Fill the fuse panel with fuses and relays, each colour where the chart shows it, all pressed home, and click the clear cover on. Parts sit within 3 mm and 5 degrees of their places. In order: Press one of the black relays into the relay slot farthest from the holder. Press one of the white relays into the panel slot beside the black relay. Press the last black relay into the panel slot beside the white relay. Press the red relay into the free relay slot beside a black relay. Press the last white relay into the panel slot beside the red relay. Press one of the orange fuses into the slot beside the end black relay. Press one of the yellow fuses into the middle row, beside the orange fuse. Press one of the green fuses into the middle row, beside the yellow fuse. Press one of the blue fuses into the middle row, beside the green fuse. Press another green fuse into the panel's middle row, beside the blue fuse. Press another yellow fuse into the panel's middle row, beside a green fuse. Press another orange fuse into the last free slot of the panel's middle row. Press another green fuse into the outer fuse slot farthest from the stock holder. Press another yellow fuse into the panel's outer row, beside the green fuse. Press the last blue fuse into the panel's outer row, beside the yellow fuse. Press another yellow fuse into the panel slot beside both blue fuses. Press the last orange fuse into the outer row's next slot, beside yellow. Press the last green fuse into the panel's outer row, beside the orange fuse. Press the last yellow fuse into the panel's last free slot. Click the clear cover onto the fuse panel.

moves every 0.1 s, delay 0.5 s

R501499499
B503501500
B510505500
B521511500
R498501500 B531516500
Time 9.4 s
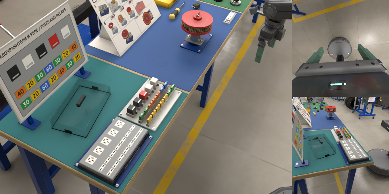C545 R611705517500600500562500578110e665605454

B540520500
B547524500
B553527500
B557529500
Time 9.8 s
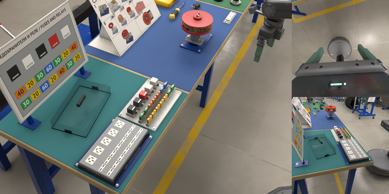C545 R607705518500600500562500578110e660605455

B559530500
B560530500
B558529500
B554528500
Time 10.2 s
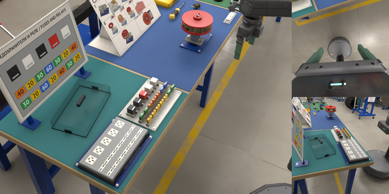C545 R585705522500600500562500578110e639605460

B548525500
B541521500
B533516500
B524512500
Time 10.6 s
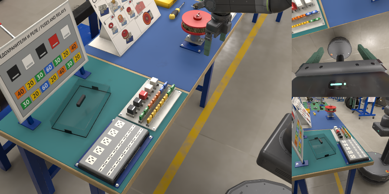C545 R554705529500600500562500578110e611605465

B513507500
hold
hold
hold
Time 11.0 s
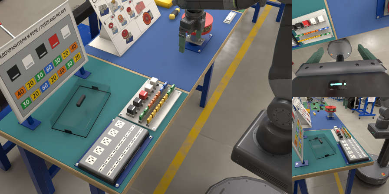C545 R537705532500600500562500578110e591605469

hold
hold
hold
hold
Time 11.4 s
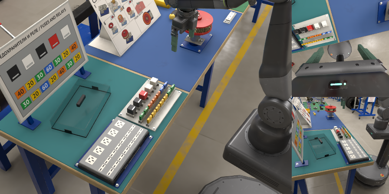C545 R534705533500600500562500578110e588605470

R497500496500492500460
R492501492500484500460
R486502486500481500460
R482503482500481500500
R479504479500481500460
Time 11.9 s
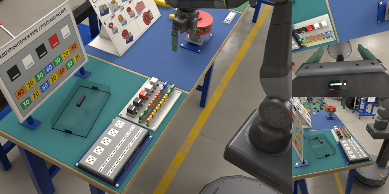C545 R534705533500600500562500578110e588605470

R477505478500481500460
R476506478500480501471
R477507478500480501500
R477508477500481500500
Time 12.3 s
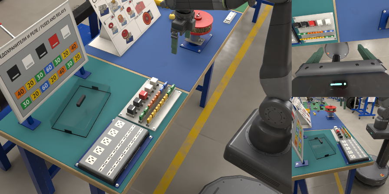C545 R529706529500600500544500590097e586605469

R477509477500481500500
R477511478499481500500
R478512479499481501500
R478513480500481501500
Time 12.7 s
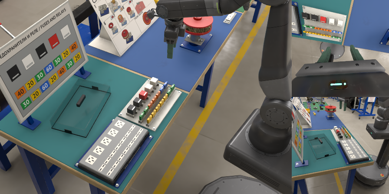C545 R519708520500600500516500599042e581606467

R479514480500481501500
R480516480500481500500
R480518480500481500500
R480518481500481500500
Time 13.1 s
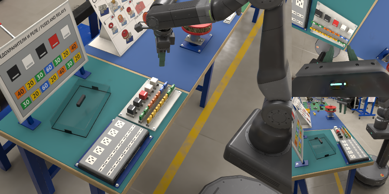C545 R509713510501600500487500599041e574608466

R481519482500481501500
R482520482500481501500
R483521482500481500500
R484521484500481500500
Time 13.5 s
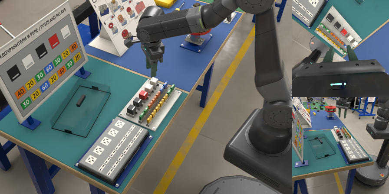C545 R498721501501600500456500590041e566611464

R485520486499481501500
R487517488499481501500
R491515490500483500500
R494511493500489500500
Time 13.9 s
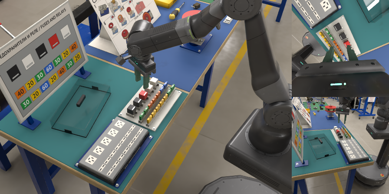C545 R490730493501600501433500574041e557615463

R496507495
hold
hold
R501499500
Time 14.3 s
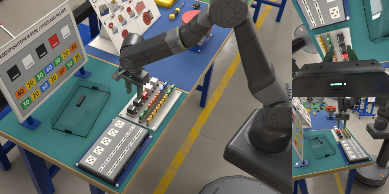C545 R484737488500600500416500555041e550620461

hold
hold
hold
R502498500
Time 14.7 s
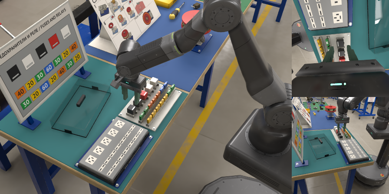C545 R482740486501600500413500549041e548621461

R503498500
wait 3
R501513500
R501526500
R501528500
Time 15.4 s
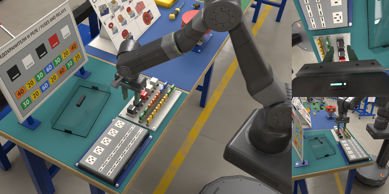C545 R483740486500600500413500550041e548621461

R501522500500500501500
R501515500
R501510500
R501504500
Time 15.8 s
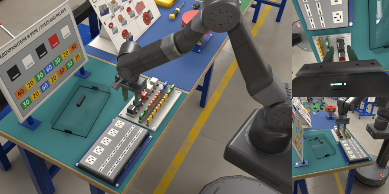C545 R483745486501600500413501550041e545623461

hold
hold
R501499500500500500460
hold
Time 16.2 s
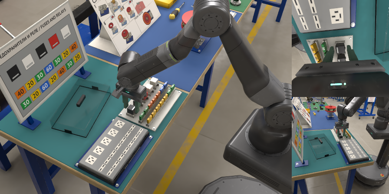C545 R482753486500600500413500550041e541627462

hold
hold
hold
hold
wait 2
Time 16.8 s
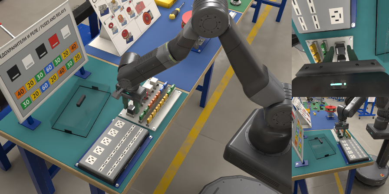C545 R482753486500600500413500550027e541627462

R502488500
R501476499
R497466493
R492464484
R484474470
R478487460
R475496455
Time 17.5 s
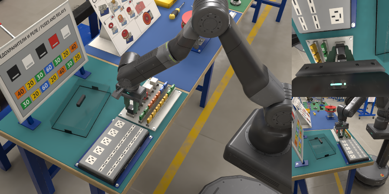C545 R483750486500600500413500550027e544624461

R476499454
R476500454
R476499455
R476499455
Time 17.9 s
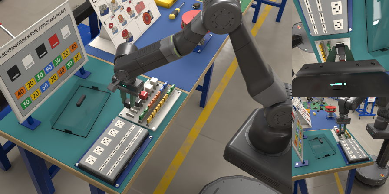C545 R477738477500600500413500550027e546622455

R476499454
R475499454
R476500456
R478506460
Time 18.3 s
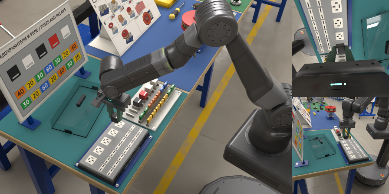C545 R466738457500600500413500550027e541627445

R482512467
R490516481
R498515493
R501509500
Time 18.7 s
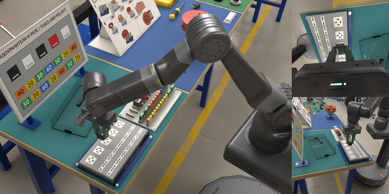C545 R454738435500600500413500550027e535634436

hold
hold
hold
R502500500
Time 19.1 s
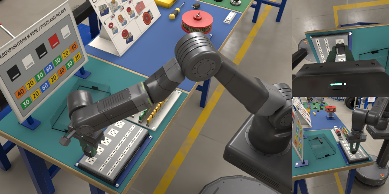C545 R448744426500600500413500550027e530641431

R503500499
R502501499
R502501500
R501503501
R501504500
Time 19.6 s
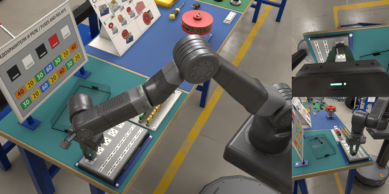C545 R448745426500600500413500550027e529641431

R501507500
R501509500
R501511500
R501513500
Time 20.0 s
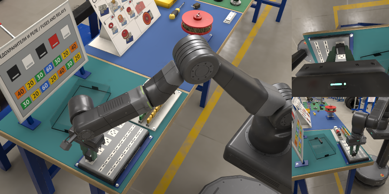C545 R449747426500600500413500550027e529641430

hold
hold
R501503501
R501498501
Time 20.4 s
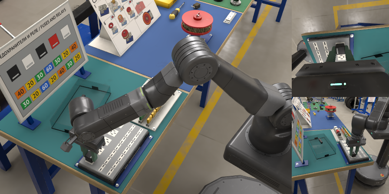C545 R449749426500600500413500550027e528642430

R501497501
hold
hold
R501497500500500500514
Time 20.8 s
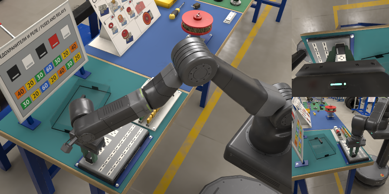C545 R449750426500600500413500550027e528643430

hold
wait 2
R502499500
hold
hold
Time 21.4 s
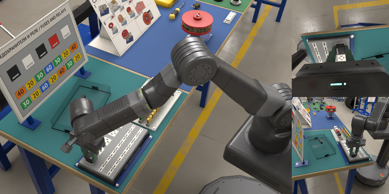C545 R449750426500600500413500550028e528643430

hold
R503489502
R505480507
R513480522
R522488537
R526494545
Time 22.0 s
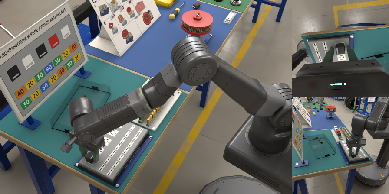C545 R449749426500600500413500550041e528643430

R527498547
R527500547
R527499546
R527498546
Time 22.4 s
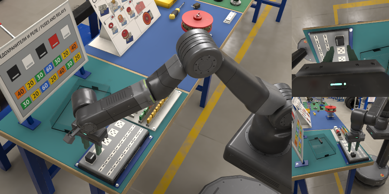C545 R454742434500600500413500550041e533635435

R528499547
R528499547
R527499546
R527499546501499500500
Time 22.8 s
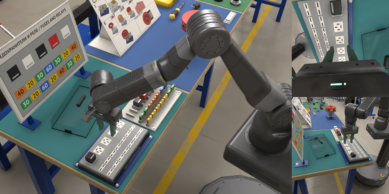C545 R465742454500600500413500550041e539628445

R527499547
R527499547
R527499546
R528499546
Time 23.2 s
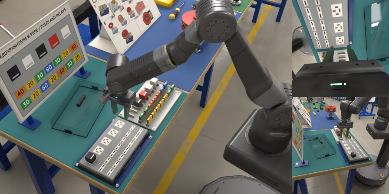C545 R476742474500600499413500550041e544624455

R527500546
R525503543
R522506538
R517510527
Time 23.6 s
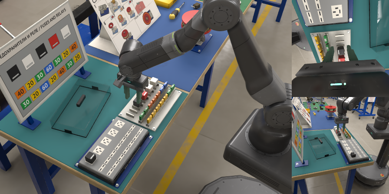C545 R487742494500600500413500549041e549621465

R510511515
R505507506
R502502501
hold
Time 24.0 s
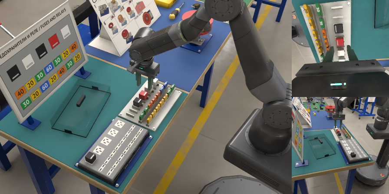C545 R497743513500600500413500549041e552621474

hold
hold
hold
hold
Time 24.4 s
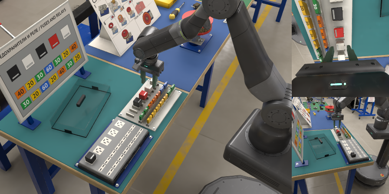C545 R500747517500600500413500549041e552622477

R500500500
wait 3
R501508500
R501516500
R501516500
R501509499
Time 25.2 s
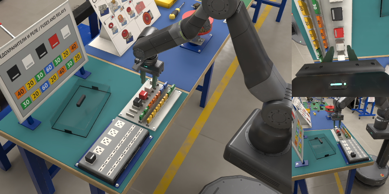C545 R500747517500600500413500549041e551622477

R501504499
hold
R501499500
R501499500500500500460
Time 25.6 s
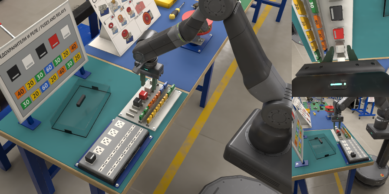C545 R500752517500600500413500549041e548625478

R501499500
hold
hold
hold
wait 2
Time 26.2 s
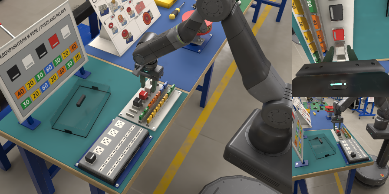C545 R500753517500600500413500549041e548625479

hold
R501488500
R500476498
R497466491
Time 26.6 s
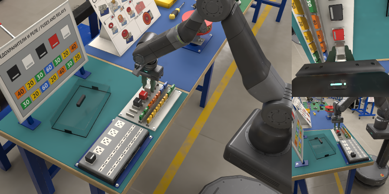C545 R500753517500600500413500549027e548625479

R492464482
R484474470
R478488460
R475497454
R475499453
R475499453
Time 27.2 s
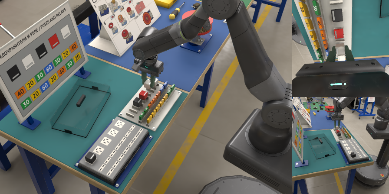C545 R498743515500600500413500549027e554619474

R475499454
R476500454
R476499454
R476499454
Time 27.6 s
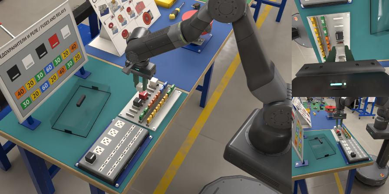C545 R487738495501600501413500549027e551619464

R476499454
R475499454
R475499454
R476499454
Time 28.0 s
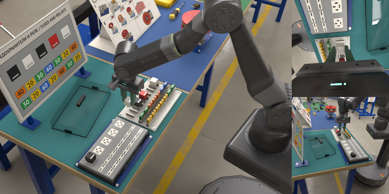C545 R478738478501600501413500549027e546622455

R477500455
R479505459
R482512466
R490516480
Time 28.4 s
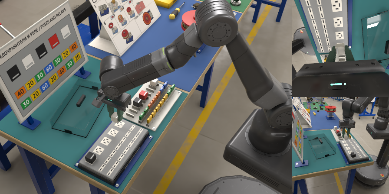C545 R466738458500600501413500549027e541627445

R497516494
R501509500
hold
hold
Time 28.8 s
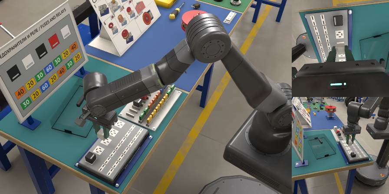C545 R456740439500600501413500549027e534634437

hold
hold
hold
hold
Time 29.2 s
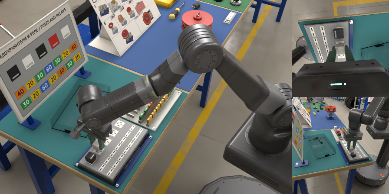C545 R454745436500600500413500549027e532636435

R502499501
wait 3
R501501500
R501502500
R501504500
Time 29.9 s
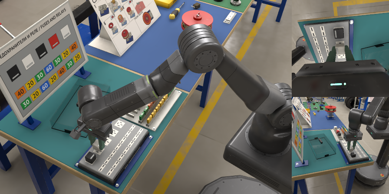C545 R454745436500600500413500549027e532636436

R502505500
R502507500
R501508500
R501511500
R501513500
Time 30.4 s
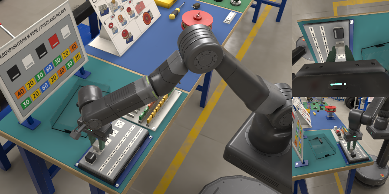C545 R454746436500600500413500549027e532637435

R501513500
R501508500
R501503500
R501498500
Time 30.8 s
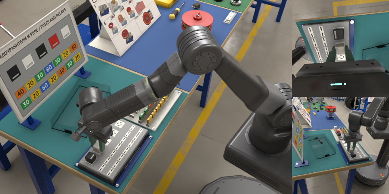C545 R454748436500600500413500549027e531638435

R501497500
hold
hold
R501497500500500501514
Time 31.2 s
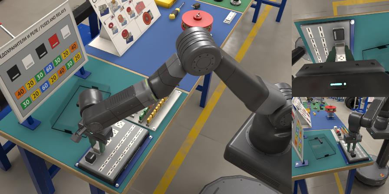C545 R454750436500600500413500549027e531638435

hold
hold
hold
hold
hold
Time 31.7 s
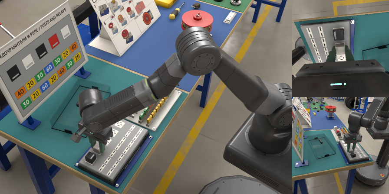C545 R454750436500600500413500549027e531638435

R502500501
hold
hold
hold
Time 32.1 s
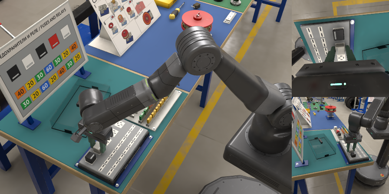C545 R454749436499600500413499549041e531638435

R502489501
R505479506
R513480521
R521488537
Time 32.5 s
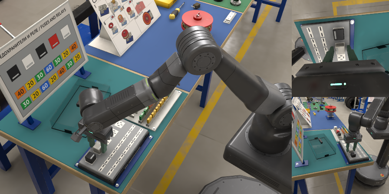C545 R454749436500600500413499549041e531638435

R526495545
R527498546
R527499546
R527499546
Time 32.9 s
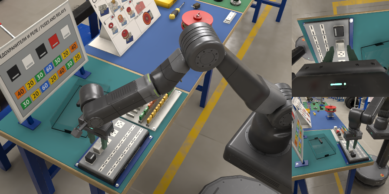C545 R458743442499600500413499549041e535633438

R527499546
R527499546
R527500546
R527500546
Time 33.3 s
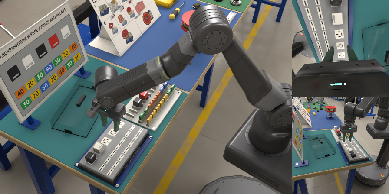C545 R467742459499600500413499549041e541627448

R525503543
R522506538
R516509527
R510510515
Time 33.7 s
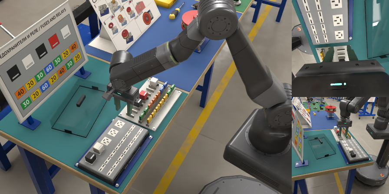C545 R478742479499600500413499549041e546623457

R505507506
hold
hold
hold
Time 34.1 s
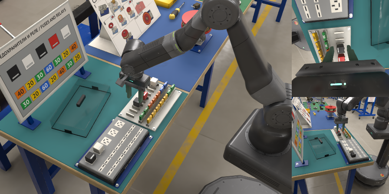C545 R487745495499600500413499549041e548622465

hold
R501509500
R501517499
R501516500
R501509500
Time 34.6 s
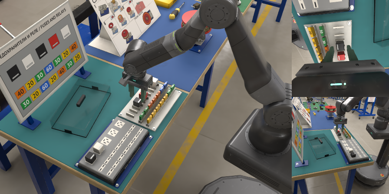C545 R488747497500600500413499549041e547623466

R502504500
hold
hold
R501499500500500500460
hold
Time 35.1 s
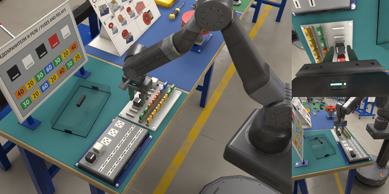C545 R488753497500600500413500549041e544626467

hold
hold
hold
hold
hold
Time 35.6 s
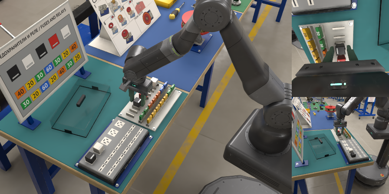C545 R488753497500600500413500549041e543626467

hold
R501488500
R500476499
R497466492
R492464483
R485474471
R479488460
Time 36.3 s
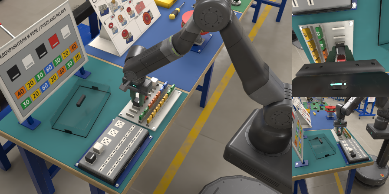C545 R488753497500600500413500549027e544625467

R475497455
R476499454499500500500
R476499455
R476498455
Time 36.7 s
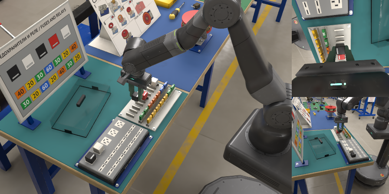C545 R485739490500600501413499549027e550620462

R476499454
R477500455
R479506460
R483512468
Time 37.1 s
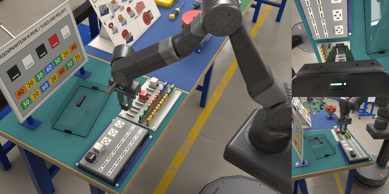C545 R475738473500600500413500549027e545623453

R491516481
R498516493
R501510500
hold
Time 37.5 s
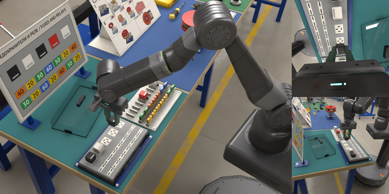C545 R463739451500600500413500549027e539628444

hold
hold
R502500500
R502501500
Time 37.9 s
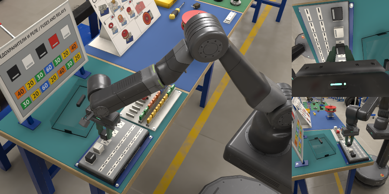C545 R460745446500600500413500549027e535632441

R501503500
R501504500
R501507500
R501508500
R502511500
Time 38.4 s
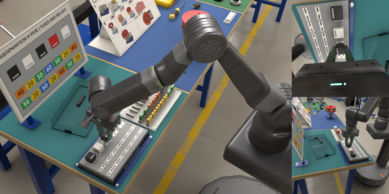C545 R460746447500600500413500549027e535632441

R502512500
R502512500
R502508500
R502502500
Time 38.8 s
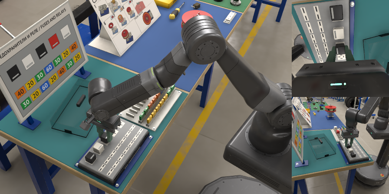C545 R460748446500600500413500549027e534633441

R502497500
R502496500
hold
hold
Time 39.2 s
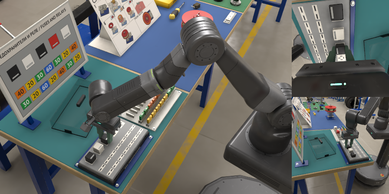C545 R460750446499600500413499549027e533634441

R502498500
hold
R502498500500500500500
hold
R501499500
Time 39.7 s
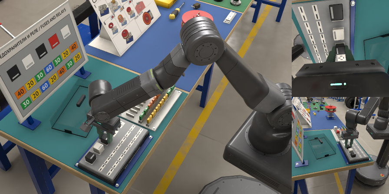C545 R460750446500600500413500549027e534634441

hold
hold
hold
R501499500500500500514
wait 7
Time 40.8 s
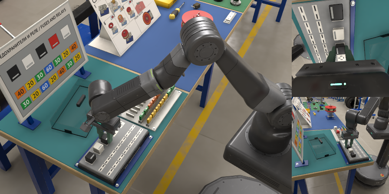C545 R460750446500600500413500549028e534634441

R503487502
R506477507
R514479522
R521488536
R525494545
R527498546
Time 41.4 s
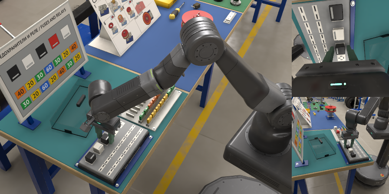C545 R460748447500600500413500549041e534633441

R528500546
R527499546
R527499546
R527499546
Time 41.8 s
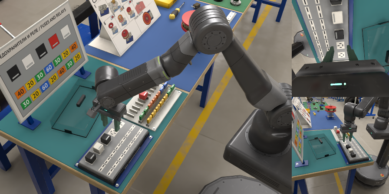C545 R469742462499600500413500549041e541627448

R527499546
R526500545
R525503543
R522506538
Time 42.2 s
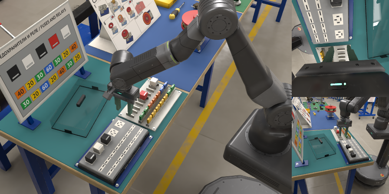C545 R480742482499600500413500549041e546623458

R516509526
R510511515
R505508506
hold
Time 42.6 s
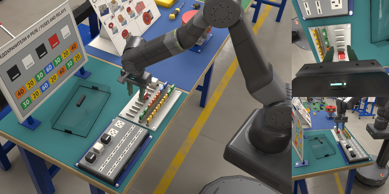C545 R490743499499600500413500549041e550621467

hold
hold
hold
hold
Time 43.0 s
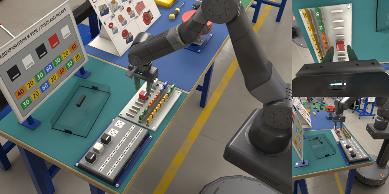C545 R494747507500600500413500549041e549622472

R500499499
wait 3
R501509500
R501517500
R501516500
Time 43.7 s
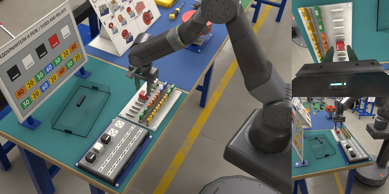C545 R494747507500600500413500549041e549622472

R501509500
hold
R501501500
R501499500500500500460
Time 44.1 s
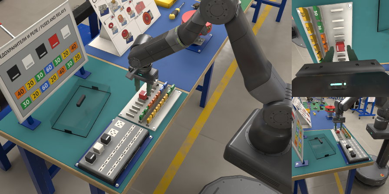C545 R494751507500600500413500549041e547624472

hold
R501499500
hold
hold
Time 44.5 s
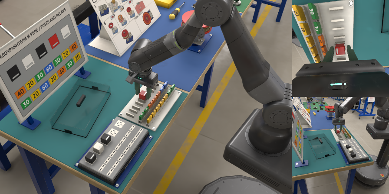C545 R494753507500600500413500549041e546625473

hold
hold
hold
R501489500
R501477499
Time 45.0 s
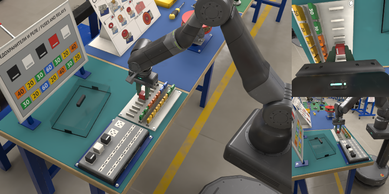C545 R494753507500600500413500549027e546625473

R497466492
R492463483
R485473470
R479487460
R475497455
R475499454
R476499454
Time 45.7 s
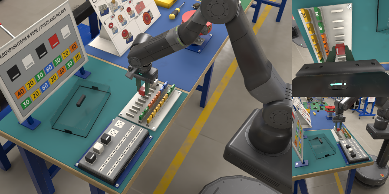C545 R493743505500600500413500549027e552620469

R476499454
R476500455
R476500456
R479505460
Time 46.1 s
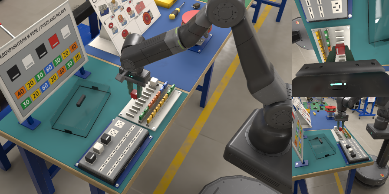C545 R483738488500600501413500549027e549620460

R483511466
R491516480
R498516494
R501510500
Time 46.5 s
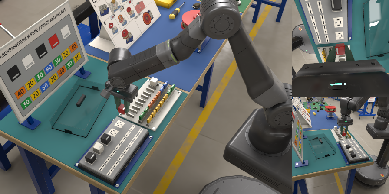C545 R472738468500600501413500549027e544624451

hold
hold
hold
R501501500
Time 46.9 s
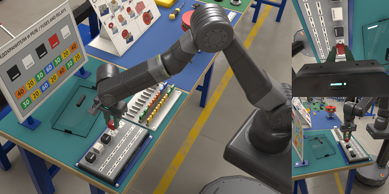C545 R466744456500600500413500549027e538629446

R501503500
R501504500
R502505501
R502507501
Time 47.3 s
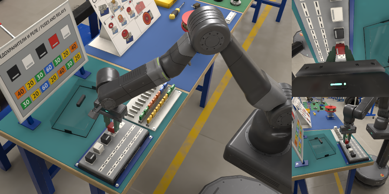C545 R466745456500600500413500549027e538629446

R501509500
R501511500
R501513500
R501512500
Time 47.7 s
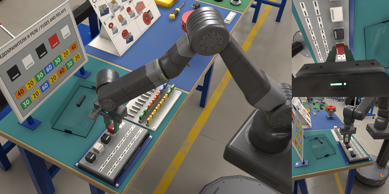C545 R466747456500600500413500549027e537630446

R501508500
R501503500
R501498500
R501497500
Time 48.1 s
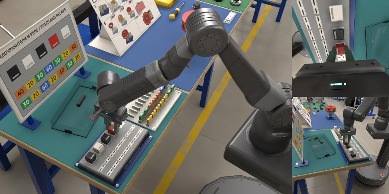C545 R466750456500600500413500549027e536631446

hold
hold
R501497500500500500514
hold
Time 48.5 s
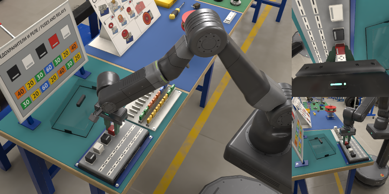C545 R466750456500600500413500549027e536631446

hold
hold
hold
R502500500
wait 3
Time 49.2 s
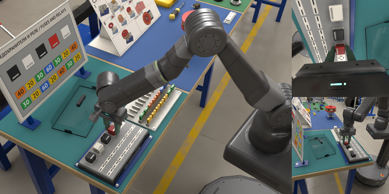C545 R466749456500600500413500549041e536631446

hold
R502489502
R505479506
R513480521
R522489537
R526495546
R527498546
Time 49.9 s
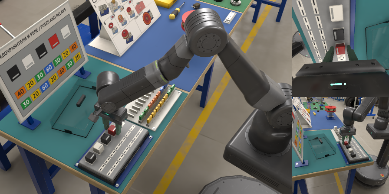C545 R466748457500600500413500549041e537630446

R527499546
R527499546
R527499547
R527499547
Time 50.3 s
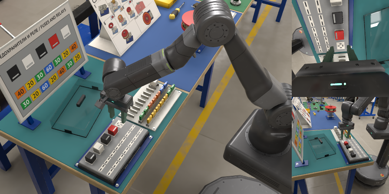C545 R473742470500600500413500549041e543624453

R527499546
R527499546
R527500546
R527500546
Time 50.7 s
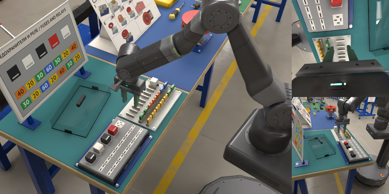C545 R484742490500600500413500549041e548621463

R525503543
R522506538
R516510526
R509511515
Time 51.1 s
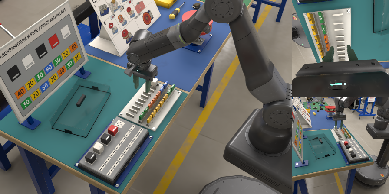C545 R496742510500600500413500549041e552620473

R504507506
hold
R501500499
hold
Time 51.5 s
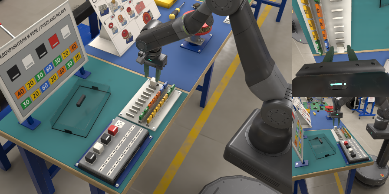C545 R505745526500600500413500549041e554621481

hold
hold
R501508500
R501516500
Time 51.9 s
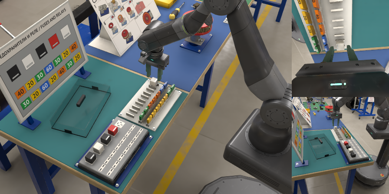C545 R505747527500600500413500549041e554622483

R501516500
R501509499
R501504499
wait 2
R501499500500500500460
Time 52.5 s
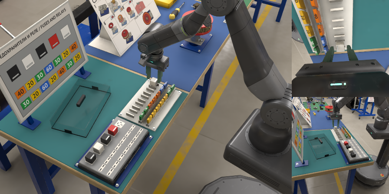C545 R505752527500600500413500549041e551625484

hold
hold
hold
hold
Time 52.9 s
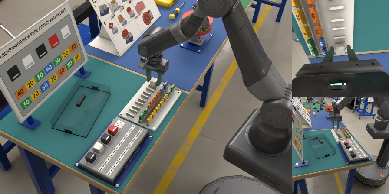C545 R505753527500600500413500549041e550625485

hold
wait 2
R501488499
R500476498
R497466492
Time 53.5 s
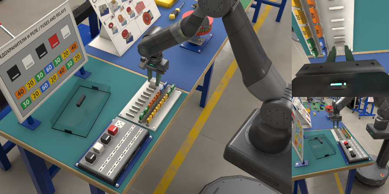C545 R505753527500600500413500549027e550625485

R492464483
R484474470
R478488460
R475497454
R475499454
R476499454
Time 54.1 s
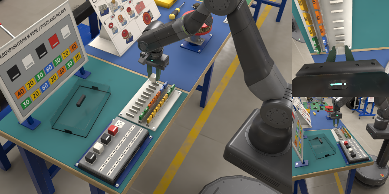C545 R504741524500600500413500549027e556620479

R476499454
R476499454
R475499454
R475499454
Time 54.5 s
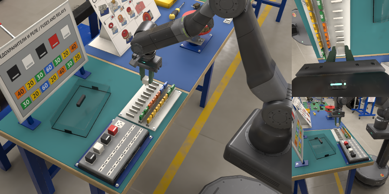C545 R495738508500600501413500549027e554619470

R476501455
R479506460
R483511467
R491516480
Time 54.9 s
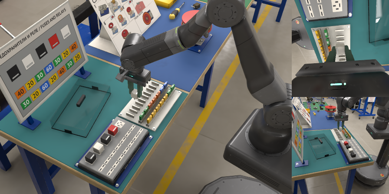C545 R484738488500600501413500549027e549620460

R498516493
R501510500
hold
hold
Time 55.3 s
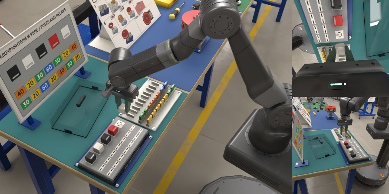C545 R473741469501600501413500549027e543624452

hold
hold
R501501500
R501503500
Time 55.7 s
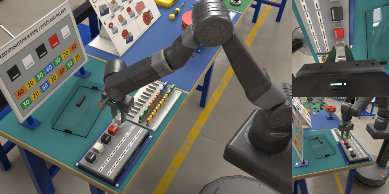C545 R472745467500600500413500549027e541627451

R501504501
R501505501
R502507500
R501509500
R501511500
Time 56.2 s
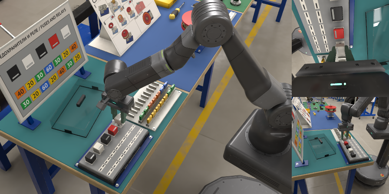C545 R472746467500600500413500549027e540627451

R501513500
R501512500
R501508500
R501503500
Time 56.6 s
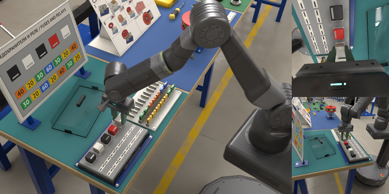C545 R472748467500600500413500549027e539628451

R501498500
R501497500
hold
hold
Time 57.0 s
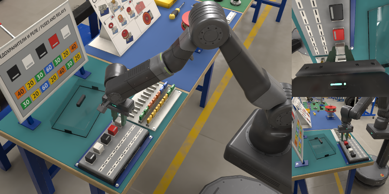C545 R472750467500600500413500549027e538629451

R501497500500500500514
hold
hold
hold
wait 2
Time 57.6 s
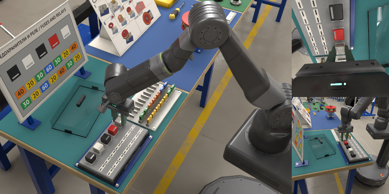C545 R472750467500600500413500549027e539628451

hold
hold
hold
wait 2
R502499500
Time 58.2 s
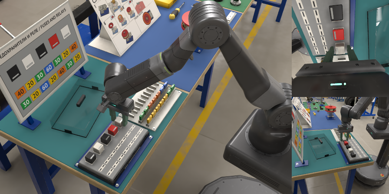C545 R472749467500600500413500549041e539628451

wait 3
R502490501
R504482503
R516481513
R528487524500500500481
R534493530
R536498531
R537500532
R536501531500500500500
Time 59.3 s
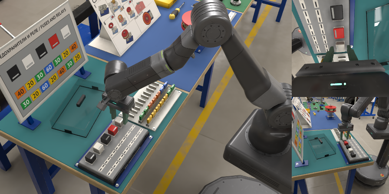C545 R473744468500600500413500549041e543625452

R533505528
R528509524
R519512516
R510512508
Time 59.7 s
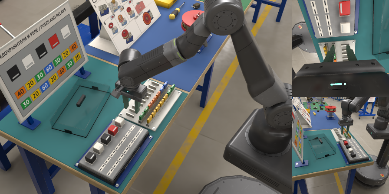C545 R487742480500600500413500549022e551619459

R505507503
R502502501
hold
hold
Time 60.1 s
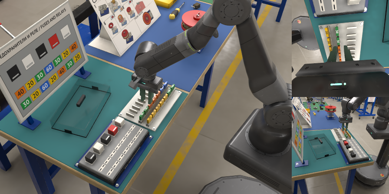C545 R500745492500600500413500549022e554617464

R501508499
R501516499
R501515500
R501509500
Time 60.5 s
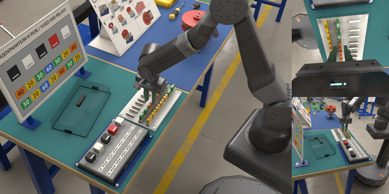C545 R501748493500600500413500549022e553618465

R502504500
hold
hold
R501499500500500500478
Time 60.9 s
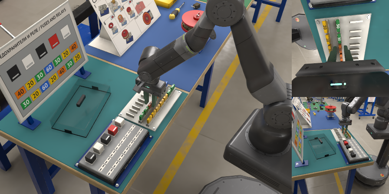C545 R501753493500600500413500549022e550621465

hold
hold
hold
hold
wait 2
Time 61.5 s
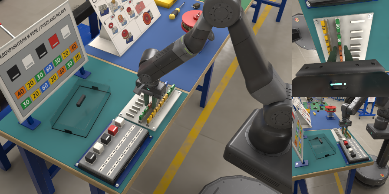C545 R501754493500600500413500549022e549621466

hold
R501487500
R500475498
R496465491
R491464481
R483474467
R477489457
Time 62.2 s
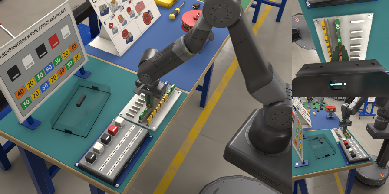C545 R501754493501600500413500549007e550620465

R474498452
R474499451
R474499452
R474499452
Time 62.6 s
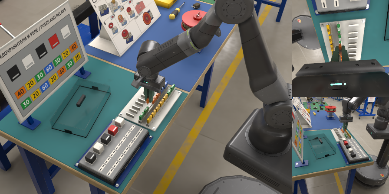C545 R498740487500600500413500549007e557615460

R474499452
R474499452
R474499452
R475500452
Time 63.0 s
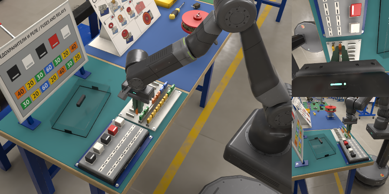C545 R487739467501600501413500549007e552618450

R475500452
R475500453
R477505457
R480511463
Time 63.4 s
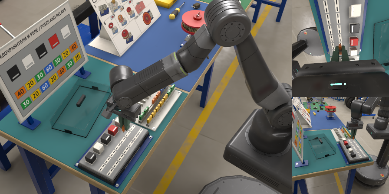C545 R475739446501600501413500549007e546623440

R488516478
R496517492
R501510500
R502503501
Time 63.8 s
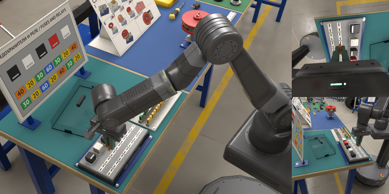C545 R464739426501600501413500549007e540630430

hold
hold
R501500500
R501502500
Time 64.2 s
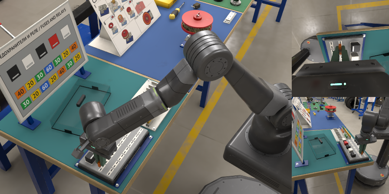C545 R459746418501600500413500549007e536636426

R501504500
R501505501
R501507501
R501510500
R501512500
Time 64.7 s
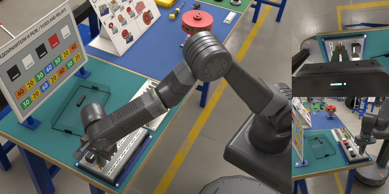C545 R459747418500600500413500549007e535636426

R501513500
R501513500
R502507500
R501503501
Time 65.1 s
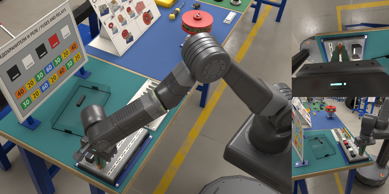C545 R459749418500600500413500549007e534637426

R502498501
R502497501
hold
hold
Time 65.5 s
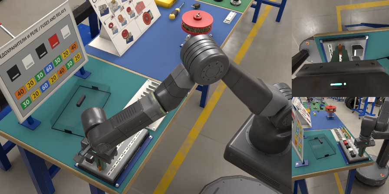C545 R459751418500600500413500549007e534638426

R501497500500500500514
hold
hold
hold
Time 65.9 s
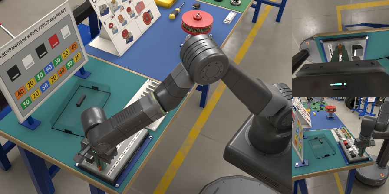C545 R459751418500600500413500549007e534637426

hold
hold
hold
hold
R502488501
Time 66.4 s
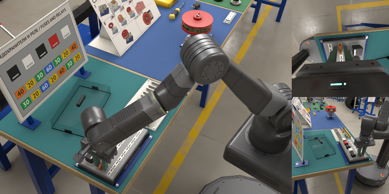C545 R459750418500600500413500549021e534637426

R505478505
R515478519
R526486534
R531493542
R532497543
R533499543
R533499544
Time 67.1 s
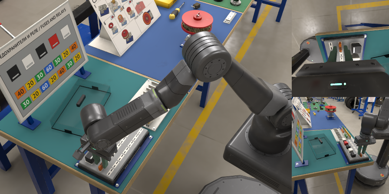C545 R460744419500600500413500549021e538632428

R533499544
R533500544
R533500543
R532500543
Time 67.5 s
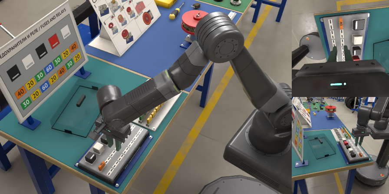C545 R473742437500600500413500549021e546624438

R531504541
R528508536
R519512525
R511513513
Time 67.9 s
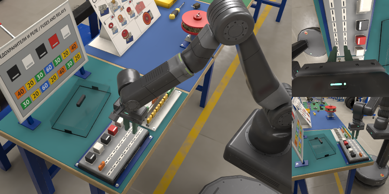C545 R488742458500600500413500549021e553618447

R505509505
hold
hold
hold
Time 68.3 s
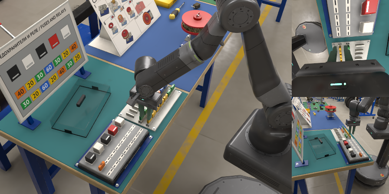C545 R499745472500600500413500549021e556616454

R501508500
R501516500
R501516500
R501510500
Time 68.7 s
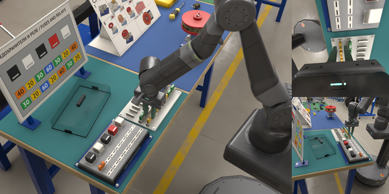C545 R500748474500600500413500549021e554617455

hold
hold
R501499500
R501500500500500501479
hold
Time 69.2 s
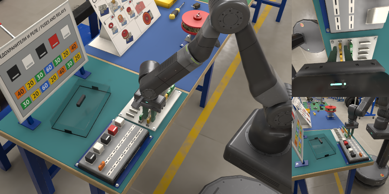C545 R500754474501600500413500549021e550619455

hold
hold
hold
hold
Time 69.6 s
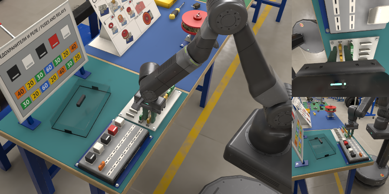C545 R500754474500600500413500549021e550620455

hold
hold
R501487501
R500475499
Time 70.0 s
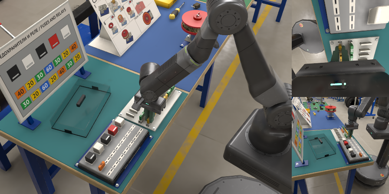C545 R500754474500600500413500549007e550620455

R495465492
R488464483
R479475471
R472489461
R468497457
R468499456
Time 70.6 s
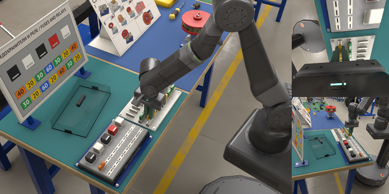C545 R499746473500600500413500549007e556616454

R468500457
R468500457
R468499457
R469500457
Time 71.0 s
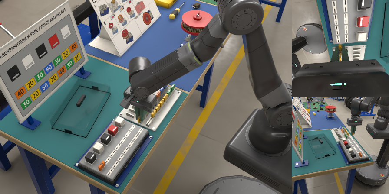C545 R488739458500600501413500549007e555617447

R472505461
R476511467
R486516481
R496517493
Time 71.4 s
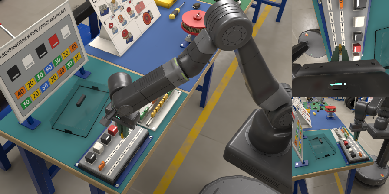C545 R474739439500600501413500549007e547623438

R501510500
hold
hold
hold
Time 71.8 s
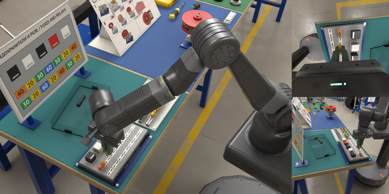C545 R463745425500600500413500549007e539631430

R501501500
R501503500
R501504500
R501505501
R501507501
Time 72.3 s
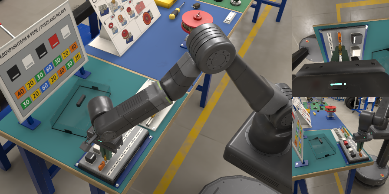C545 R463746425500600500413500549007e538632430

R501510500
R501513500
R501513500
R501512500
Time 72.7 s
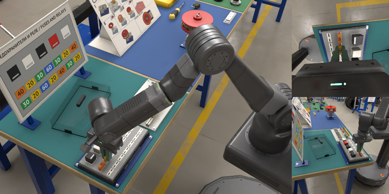C545 R463748425500600500413500549007e537633430

hold
R501504500
R502499500
R502498500
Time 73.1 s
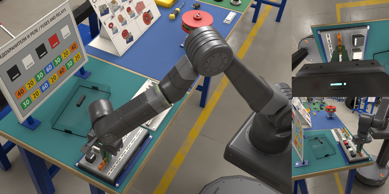C545 R463751425499600500413499549007e536634429

hold
hold
R501498500500500500514
hold
hold
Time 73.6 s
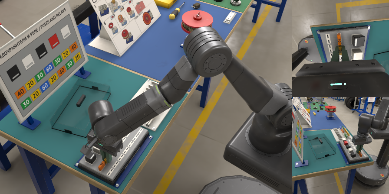C545 R463751425500600500413500549007e536634429

hold
hold
hold
R502487502
R504476506
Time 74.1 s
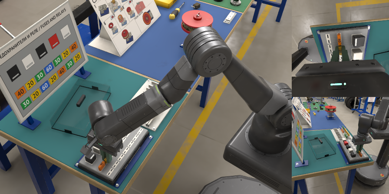C545 R463751425500600500413500549021e536634429

R513477521
R522487538
R527493547
R528497549
R529499549
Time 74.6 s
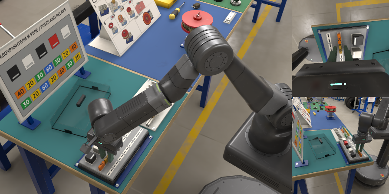C545 R464746426500600500413500549021e538631431

R529500549
R529500549
R528500548
R526503546
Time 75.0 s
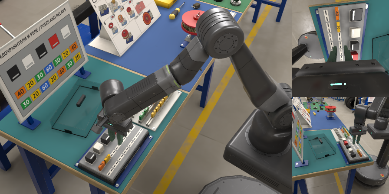C545 R474742444499600500413500549021e545624440

R523507541
R517512529
R510514516
R505509506
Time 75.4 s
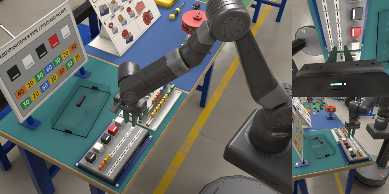C545 R487742467499600500413500549021e551619450

hold
R501499500
hold
hold
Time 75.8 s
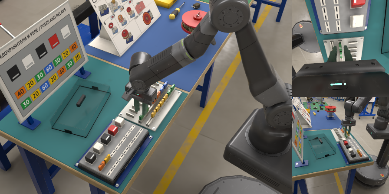C545 R493748478500600500413500549021e551619457

hold
R501508500
R501516500
R501516500
R501510500
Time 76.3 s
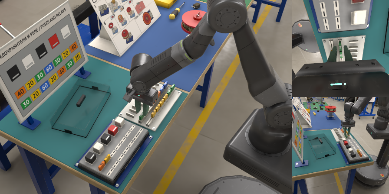C545 R493748478500600500413500549021e550619457

hold
hold
R502499500500500500479
hold
hold
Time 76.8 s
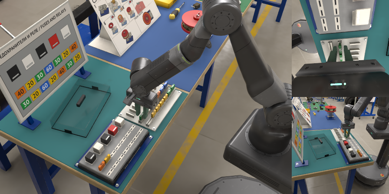C545 R493754478500600500413500549021e546622457

hold
hold
hold
hold
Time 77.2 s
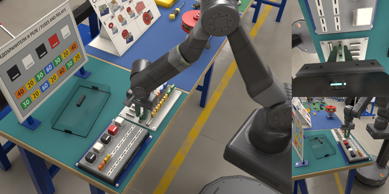C545 R493754478500600500413500549015e546622457

hold
R501487500
R500474498
R496464490
R490464479
R482475466
R476489456
R474498451
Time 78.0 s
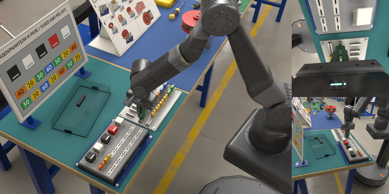C545 R493751478500600500413500549007e549620457

R473500451
R474499451
R474500452
R477505455
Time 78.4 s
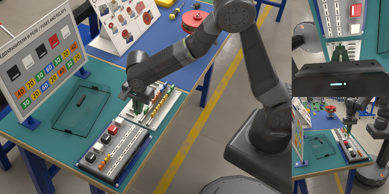C545 R487739467500600501413500549007e552618450

R480511462
R488516477
R496517492
R500511500
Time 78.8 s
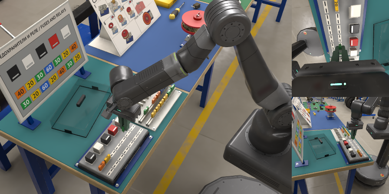C545 R475739446500600501413500549007e546623440

hold
R502500500
R502499500
hold
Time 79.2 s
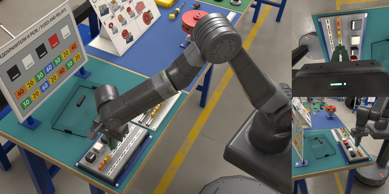C545 R467744432500600501413500549007e540629434

R501500500
R501502500
R501504500
R501505500
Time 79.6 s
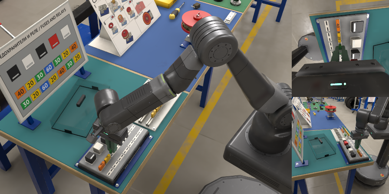C545 R467746432500600500413500549007e540629434

R502507501
R502510501
R501513500
R501513500
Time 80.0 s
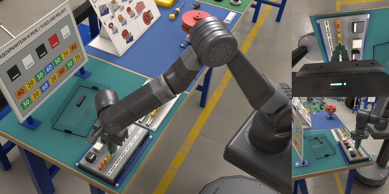C545 R467747432500600500413500549007e539630434

R502511500
hold
R502503500
R502498500
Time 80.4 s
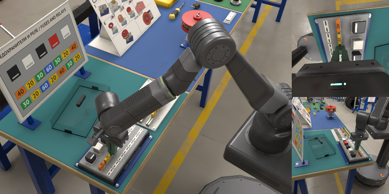C545 R467750432499600500413499549007e538631433

R502497500
hold
hold
R502499500
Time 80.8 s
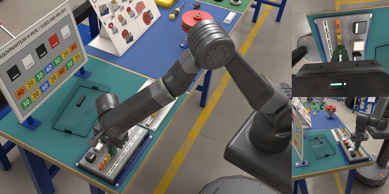C545 R467751432499600501413499549007e538631433

hold
hold
hold
R501499500500500500500
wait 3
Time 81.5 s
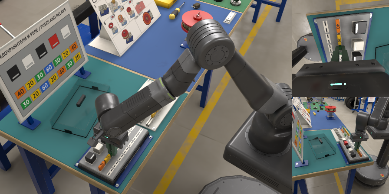C545 R467751432500600500413500549007e538631433

R501499500500500500514
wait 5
R502487501
R505476505
R513476521
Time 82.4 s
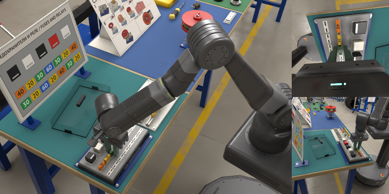C545 R467751432500600500413500549021e538631433

R522486538
R526494547
R528498548
R528499547
R528499547
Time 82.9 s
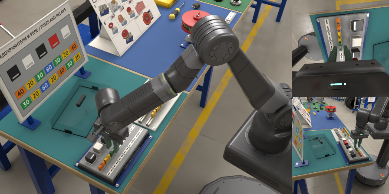C545 R470744436500600501413499549021e542627436

R528499548
R528499548
R528500548
R528499548
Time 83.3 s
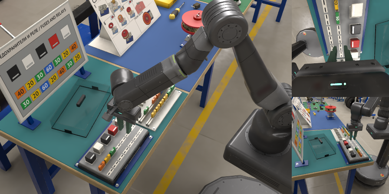C545 R481742456500600500413500549021e549621446

R528499548
R528499548
R528500548
R527501547
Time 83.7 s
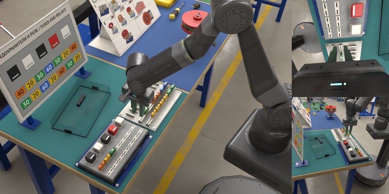C545 R492742477500600500413500549021e554617456

R526504544
R523508539
R516512527
R509513515
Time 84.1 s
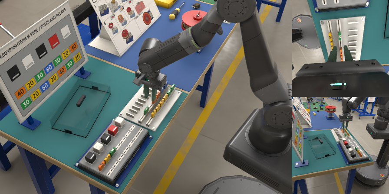C545 R505742500500600500413500549021e558615466

R504508506
R502503501
R501500499500500500500
hold
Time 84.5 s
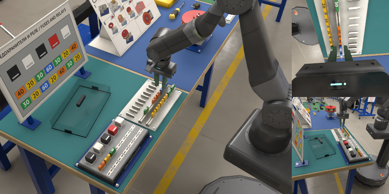C545 R513746514500600500413500549021e559617475

R500500500
R501508500
R501515500
R501515499
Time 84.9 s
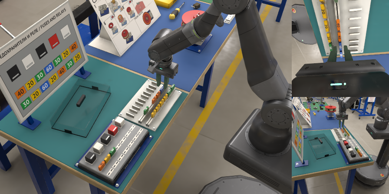C545 R514748515500600500413500549021e558618477

R501509499
R501504499
R501501500
hold
R501499500500500500479
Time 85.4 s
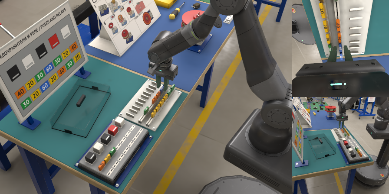C545 R514752515500600500413500549021e555620478

hold
hold
hold
hold
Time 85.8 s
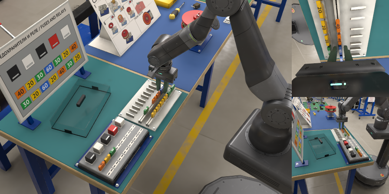C545 R514754515500600500413500549021e554621478

hold
hold
hold
hold
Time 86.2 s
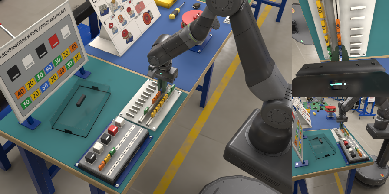C545 R514754515500600500413500549007e554621478

hold
R500500499
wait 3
R501488499
R500475498
R496464490
R490464480
R482475467
R477489457
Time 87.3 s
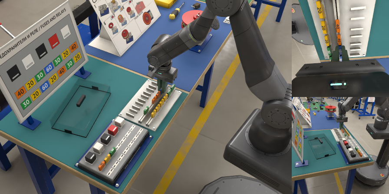C545 R513751515500600500413500549007e555620478

R474497452
R474499451
R474500451
R474500452
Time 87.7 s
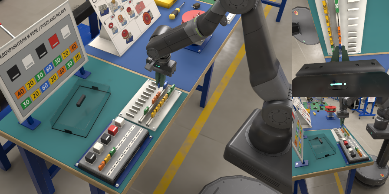C545 R509739507500600500413500549007e562614470

R474499452
R474499452
R474499452
R475500452
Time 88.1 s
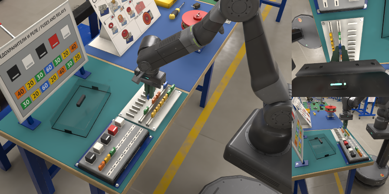C545 R498739486500600501413500549007e558615460

R474500452
R475500453
R477505456
R481511463
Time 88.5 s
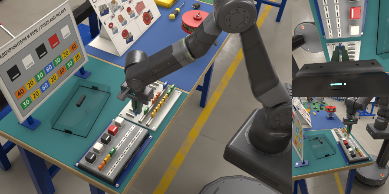C545 R486739466500600501413500549007e553618451

R488516478
R496517492
R501511500
hold
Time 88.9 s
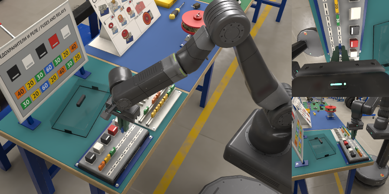C545 R474741443500600501413500549007e546623441

hold
hold
R501501500
R501502501
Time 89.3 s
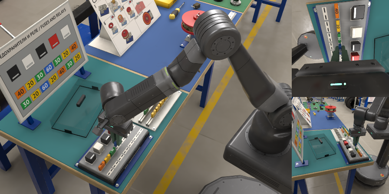C545 R471746440500600500413500549007e542627438

R502504501
R502505501
R501507500
R501510500
R501513500
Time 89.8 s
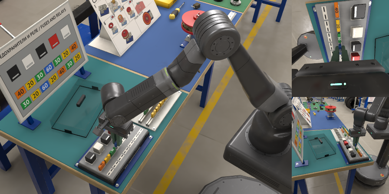C545 R471747440500600500413500549007e541627438

R501513500
R501511500
hold
R501504500
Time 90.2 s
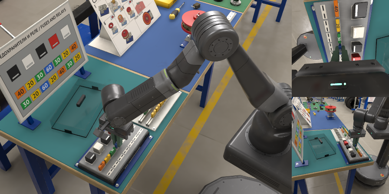C545 R472749440500600500413500549007e540628437

R501499500
R501498500
hold
hold
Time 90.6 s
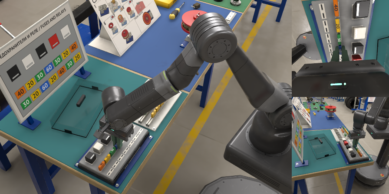C545 R472751440500600500413500549007e539629437

R501498500500500500514
hold
hold
hold
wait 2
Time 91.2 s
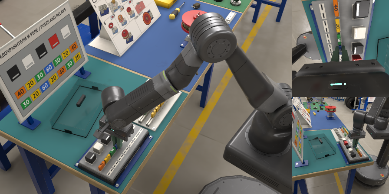C545 R472751440500600500413500549007e540629437

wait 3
R501489500
R503480503
R511479517
R519485532
R523491541
R525496543
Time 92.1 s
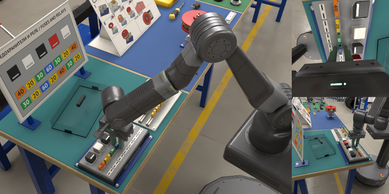C545 R472750440500600500413500549021e540628437

R525499543
R525499543
R526500544
R525501543
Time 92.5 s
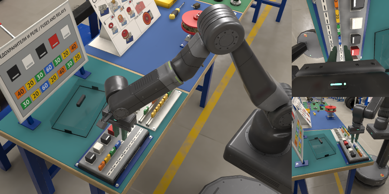C545 R476742449500600500413500549021e547622444

R523505540
R520509534
R514512523
R508512512
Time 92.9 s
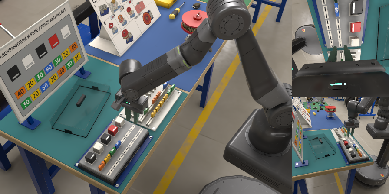C545 R487742468500600500413500549021e552618453

R504507505
R502502501
hold
hold
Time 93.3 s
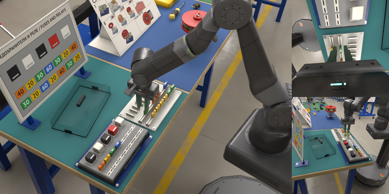C545 R496746484500600500413500549021e553618460

R501508500
R501516500
R501516500
R501510500
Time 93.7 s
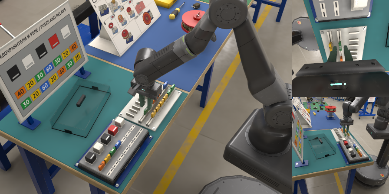C545 R497748485500600500413500549021e552619461

hold
hold
R501499500500500501479
hold
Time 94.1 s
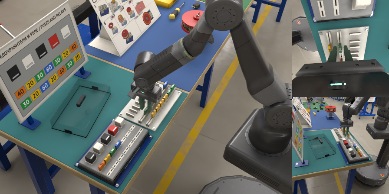C545 R497753485500600500413500549021e548621461

hold
hold
hold
hold
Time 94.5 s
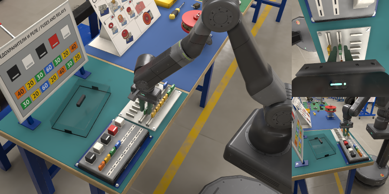C545 R497754485500600500413500549021e547622461

hold
hold
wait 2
R501489500
R501477499
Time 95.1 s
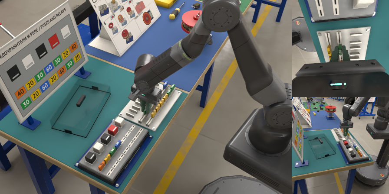C545 R497754485500600500413500549008e547622461

R498467493
R493464486
R486473473
R480487462
R477496456
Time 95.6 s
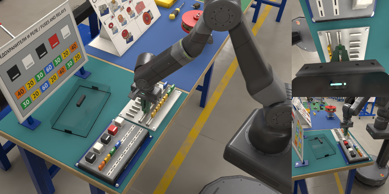C545 R497748485500600500413500549007e551619461

R476498456
R477499456
R477501457
R480507462
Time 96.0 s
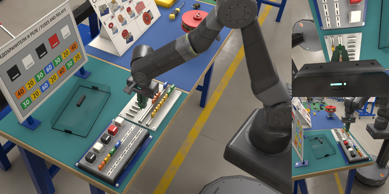C545 R491739475500600500413500549007e555616455

R484513469
R491516482
R497515494
R501510500
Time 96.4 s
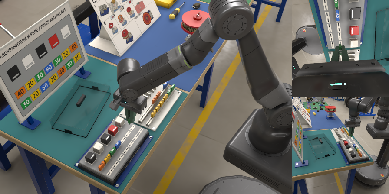C545 R480739456500600501413500549007e550620446

R502503501
hold
hold
hold
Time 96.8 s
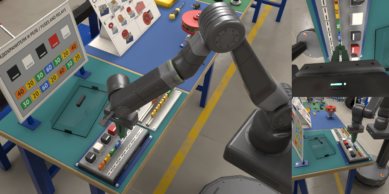C545 R475745447500600500413500549007e544624441

hold
R501500500
R501502500
R501504500
R501505500
R502507501
R501510500
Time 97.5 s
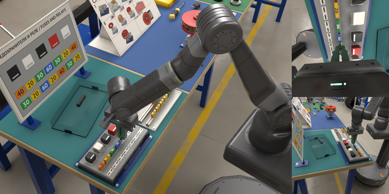C545 R476746447500600500413500549007e544625441

R501513500
R501513500
R501511500
hold
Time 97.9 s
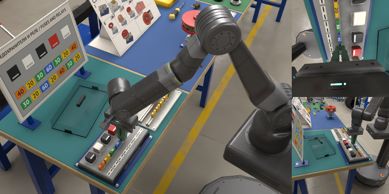C545 R476748447500600500413500549007e542626441

R501503500
R501498500
R501497500
hold
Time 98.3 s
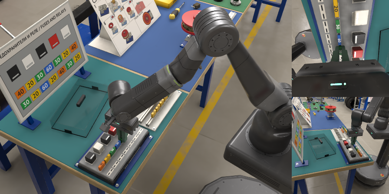C545 R476751447499600500413499549007e541627441

hold
R501497500500500500514
hold
hold
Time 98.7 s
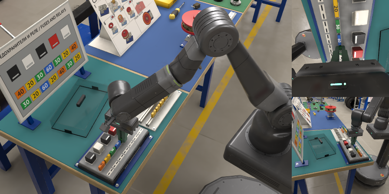C545 R476751447500600500413500549007e541627441

hold
hold
hold
hold
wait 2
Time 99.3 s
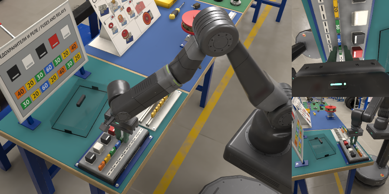C545 R475750447500600500413500549021e542626441

hold
hold
R502499501
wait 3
R501488500
R504479503
R515479517
R527486531
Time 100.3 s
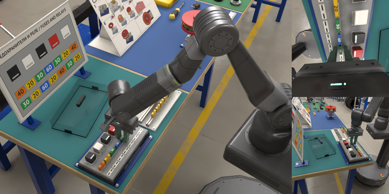C545 R476750447500600500413500549021e542626441

R533492538
R535497540
R535500540
R535501539
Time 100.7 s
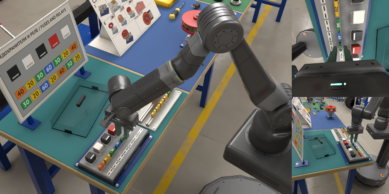C545 R478744450500600500413500549021e546623443

R532504537
R528508533
R520512522
R511513512
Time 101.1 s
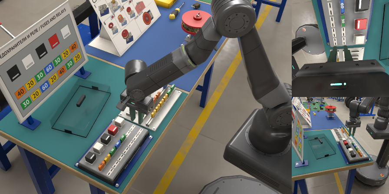C545 R492742467500600500413500549021e554616451

R505509505
hold
hold
hold
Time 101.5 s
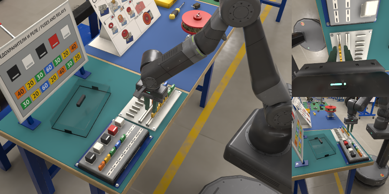C545 R503746480500600500413500549021e557615458

hold
R501508500
R501516500
R501516500
R501510500
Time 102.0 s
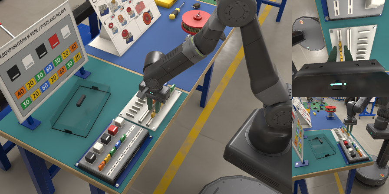C545 R504748481500600500413500549021e556616459

hold
hold
R501500500500500500479
R501500500
hold
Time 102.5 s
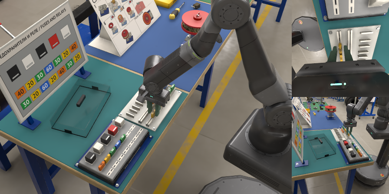C545 R504754481500600500413500549021e552619459

hold
hold
hold
R501488500
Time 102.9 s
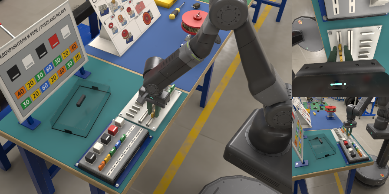C545 R504754481500600500413500549021e551619459

R500476499
R495465493
R488463486
R478474475
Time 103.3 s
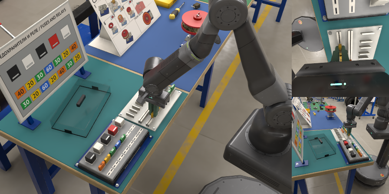C545 R504754481500600500413500549007e551619459

R470488466
R465497461
R465500461
R469506465
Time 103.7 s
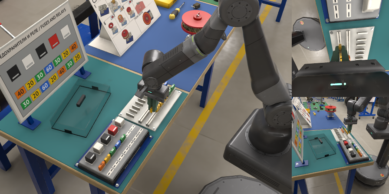C545 R502742478500600500413500549007e559614457

R474512471
R485516483
R495517494
R501510500
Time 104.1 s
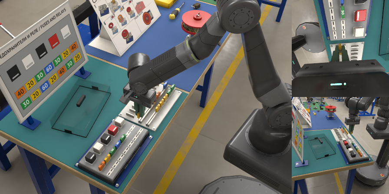C545 R487739463501600501413500549007e554617449

hold
hold
hold
R501501500
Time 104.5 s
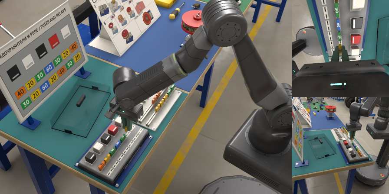C545 R480746455501600500413500549007e546623445

R501503500
R501505500
R501505500
R501507500
R501510500
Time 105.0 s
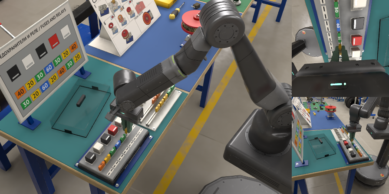C545 R480746455500600500413500549007e545623445

R501513500
R501513500
R501512500
R501508500
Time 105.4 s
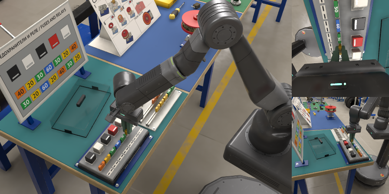C545 R480748455500600500413500549007e544624445

R501503500
R501499500
R501498500
hold
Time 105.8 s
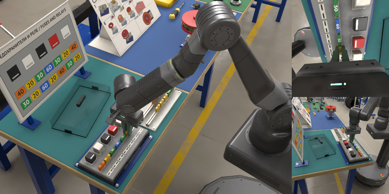C545 R480751455500600501413500549007e543625445

hold
R501497500500500501514
hold
hold
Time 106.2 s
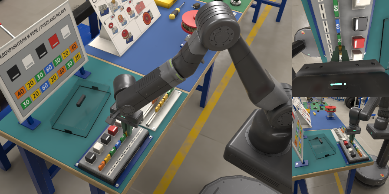C545 R480751455500600500413500549007e543625445

hold
hold
hold
hold
hold
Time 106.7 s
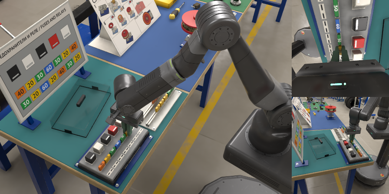C545 R480750455500600500413500549020e543625445

R502490501
R503480504
R510479517
R519485531
R524491540
R525496543
R526499544
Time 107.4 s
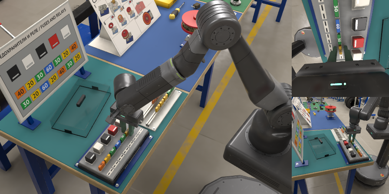C545 R480748455500600500413500549021e546623445

R526500544
R526500544
R525501543
R523505540
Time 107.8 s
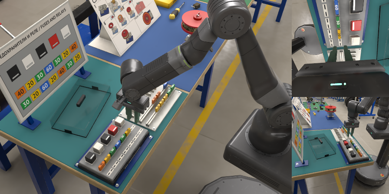C545 R489742471499600500413500549021e552618453

R520509534
R514512523
R508512512
R504508504
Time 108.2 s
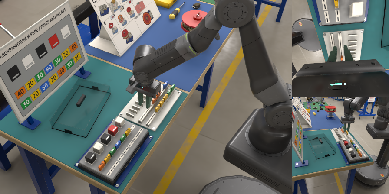C545 R498742487500600500413500549021e556616462

R502502501
hold
hold
hold
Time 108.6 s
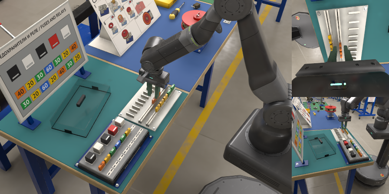C545 R505747500500600500413500549021e556617468

hold
hold
hold
hold
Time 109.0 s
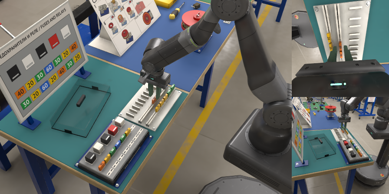C545 R505748500500600500413500549021e555618468

R500508499
R500516499
R501516500
R501510500
R501504500
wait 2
R501500500500500500479
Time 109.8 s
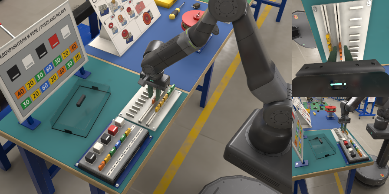C545 R505752500500600500413500549021e552620469

hold
hold
hold
hold
hold
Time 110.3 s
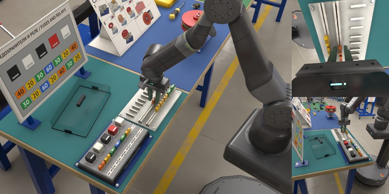C545 R505754500500600500413500549021e551621470

hold
hold
R501488500
R501477499
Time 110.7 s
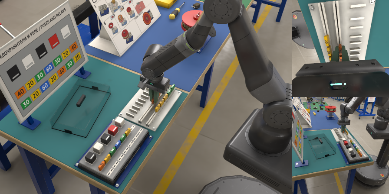C545 R505754500500600500413500549007e551621470

R498466494
R494464486
R486473473
R480487461
R476496456
R476499455499500500500
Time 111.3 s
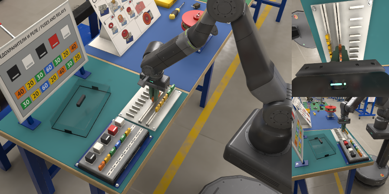C545 R505746499500600500413499549007e556617468

R476499455
R477501457
R480506462
R484513469
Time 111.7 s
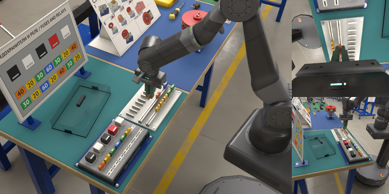C545 R498739487500600501413500549007e558615459

R491516482
R498516494
R501509500
hold
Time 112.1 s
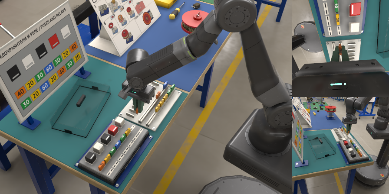C545 R487739468500600500413500549007e552618451

R501499500
hold
R501500500
R501501500
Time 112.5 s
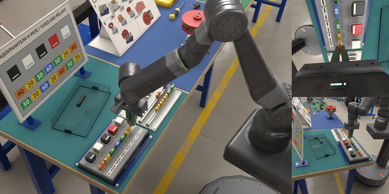C545 R484746462500600500413500549007e547621449

R501502501
R502503501
R502505500
R501507500
R501510500
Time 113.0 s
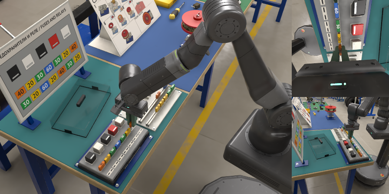C545 R484747462500600500413500549007e547622449

R501513500
R501513500
R501512500
R501507500
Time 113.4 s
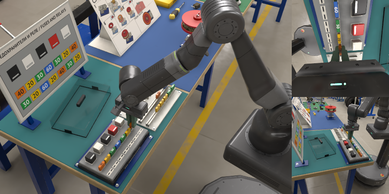C545 R484748462500600500413500549007e546622449

R501503500
R501498500
R501497500
hold
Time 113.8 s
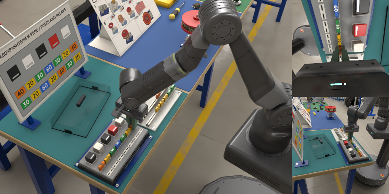C545 R484751462500600500413500549007e544623449

hold
R502499500
hold
hold
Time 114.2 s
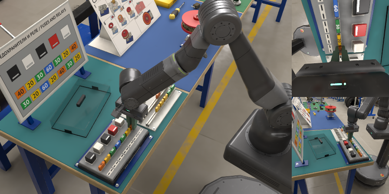C545 R484751462500600500413500549007e545623449

hold
R501499500500500500514
hold
hold
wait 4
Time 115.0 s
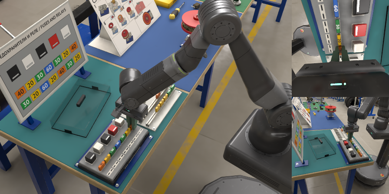C545 R484751462500600500413500549013e545623449

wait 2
R502486501
R505475505
R516477520
R528487535
R534494544
R535497545
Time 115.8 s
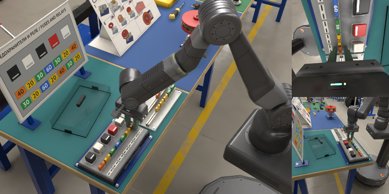C545 R484749462500600500413500549021e546622449

R535499545
R535499545
R535500545
R535501544
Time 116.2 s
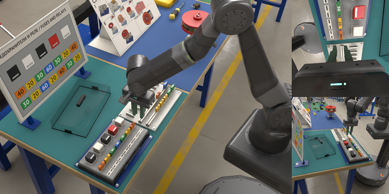C545 R495742477500600500413500549021e555616455

R533504542
R529508538
R521512526
R512514514
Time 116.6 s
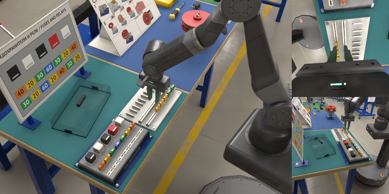C545 R508742494500600500413500549021e561613464

R505509505
hold
R501500500
hold
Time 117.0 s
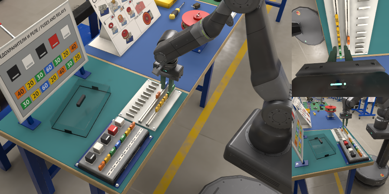C545 R520745509500600500413500549021e564614473

hold
hold
R501508499
R501516499
R500515500
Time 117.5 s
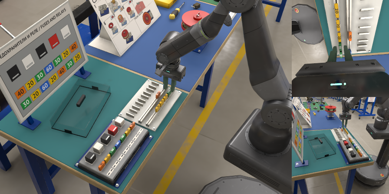C545 R521748511500600500413500549021e562615474

R501509500
R501504499
R501501499
hold
R501499500500500500479
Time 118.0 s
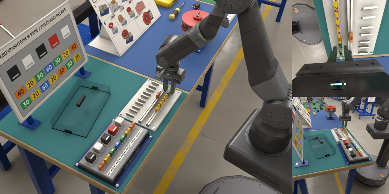C545 R521753511500600500413500549021e559617476

hold
hold
hold
hold
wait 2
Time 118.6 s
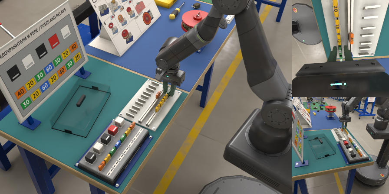C545 R521754511500600500413500549021e558618476

hold
R501487500
R500474498
R496465490
R489464479
R482475466
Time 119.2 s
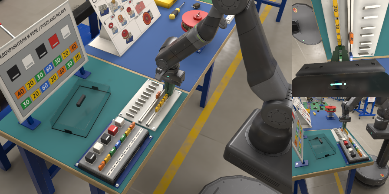C545 R521754511500600500413500549007e558618476

R476489456
R474498451
R473500451
R473500451
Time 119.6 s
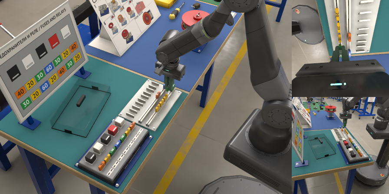C545 R519741507500600500413500549007e566612470

R473500451
R474500451
R474500451
R473499451
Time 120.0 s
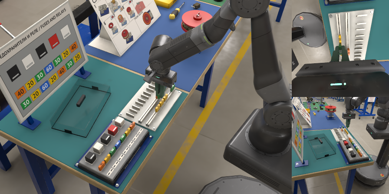C545 R508739487500600501413500549007e564612460

R473500451
R474500451
R474500452
R474499452
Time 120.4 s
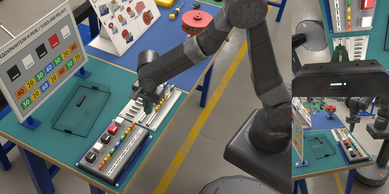C545 R496739466500600501413500549007e559614451

R474499452
R474499451
R474500452
R476505456
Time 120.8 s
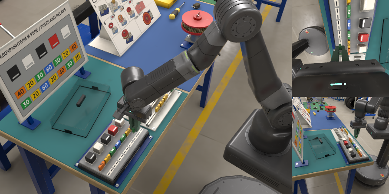C545 R484739445500600501413500549007e553618441

R480511463
R488516477
R496517492
R501511500
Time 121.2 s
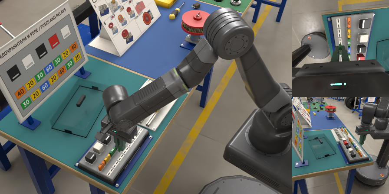C545 R472739424500600501413500549007e546625431

hold
hold
R501499500
hold
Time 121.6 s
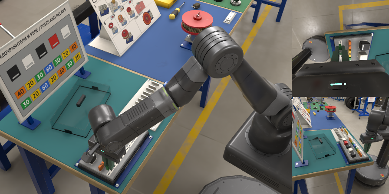C545 R466745413500600500413500549007e540632424

R501501500
R501502500
R501504501
R501505501
R501507501
R501509500
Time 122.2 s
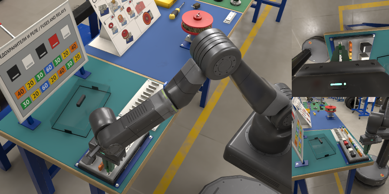C545 R466746413500600500413500549007e540632424

R501512500
R501513500
R501513500
R501508500
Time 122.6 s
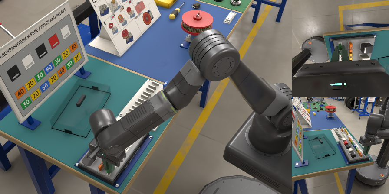C545 R466748413500600500413500549007e539633424

R501503500
R501498500
R501497500
hold
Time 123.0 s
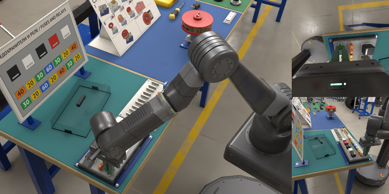C545 R466751413500600500413500549007e538634424

hold
R501499500
hold
hold
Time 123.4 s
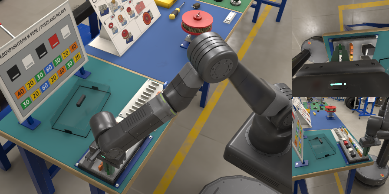C545 R466751413500600500413500549007e538634424

hold
hold
hold
hold
hold
R501499500500500500514
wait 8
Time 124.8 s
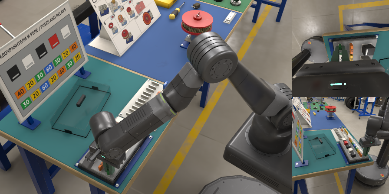C545 R466750413500600500413500549021e538634424

hold
hold
R502499501
hold
R501499501
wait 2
R502491501
R502479503
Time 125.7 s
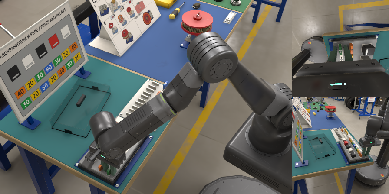C545 R467750413500600500413500549021e538634424

R509476515
R519483533
R527491546
R528496550
R528499549
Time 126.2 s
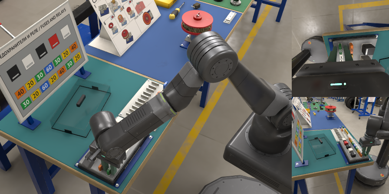C545 R467748414500600500413500549021e540632425

R528500549500500500500
R529500549
R529499550
R528499550
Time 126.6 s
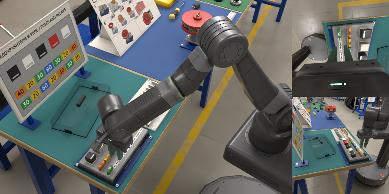C545 R475742428500600500413500549021e547623434

R529499549
R529500549
R529499549
R527502548
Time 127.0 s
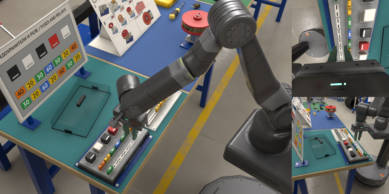C545 R488742452500600500413500549021e553618444

R526506545
R520511535
R513514521
R506511509
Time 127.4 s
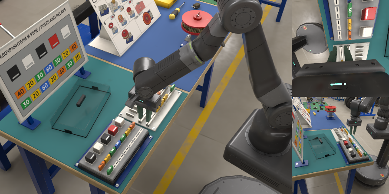C545 R498742471500600499413500549021e558614454

R503505503
hold
hold
hold
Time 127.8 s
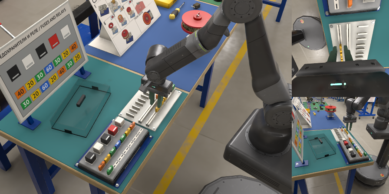C545 R508746487500600499413500549021e559615462

hold
hold
R500499499
hold
hold
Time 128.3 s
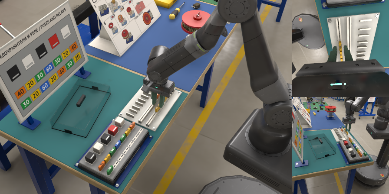C545 R509748489500600500413500549021e558615463

hold
R501509500
R501517500
R501516500
R501509500
R502504500
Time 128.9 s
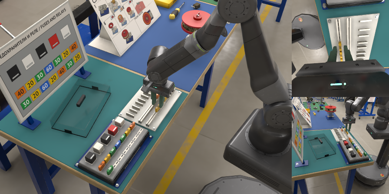C545 R508748489500600500413500549021e558615462

hold
hold
R501499500500500500479
hold
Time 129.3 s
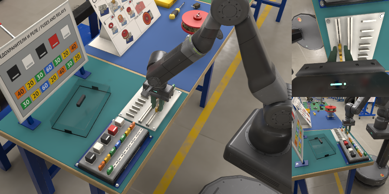C545 R508754489500600500413500549021e553618463

hold
hold
hold
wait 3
R501487500
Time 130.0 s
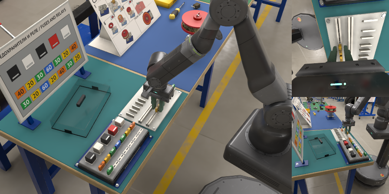C545 R509754489500600500413500549013e553618463

R500473498
R495464489
R489464478
R481476465
R476490455
R473498450
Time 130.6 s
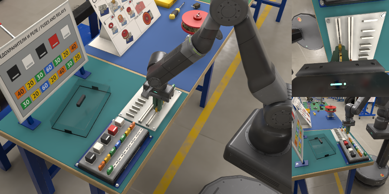C545 R508751489500600500413500549007e557616462

R473499450
R473500450
R473500451
R473500451
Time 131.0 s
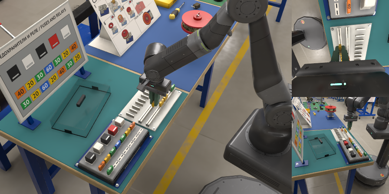C545 R502739477500600500413500549007e561613455

R474499451
R474499450
R474500451
R475505455
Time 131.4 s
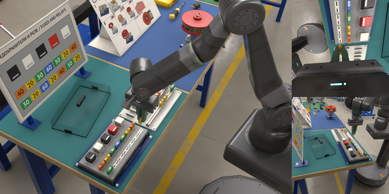C545 R490739456501600501413500549007e555616445

R479510461
R488516476
R496518491
R500512500
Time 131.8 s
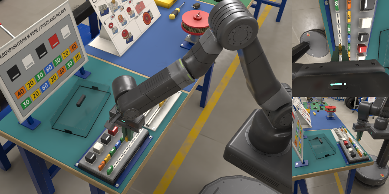C545 R478739434501600501413500549007e549622435

hold
hold
hold
R501501500
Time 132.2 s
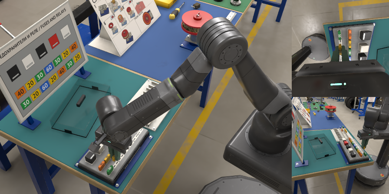C545 R471744421501600500413500549007e542629428

R501503500
R501504500
R501505500
R501507500
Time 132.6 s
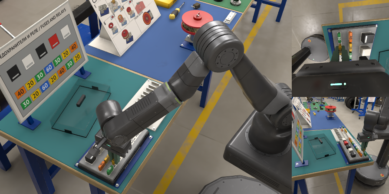C545 R470746421500600500413500549007e542629428

R501510500
R501513500
R501513500
R501512500
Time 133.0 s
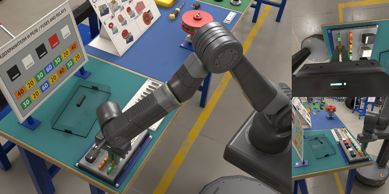C545 R470748421500600500413500549007e541630428

R501508500
R501503500
R501499500
R501498500
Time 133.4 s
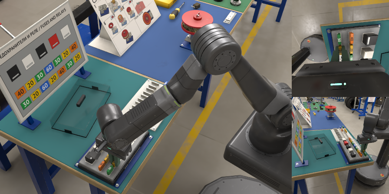C545 R471751421500600500413500549007e540631427

hold
hold
R501498500500500501514
hold
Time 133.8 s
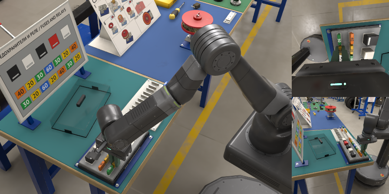C545 R471751421500600500413500549007e540631427

hold
hold
hold
hold
hold
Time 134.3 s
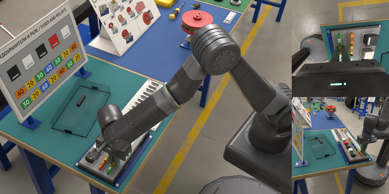C545 R471751421500600500413500549007e540631427

R501498500
hold
hold
hold
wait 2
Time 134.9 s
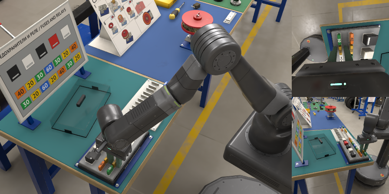C545 R470750421500600500413500549021e540631427

R501499501
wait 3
R502489501
R503479504
R510478519
R518485536
R522492546
R523497547
R523500547
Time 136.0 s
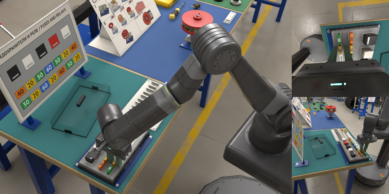C545 R471746421500600500413499549021e543628429

R523500548
R523499548
R523499548
R523499548
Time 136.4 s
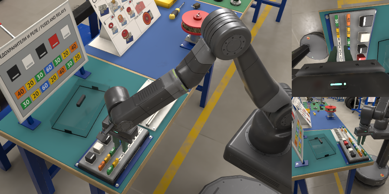C545 R478742436499600500413500549021e548622438

R523499548
R523500547
R523500547
R523499548
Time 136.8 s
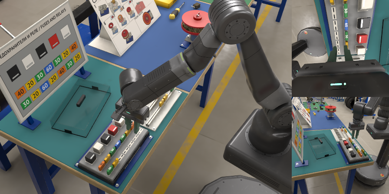C545 R487742457499600500413500549021e553618448

R523499548
R524499548
R524499548
R523500547
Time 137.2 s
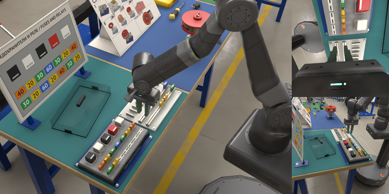C545 R497742477500600500413500549021e557615457

R522501546
R521504544
R519508539
R513512526
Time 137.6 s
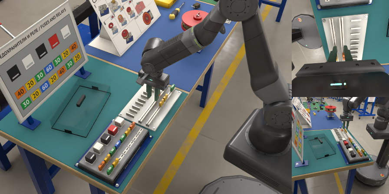C545 R506742498499600500413500549021e560614467

R507513513
R503509504
R502503501
hold
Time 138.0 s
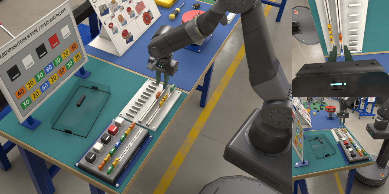C545 R515744517499600500413500549021e561616478

hold
hold
hold
R500499499
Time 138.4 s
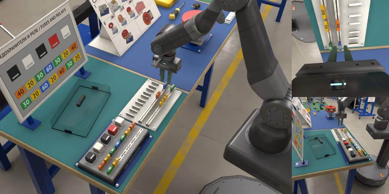C545 R518748523500600500413500549021e560618481

R500499498
hold
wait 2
R501508500
R501516500
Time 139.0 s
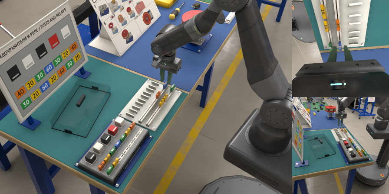C545 R518748523500600500413500549021e560618481

R501516500
R501510499
R501504499
hold
hold
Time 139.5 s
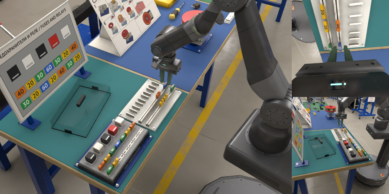C545 R518752523500600500413500549021e557620482

R501499500500500500479
hold
hold
hold
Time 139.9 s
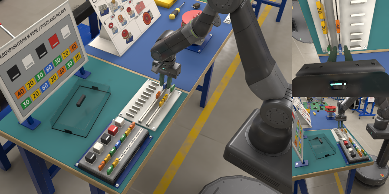C545 R518754522500600500413500549021e556621483

hold
hold
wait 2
R501489499
R500477498
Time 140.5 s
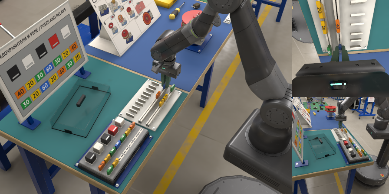C545 R518754522500600500413500549007e556621483

R497466492
R493463483
R487473469
R482487458
R479496452
R479499451
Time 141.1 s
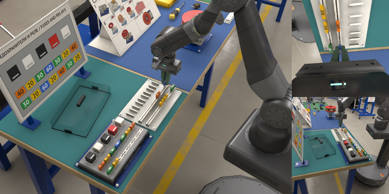C545 R517746521500600500413499549007e561617479

R479500451
R479500452
R479499452
R479499452
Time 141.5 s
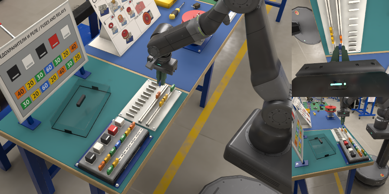C545 R510739505500600501413500549007e563613469

R479500452
R479500452
R479499452
R479499452
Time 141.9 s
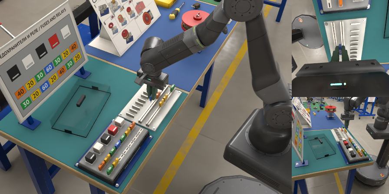C545 R500739484500600501413500549007e560614459

R480500452
R480499452
R479499453
R479500454
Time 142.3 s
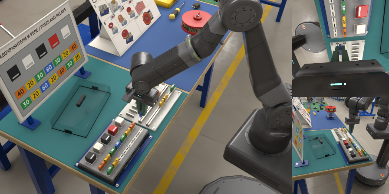C545 R491739464500600501413500549007e556616450

R482506458
R485512465
R492516480
R498516493
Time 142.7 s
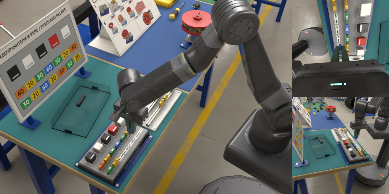C545 R480739440500600501413500549007e551619440

R501510500
hold
hold
hold
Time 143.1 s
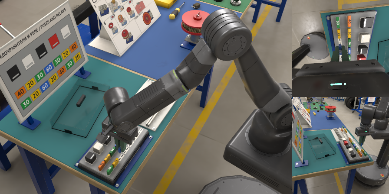C545 R475744428500600501413500549007e546625432

hold
hold
R501499501
hold
hold
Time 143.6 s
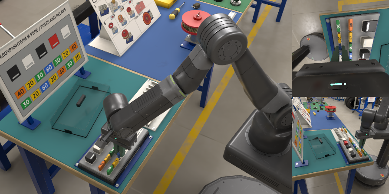C545 R475746428500600500413500549007e544626432

hold
R502501501
R502502501
R501504500
R501505500
R501508500
R501510500
R501512500
R501513501
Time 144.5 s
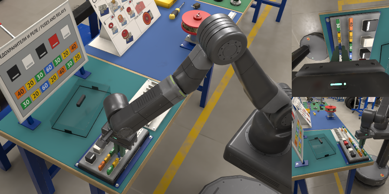C545 R475747428500600500413500549007e544626432

R501512501
R501507501
R501503501
R501498501
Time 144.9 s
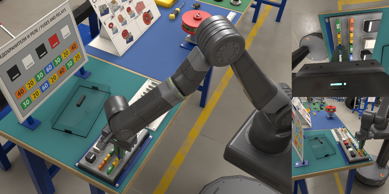C545 R475749428500600500413499549007e542628431

R502497501
hold
hold
R502499501
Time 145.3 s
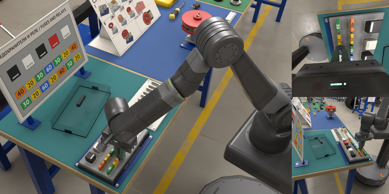C545 R475751428500600500413500549007e542628431

hold
hold
hold
R501499500500500500500
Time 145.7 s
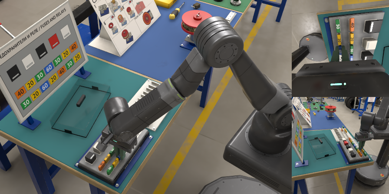C545 R475751428500600500413500549007e542628431

hold
hold
hold
R501499501500500500514
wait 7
R502488500
R504477504
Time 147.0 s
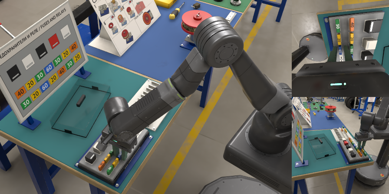C545 R475751428500600500413500549021e542628431

R512477519
R520485535
R525493543
R526497545
R526499546
R526499546
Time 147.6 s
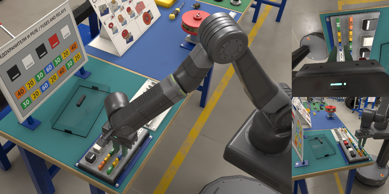C545 R478743434500600500413500549021e547624434

R527500546
R527500545
R526499545
R526499546
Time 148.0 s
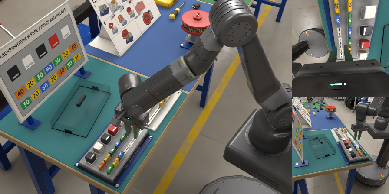C545 R487742450499600500413500549021e553618444

R526500546
R526501545
R524504542
R522508537
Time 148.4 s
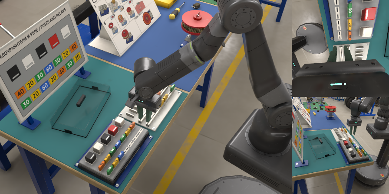C545 R498742470499600500413500549021e558614453

R515512525
R508513513
R504509505
hold
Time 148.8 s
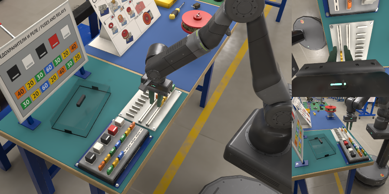C545 R509743489499600499413500549021e561613462

hold
hold
hold
hold
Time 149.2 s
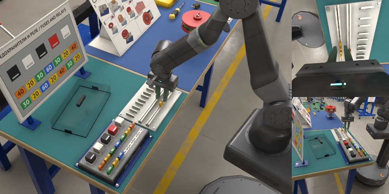C545 R513748496500600500413500549021e559615466

R500500499
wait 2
R501499499
hold
R501501500
R501508500
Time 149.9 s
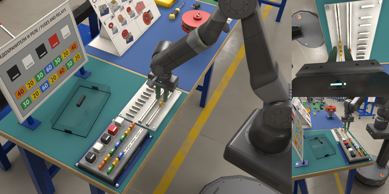C545 R513748496500600500413500549021e559615466

R501515500
R501515500
R501510500
hold
hold
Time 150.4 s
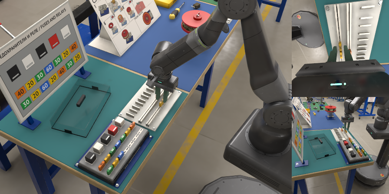C545 R513751496500600500413500549021e558616467

R501499499500500500479
hold
R501500500
hold
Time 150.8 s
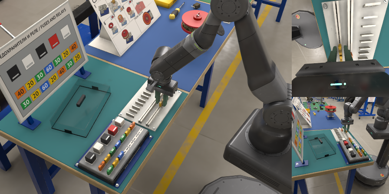C545 R513754496500600500413500549021e554618468

hold
hold
hold
hold
R501488500
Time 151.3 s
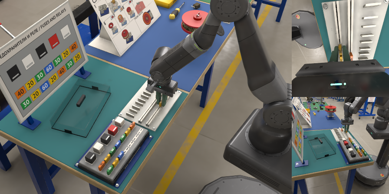C545 R513754496500600500413500549008e554618468

R501476499
R497466492
R492464483
R484474471
R479487460
R475496454
R475499454
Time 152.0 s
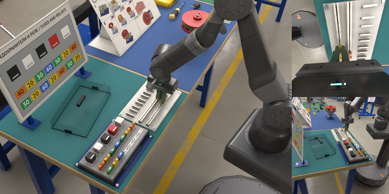C545 R512746495500600500413500549007e561614465

R475500454
R475500454
R475500454
R476500454
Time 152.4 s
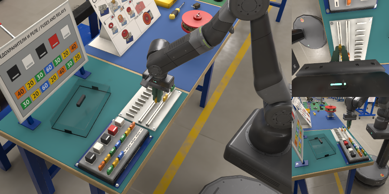C545 R505739482500600500413500549007e563612457

R476499455
R476500456
R478506460
R482512466
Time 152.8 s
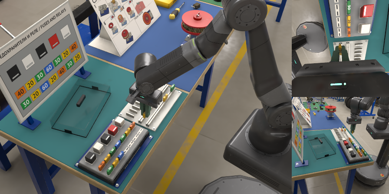C545 R494739462500600501413500549007e557615448

R490516480
R497516493
R501510500
hold
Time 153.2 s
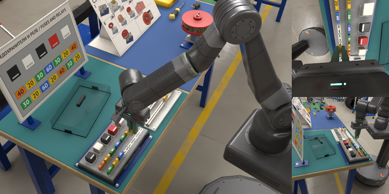C545 R483739443500600500413500549007e551620439

hold
R501499501
hold
hold
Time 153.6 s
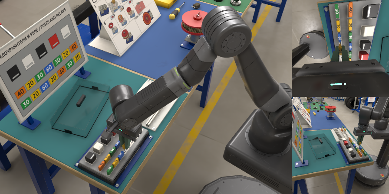C545 R479746435500600500413500549007e546624436

hold
R501499501
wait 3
R501501500
R501503500
R501504500
R501505500
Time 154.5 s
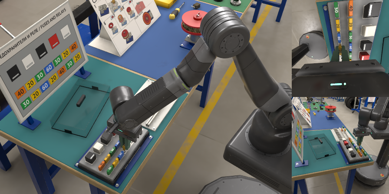C545 R479746436500600500413500549007e546624436

R501508500
R501510500
R501512501
R501513501
R501512501
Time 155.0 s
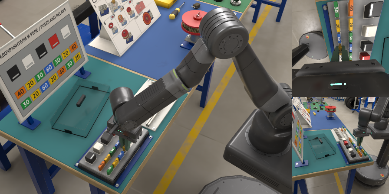C545 R479748436500600500413500549007e545624435

R501508501
R501503501
R501499501
R501498501
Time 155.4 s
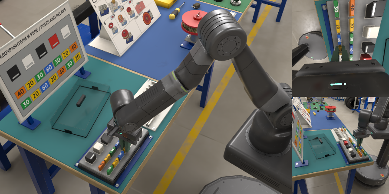C545 R479751436500600500413500549007e544626435

hold
hold
R501497501500500500514
hold
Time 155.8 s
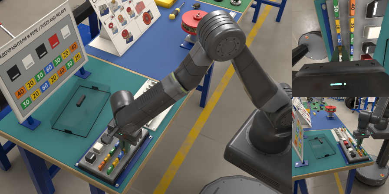C545 R479751436500600500413500549007e544626435

hold
hold
hold
hold
hold
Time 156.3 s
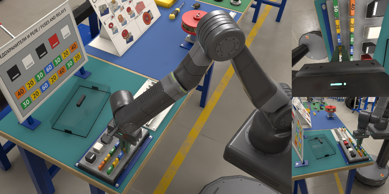C545 R479750436500600500413500549020e544626435

hold
R502489500
R503479504
R509479519
R516486536
R521492546
R522497549
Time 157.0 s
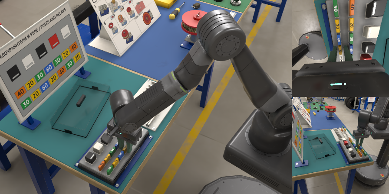C545 R479749436500600500413500549021e545625435

R521499549
R521500549
R522499548
R522499548
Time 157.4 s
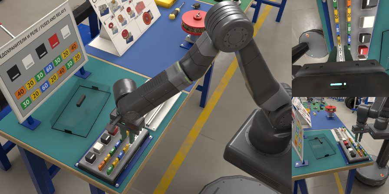C545 R483742446500600500413500549021e551619443

R522499549
R522500549
R521500548
R521501547
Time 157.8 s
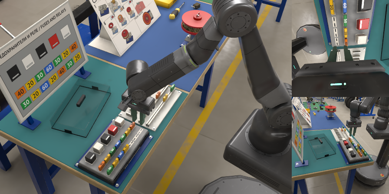C545 R492742467500600499413500549021e555616453

R520504545
R518509539
R512512527
R507513514
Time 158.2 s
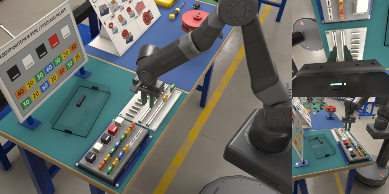C545 R501742488500600499413500549021e558615463

R503508505
hold
hold
hold
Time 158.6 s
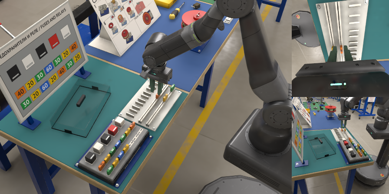C545 R509745506500600499413500549021e558617472

hold
hold
hold
R501500499
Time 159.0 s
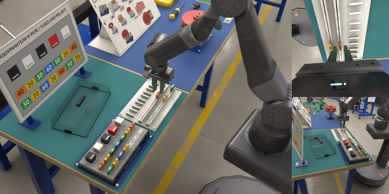C545 R510748508500600500413500549021e557618473

hold
R501499499
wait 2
R501508500
R501516500
R501516499
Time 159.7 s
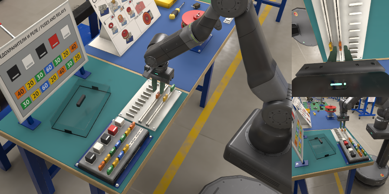C545 R509748508500600500413500549021e556618473

R501510499
R501504500
hold
hold
R501499499500500500479
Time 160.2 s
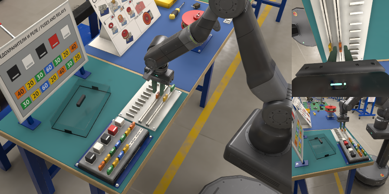C545 R509752508500600500413500549021e553620474

hold
hold
R501500500
hold
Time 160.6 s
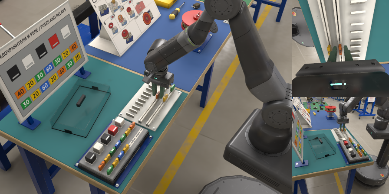C545 R509754508500600500413500549021e552621474

hold
hold
hold
R501489500
R500476499
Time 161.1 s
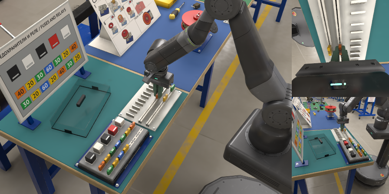C545 R509754508500600500413500549007e552621474

R498465492
R494463482
R488473468
R483488457
R481497452
R481499451
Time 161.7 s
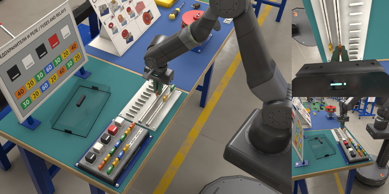C545 R509744505500600500413500549007e558617471

R481499451
R481499451
R481500451
R482500451
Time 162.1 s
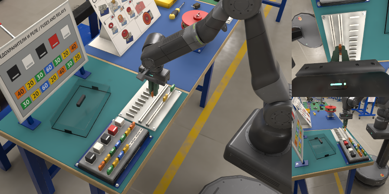C545 R502739490500600500413500549007e560614462

R481499451
R482500452
R483506456
R486512464
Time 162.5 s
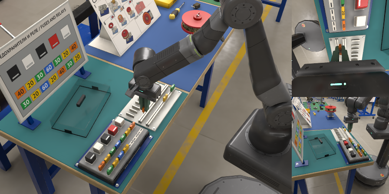C545 R494739469500600500413500549007e557615452

R492516479
R498516493
R502510500
R502504501
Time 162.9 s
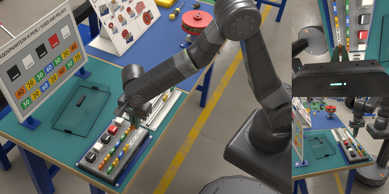C545 R485741446501600500413500549007e553618443

hold
hold
hold
hold
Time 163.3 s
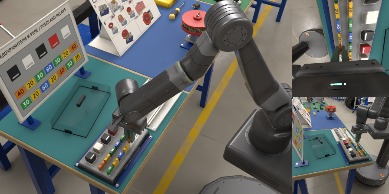C545 R483746443500600500413500549007e548621439

R501498501
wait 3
R501501500
R501503500
R501504501
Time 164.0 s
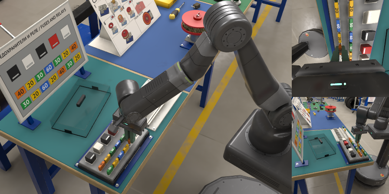C545 R483746443500600500413500549007e548621439

R501505501
R501507500
R501510500
R501512501
R501513501
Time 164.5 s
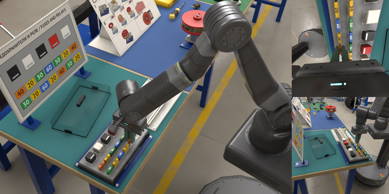C545 R483747443500600500413500549007e547622439

hold
hold
R501503501
R502498501
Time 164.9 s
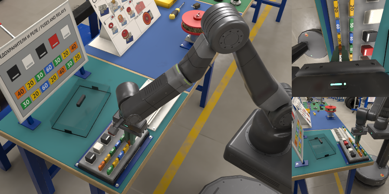C545 R483749443500600500413500549007e546623439

R502497501
hold
hold
R502499500
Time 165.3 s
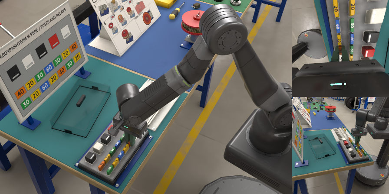C545 R483751443500600500413500549007e545624439

hold
hold
hold
R501499500500500500500
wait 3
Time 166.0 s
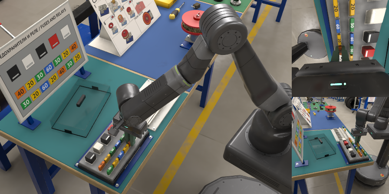C545 R483751443500600500413500549007e546623439

R501499500500500500514
hold
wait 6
R502486502
R505475507
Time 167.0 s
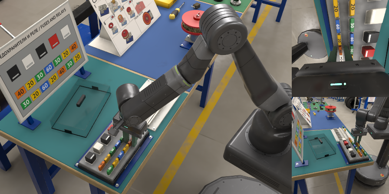C545 R483751443500600500413500549021e546623439

R514477523
R523487539
R528494548
R529498550
R529500549
R529500549
R529500550
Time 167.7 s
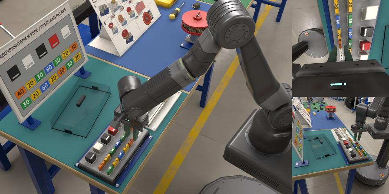C545 R487743449500600500413500549021e553618444

R529499550
R528499549
R528499549
R528500550
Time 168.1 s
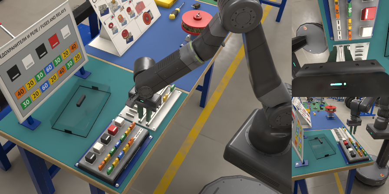C545 R499742470500600499413500549021e559614454

R528501549
R527504546
R524508542
R517512530
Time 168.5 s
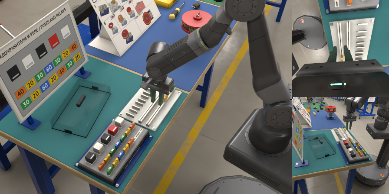C545 R510742492500600499413500549021e563612464

R510514516
R504509505
R502503501
hold
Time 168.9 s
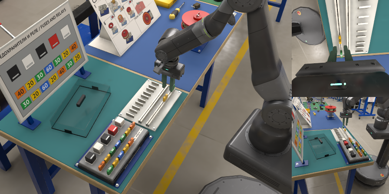C545 R522743512500600499413500549021e566613475

hold
hold
hold
R500499499
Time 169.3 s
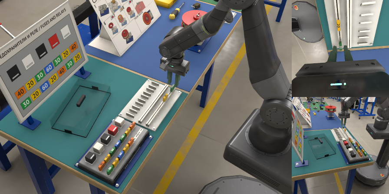C545 R525748518500600499413500549021e564615478

hold
R500500499
hold
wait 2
R501508500
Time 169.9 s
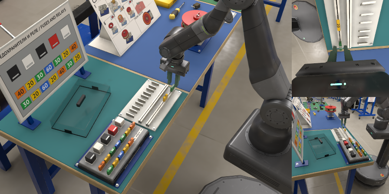C545 R525748518500600500413500549021e564615478

R501516500
R501515500
R501509500
R501504499
hold
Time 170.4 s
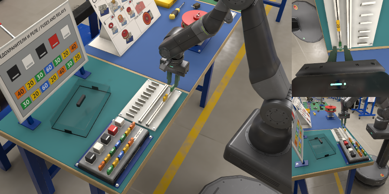C545 R525749518500600500413500549021e563616479

hold
R501499500500500500479
hold
hold
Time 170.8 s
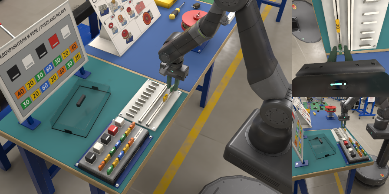C545 R525754518500600500413500549021e559618481

hold
hold
hold
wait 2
R501487499
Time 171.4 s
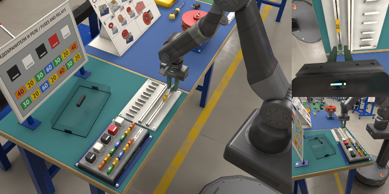C545 R525754518500600500413500549008e559618481

R500474498
R495464489
R489464478
R481476464
R476490454500500500500
R473498450
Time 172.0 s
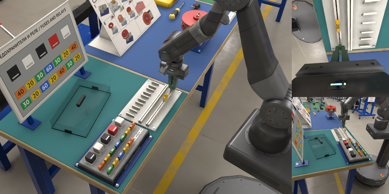C545 R525749518500600500413500549007e563616479

R473499450
R473500450
R473500450
R473500450
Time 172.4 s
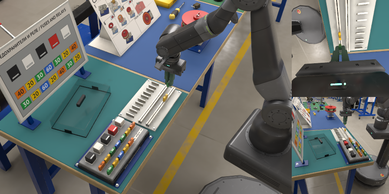C545 R517739504500600500413500549007e567611468

R473500450
R473500450
R473500451
R475505454
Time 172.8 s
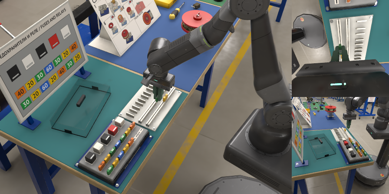C545 R505739483500600501413500549007e563612458

R479511460
R487516476
R495518492
R501512500
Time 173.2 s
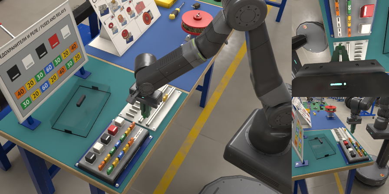C545 R494739462500600501413500549007e558615449

hold
hold
hold
hold
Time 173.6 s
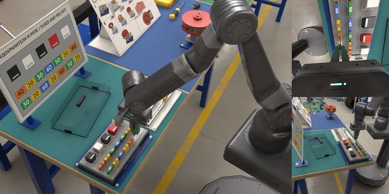C545 R487746450500600500413500549007e551619443

hold
R501499501
hold
hold
hold
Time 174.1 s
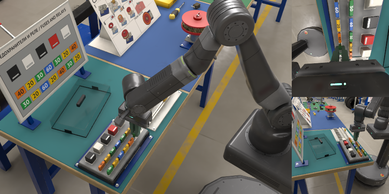C545 R487746451500600500413500549007e550620443

R501501500
R501502500
R501504501
R501505501
R501508500
R501510500
R501512500
R501513501
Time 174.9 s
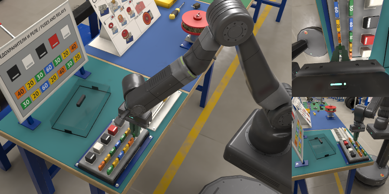C545 R487747451500600500413500549007e549620443

hold
hold
R501503501
R502498501
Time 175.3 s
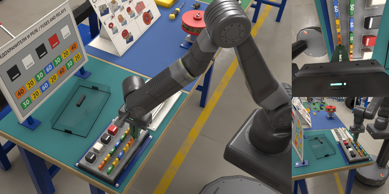C545 R487750451500600500413500549007e548621443

R502497501
hold
hold
R502499500
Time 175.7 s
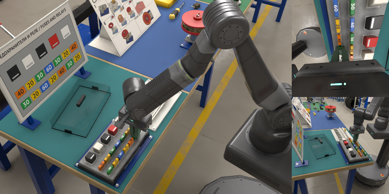C545 R487751451500600500413500549007e547622443

hold
hold
hold
R501499500500500500500
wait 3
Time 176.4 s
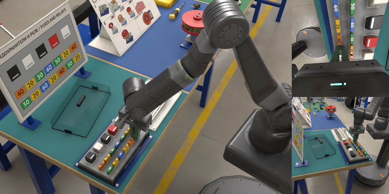C545 R487751451500600500413500549007e548622443

R501499500500500500514
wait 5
R502487502
R505475506
R514477522
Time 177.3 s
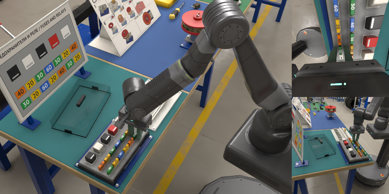C545 R487751450500600500413500549021e547622443

R522487539
R527494548
R528498548
R528499548
R528500549
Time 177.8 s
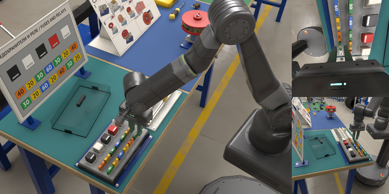C545 R490743454500600500413500549021e553618445

R529500549
R528501548
R526504546
R524508541
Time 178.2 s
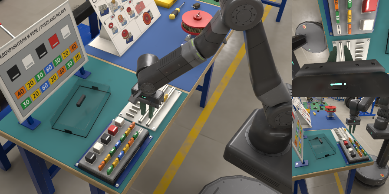C545 R502742477500600499413500549021e559614455

R517512529
R509513516
R504509506
hold
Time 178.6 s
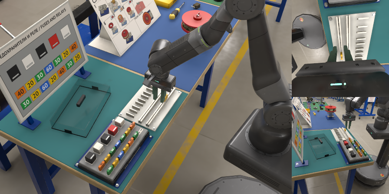C545 R512743495499600499413500549021e563613465

hold
hold
hold
hold
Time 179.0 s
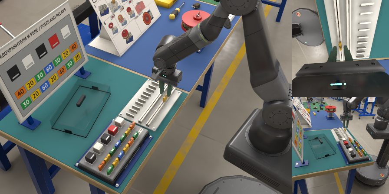C545 R517748504500600499413500549021e561615470

R501500499
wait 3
R501508499
R501516499
R500516500
R501510500
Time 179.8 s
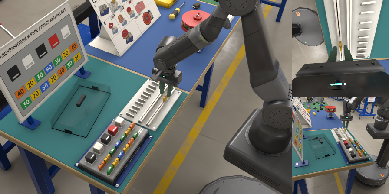C545 R517748504500600500413500549021e561615470

R501504500
hold
R501499500
R501499500500500500479
hold
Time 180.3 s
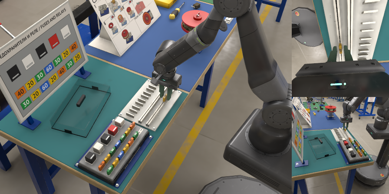C545 R517754504500600500413500549021e556618472

hold
hold
hold
hold
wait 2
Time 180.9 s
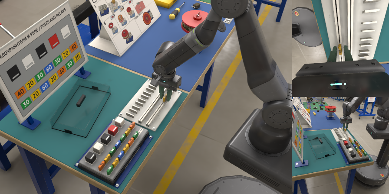C545 R517754504500600500413500549015e556618472

R501487499
R500474498
R496465490
R490464479
R481475465
R476489456
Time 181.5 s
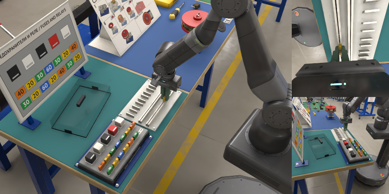C545 R517753504500600500413500549007e557617471

R473498451
R473499450
R474500450
R474501451
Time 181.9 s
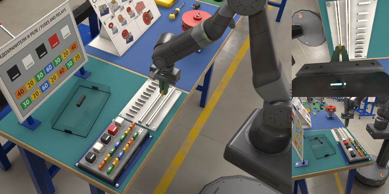C545 R512739495500600500413500549007e565611464

R475506455
R479511461
R488516477
R496518491
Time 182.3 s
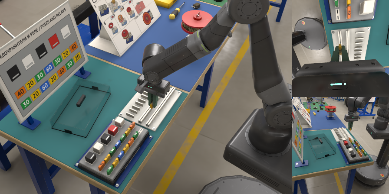C545 R500738474500600500413500549007e561613454

R500512499
hold
hold
hold
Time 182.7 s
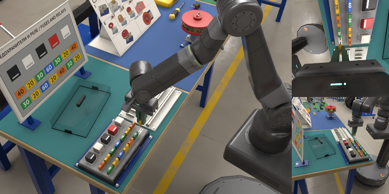C545 R492743458500600500413500549007e554617447

hold
hold
R502499501
hold
hold
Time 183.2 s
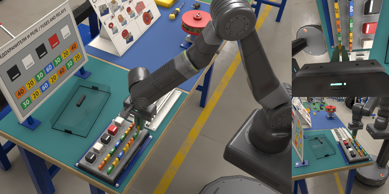C545 R491746458500600500413500549007e552618447

R501499501
hold
R501500501
R501501500
R501503500
R501504500
R501505500
R501508500
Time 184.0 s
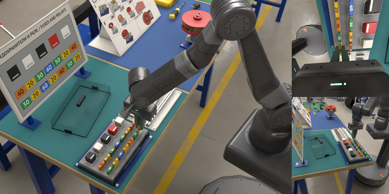C545 R491746458500600500413500549007e552618447

R501510501
R501512501
R501513500
R501511500
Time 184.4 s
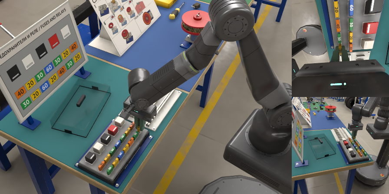C545 R491748458500600500413500549007e551619447

hold
R501504500
R501499500
R501498500
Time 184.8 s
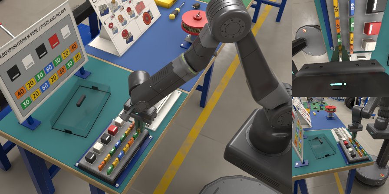C545 R491751458500600500413500549007e549620447

hold
hold
R501498500500500500514
hold
hold
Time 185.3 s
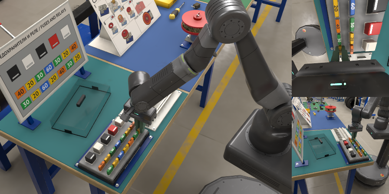C545 R491751458500600500413500549007e549620447

hold
hold
R502499501
R502499501
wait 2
R501488500
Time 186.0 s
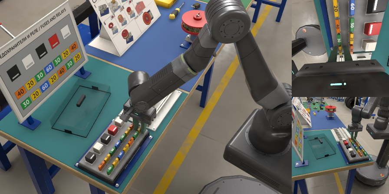C545 R491750458500600500413500549021e549620447

R499477502
R486475509
R470481518500500500511
R459490524500499500500
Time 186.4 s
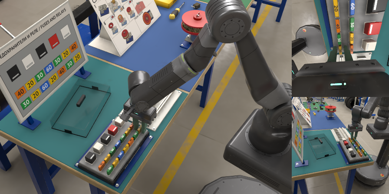C545 R491750458500600500413500549021e549620447

R456497527500498500500
R455499528500497500500
R455499528500496501500
R455499527500495501500
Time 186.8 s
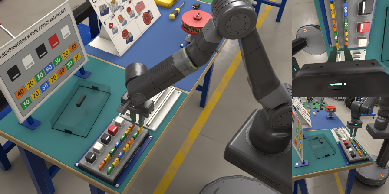C545 R483741463500600500413500549021e551619449

R456499527500495501500
R456499527501495500500
R456500527501495500500
R458500525500495501500
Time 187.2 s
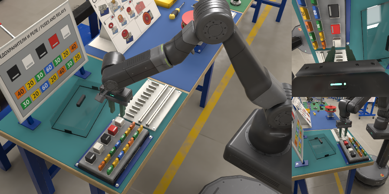C545 R465740473500600500411501545032e539628455

R462500523500496501500
R472502517500496501500
R482504511500496501500
R492502506500497501500
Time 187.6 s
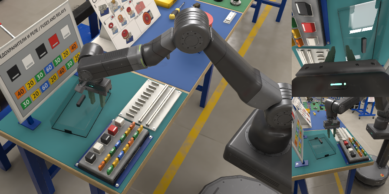C545 R443741486501600500407501537032e526643460

hold
hold
hold
R501504500
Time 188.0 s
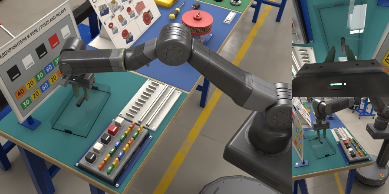C545 R432742493500600500405500531032e517657465

R501510499
R501512499
R502510500
R502508501
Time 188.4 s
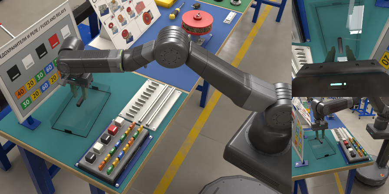C545 R432742493500600500405500531032e517658465

R501505500
R501502500
hold
R502499500500500500468
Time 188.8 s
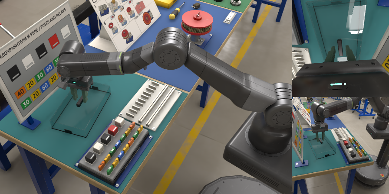C545 R432747493500600500405500531032e516659465

hold
hold
hold
hold
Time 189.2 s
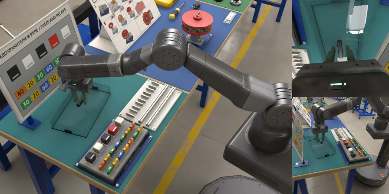C545 R432748493500600500405500531032e515660465

hold
hold
hold
R501486500
R501472500
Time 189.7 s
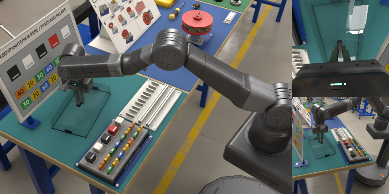C545 R432748493500600500405500531013e515660465

R502458499
R506454496
R515464482500502500500
R525481467500504500500
R530493459500505500500
R531496459500505500500
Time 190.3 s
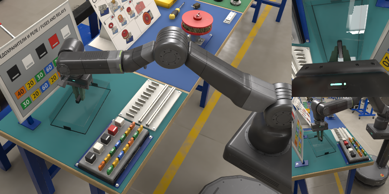C545 R432739493500600500405500531013e517656465

R531498459500506500500
R531498459500506500500
R531498459500505500500
R531498459499505499500
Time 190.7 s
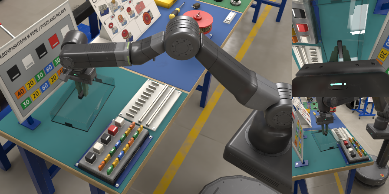C545 R440729481500600500407500536013e526642458

R532498459499505499500
R531500460500504500500
R528507464500502500500
R522514470
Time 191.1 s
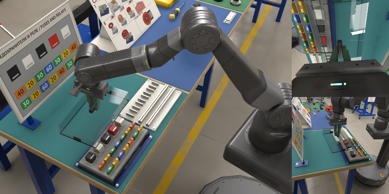C545 R455729461499600500410499544013e536631449

R513519483
R506518495
R502511501
R501503501
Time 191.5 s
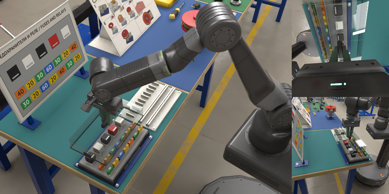C545 R467732444500600500413500549013e545624442

hold
hold
R501500500
R501501500500498500500
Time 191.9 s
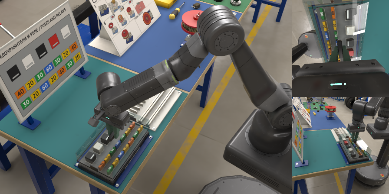C545 R469738442500600500413500549013e544625439

R501503500
R501505500
R502507500
R502511500
R502515500
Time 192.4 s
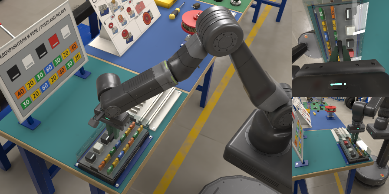C545 R468739442500600500412500548013e543625439

R503520500
R502512500
R501514500
hold
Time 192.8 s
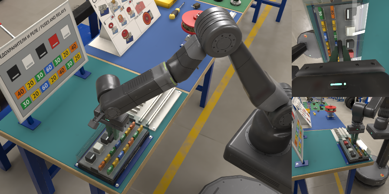C545 R468740442500600500412500548013e542626439

R502513500
R502508500
R502502500
R502499500
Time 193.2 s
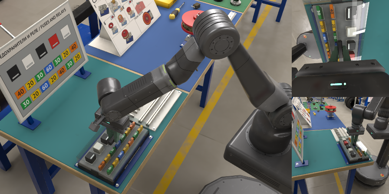C545 R468743442500600500412500548014e541627439

R502497500
hold
hold
R501498500500499500518
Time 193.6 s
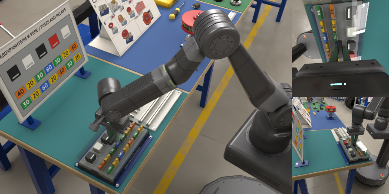C545 R468743442500600500412500548014e541627439

hold
hold
hold
hold
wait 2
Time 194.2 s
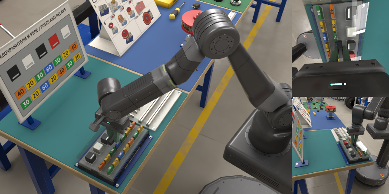C545 R468743442500600500412500548013e542627439

R502499500
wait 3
R501487501
R503474500500500500540
R510461500500500500540
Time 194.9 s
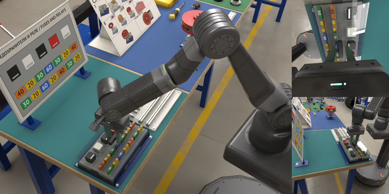C545 R469743441500600500412500547032e542627439

R519455499500500500540
R527456498500500500540
R532463498500500500540
R527473498500500500540
R519481499500500500538
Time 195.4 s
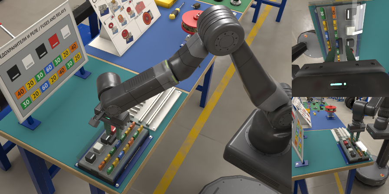C545 R471731441500600500412500547032e547622440

R509491500
hold
hold
hold
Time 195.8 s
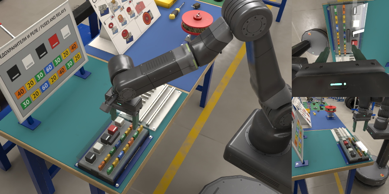C545 R481717441499600500412499547091e562613441

R502499501
hold
hold
hold
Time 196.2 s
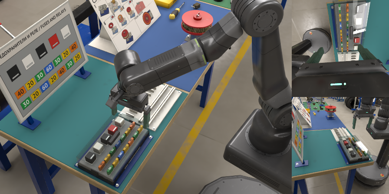C545 R483715440500600500412500547110e565611442

hold
hold
hold
hold
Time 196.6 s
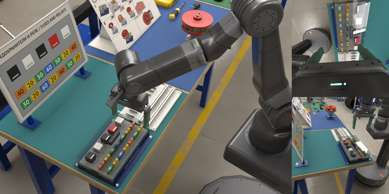C545 R484715441500600500412500547110e565611442

hold
hold
hold
hold
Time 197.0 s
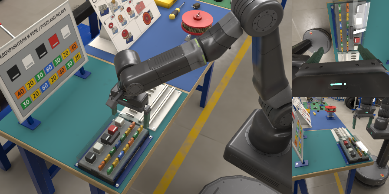C545 R483715441500600500412500547110e565611442

hold
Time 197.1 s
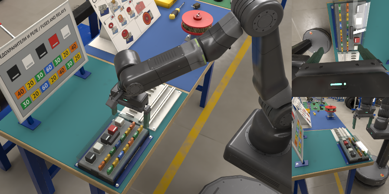C545 R483715441500600500412500547110e565611442

R501499500
done
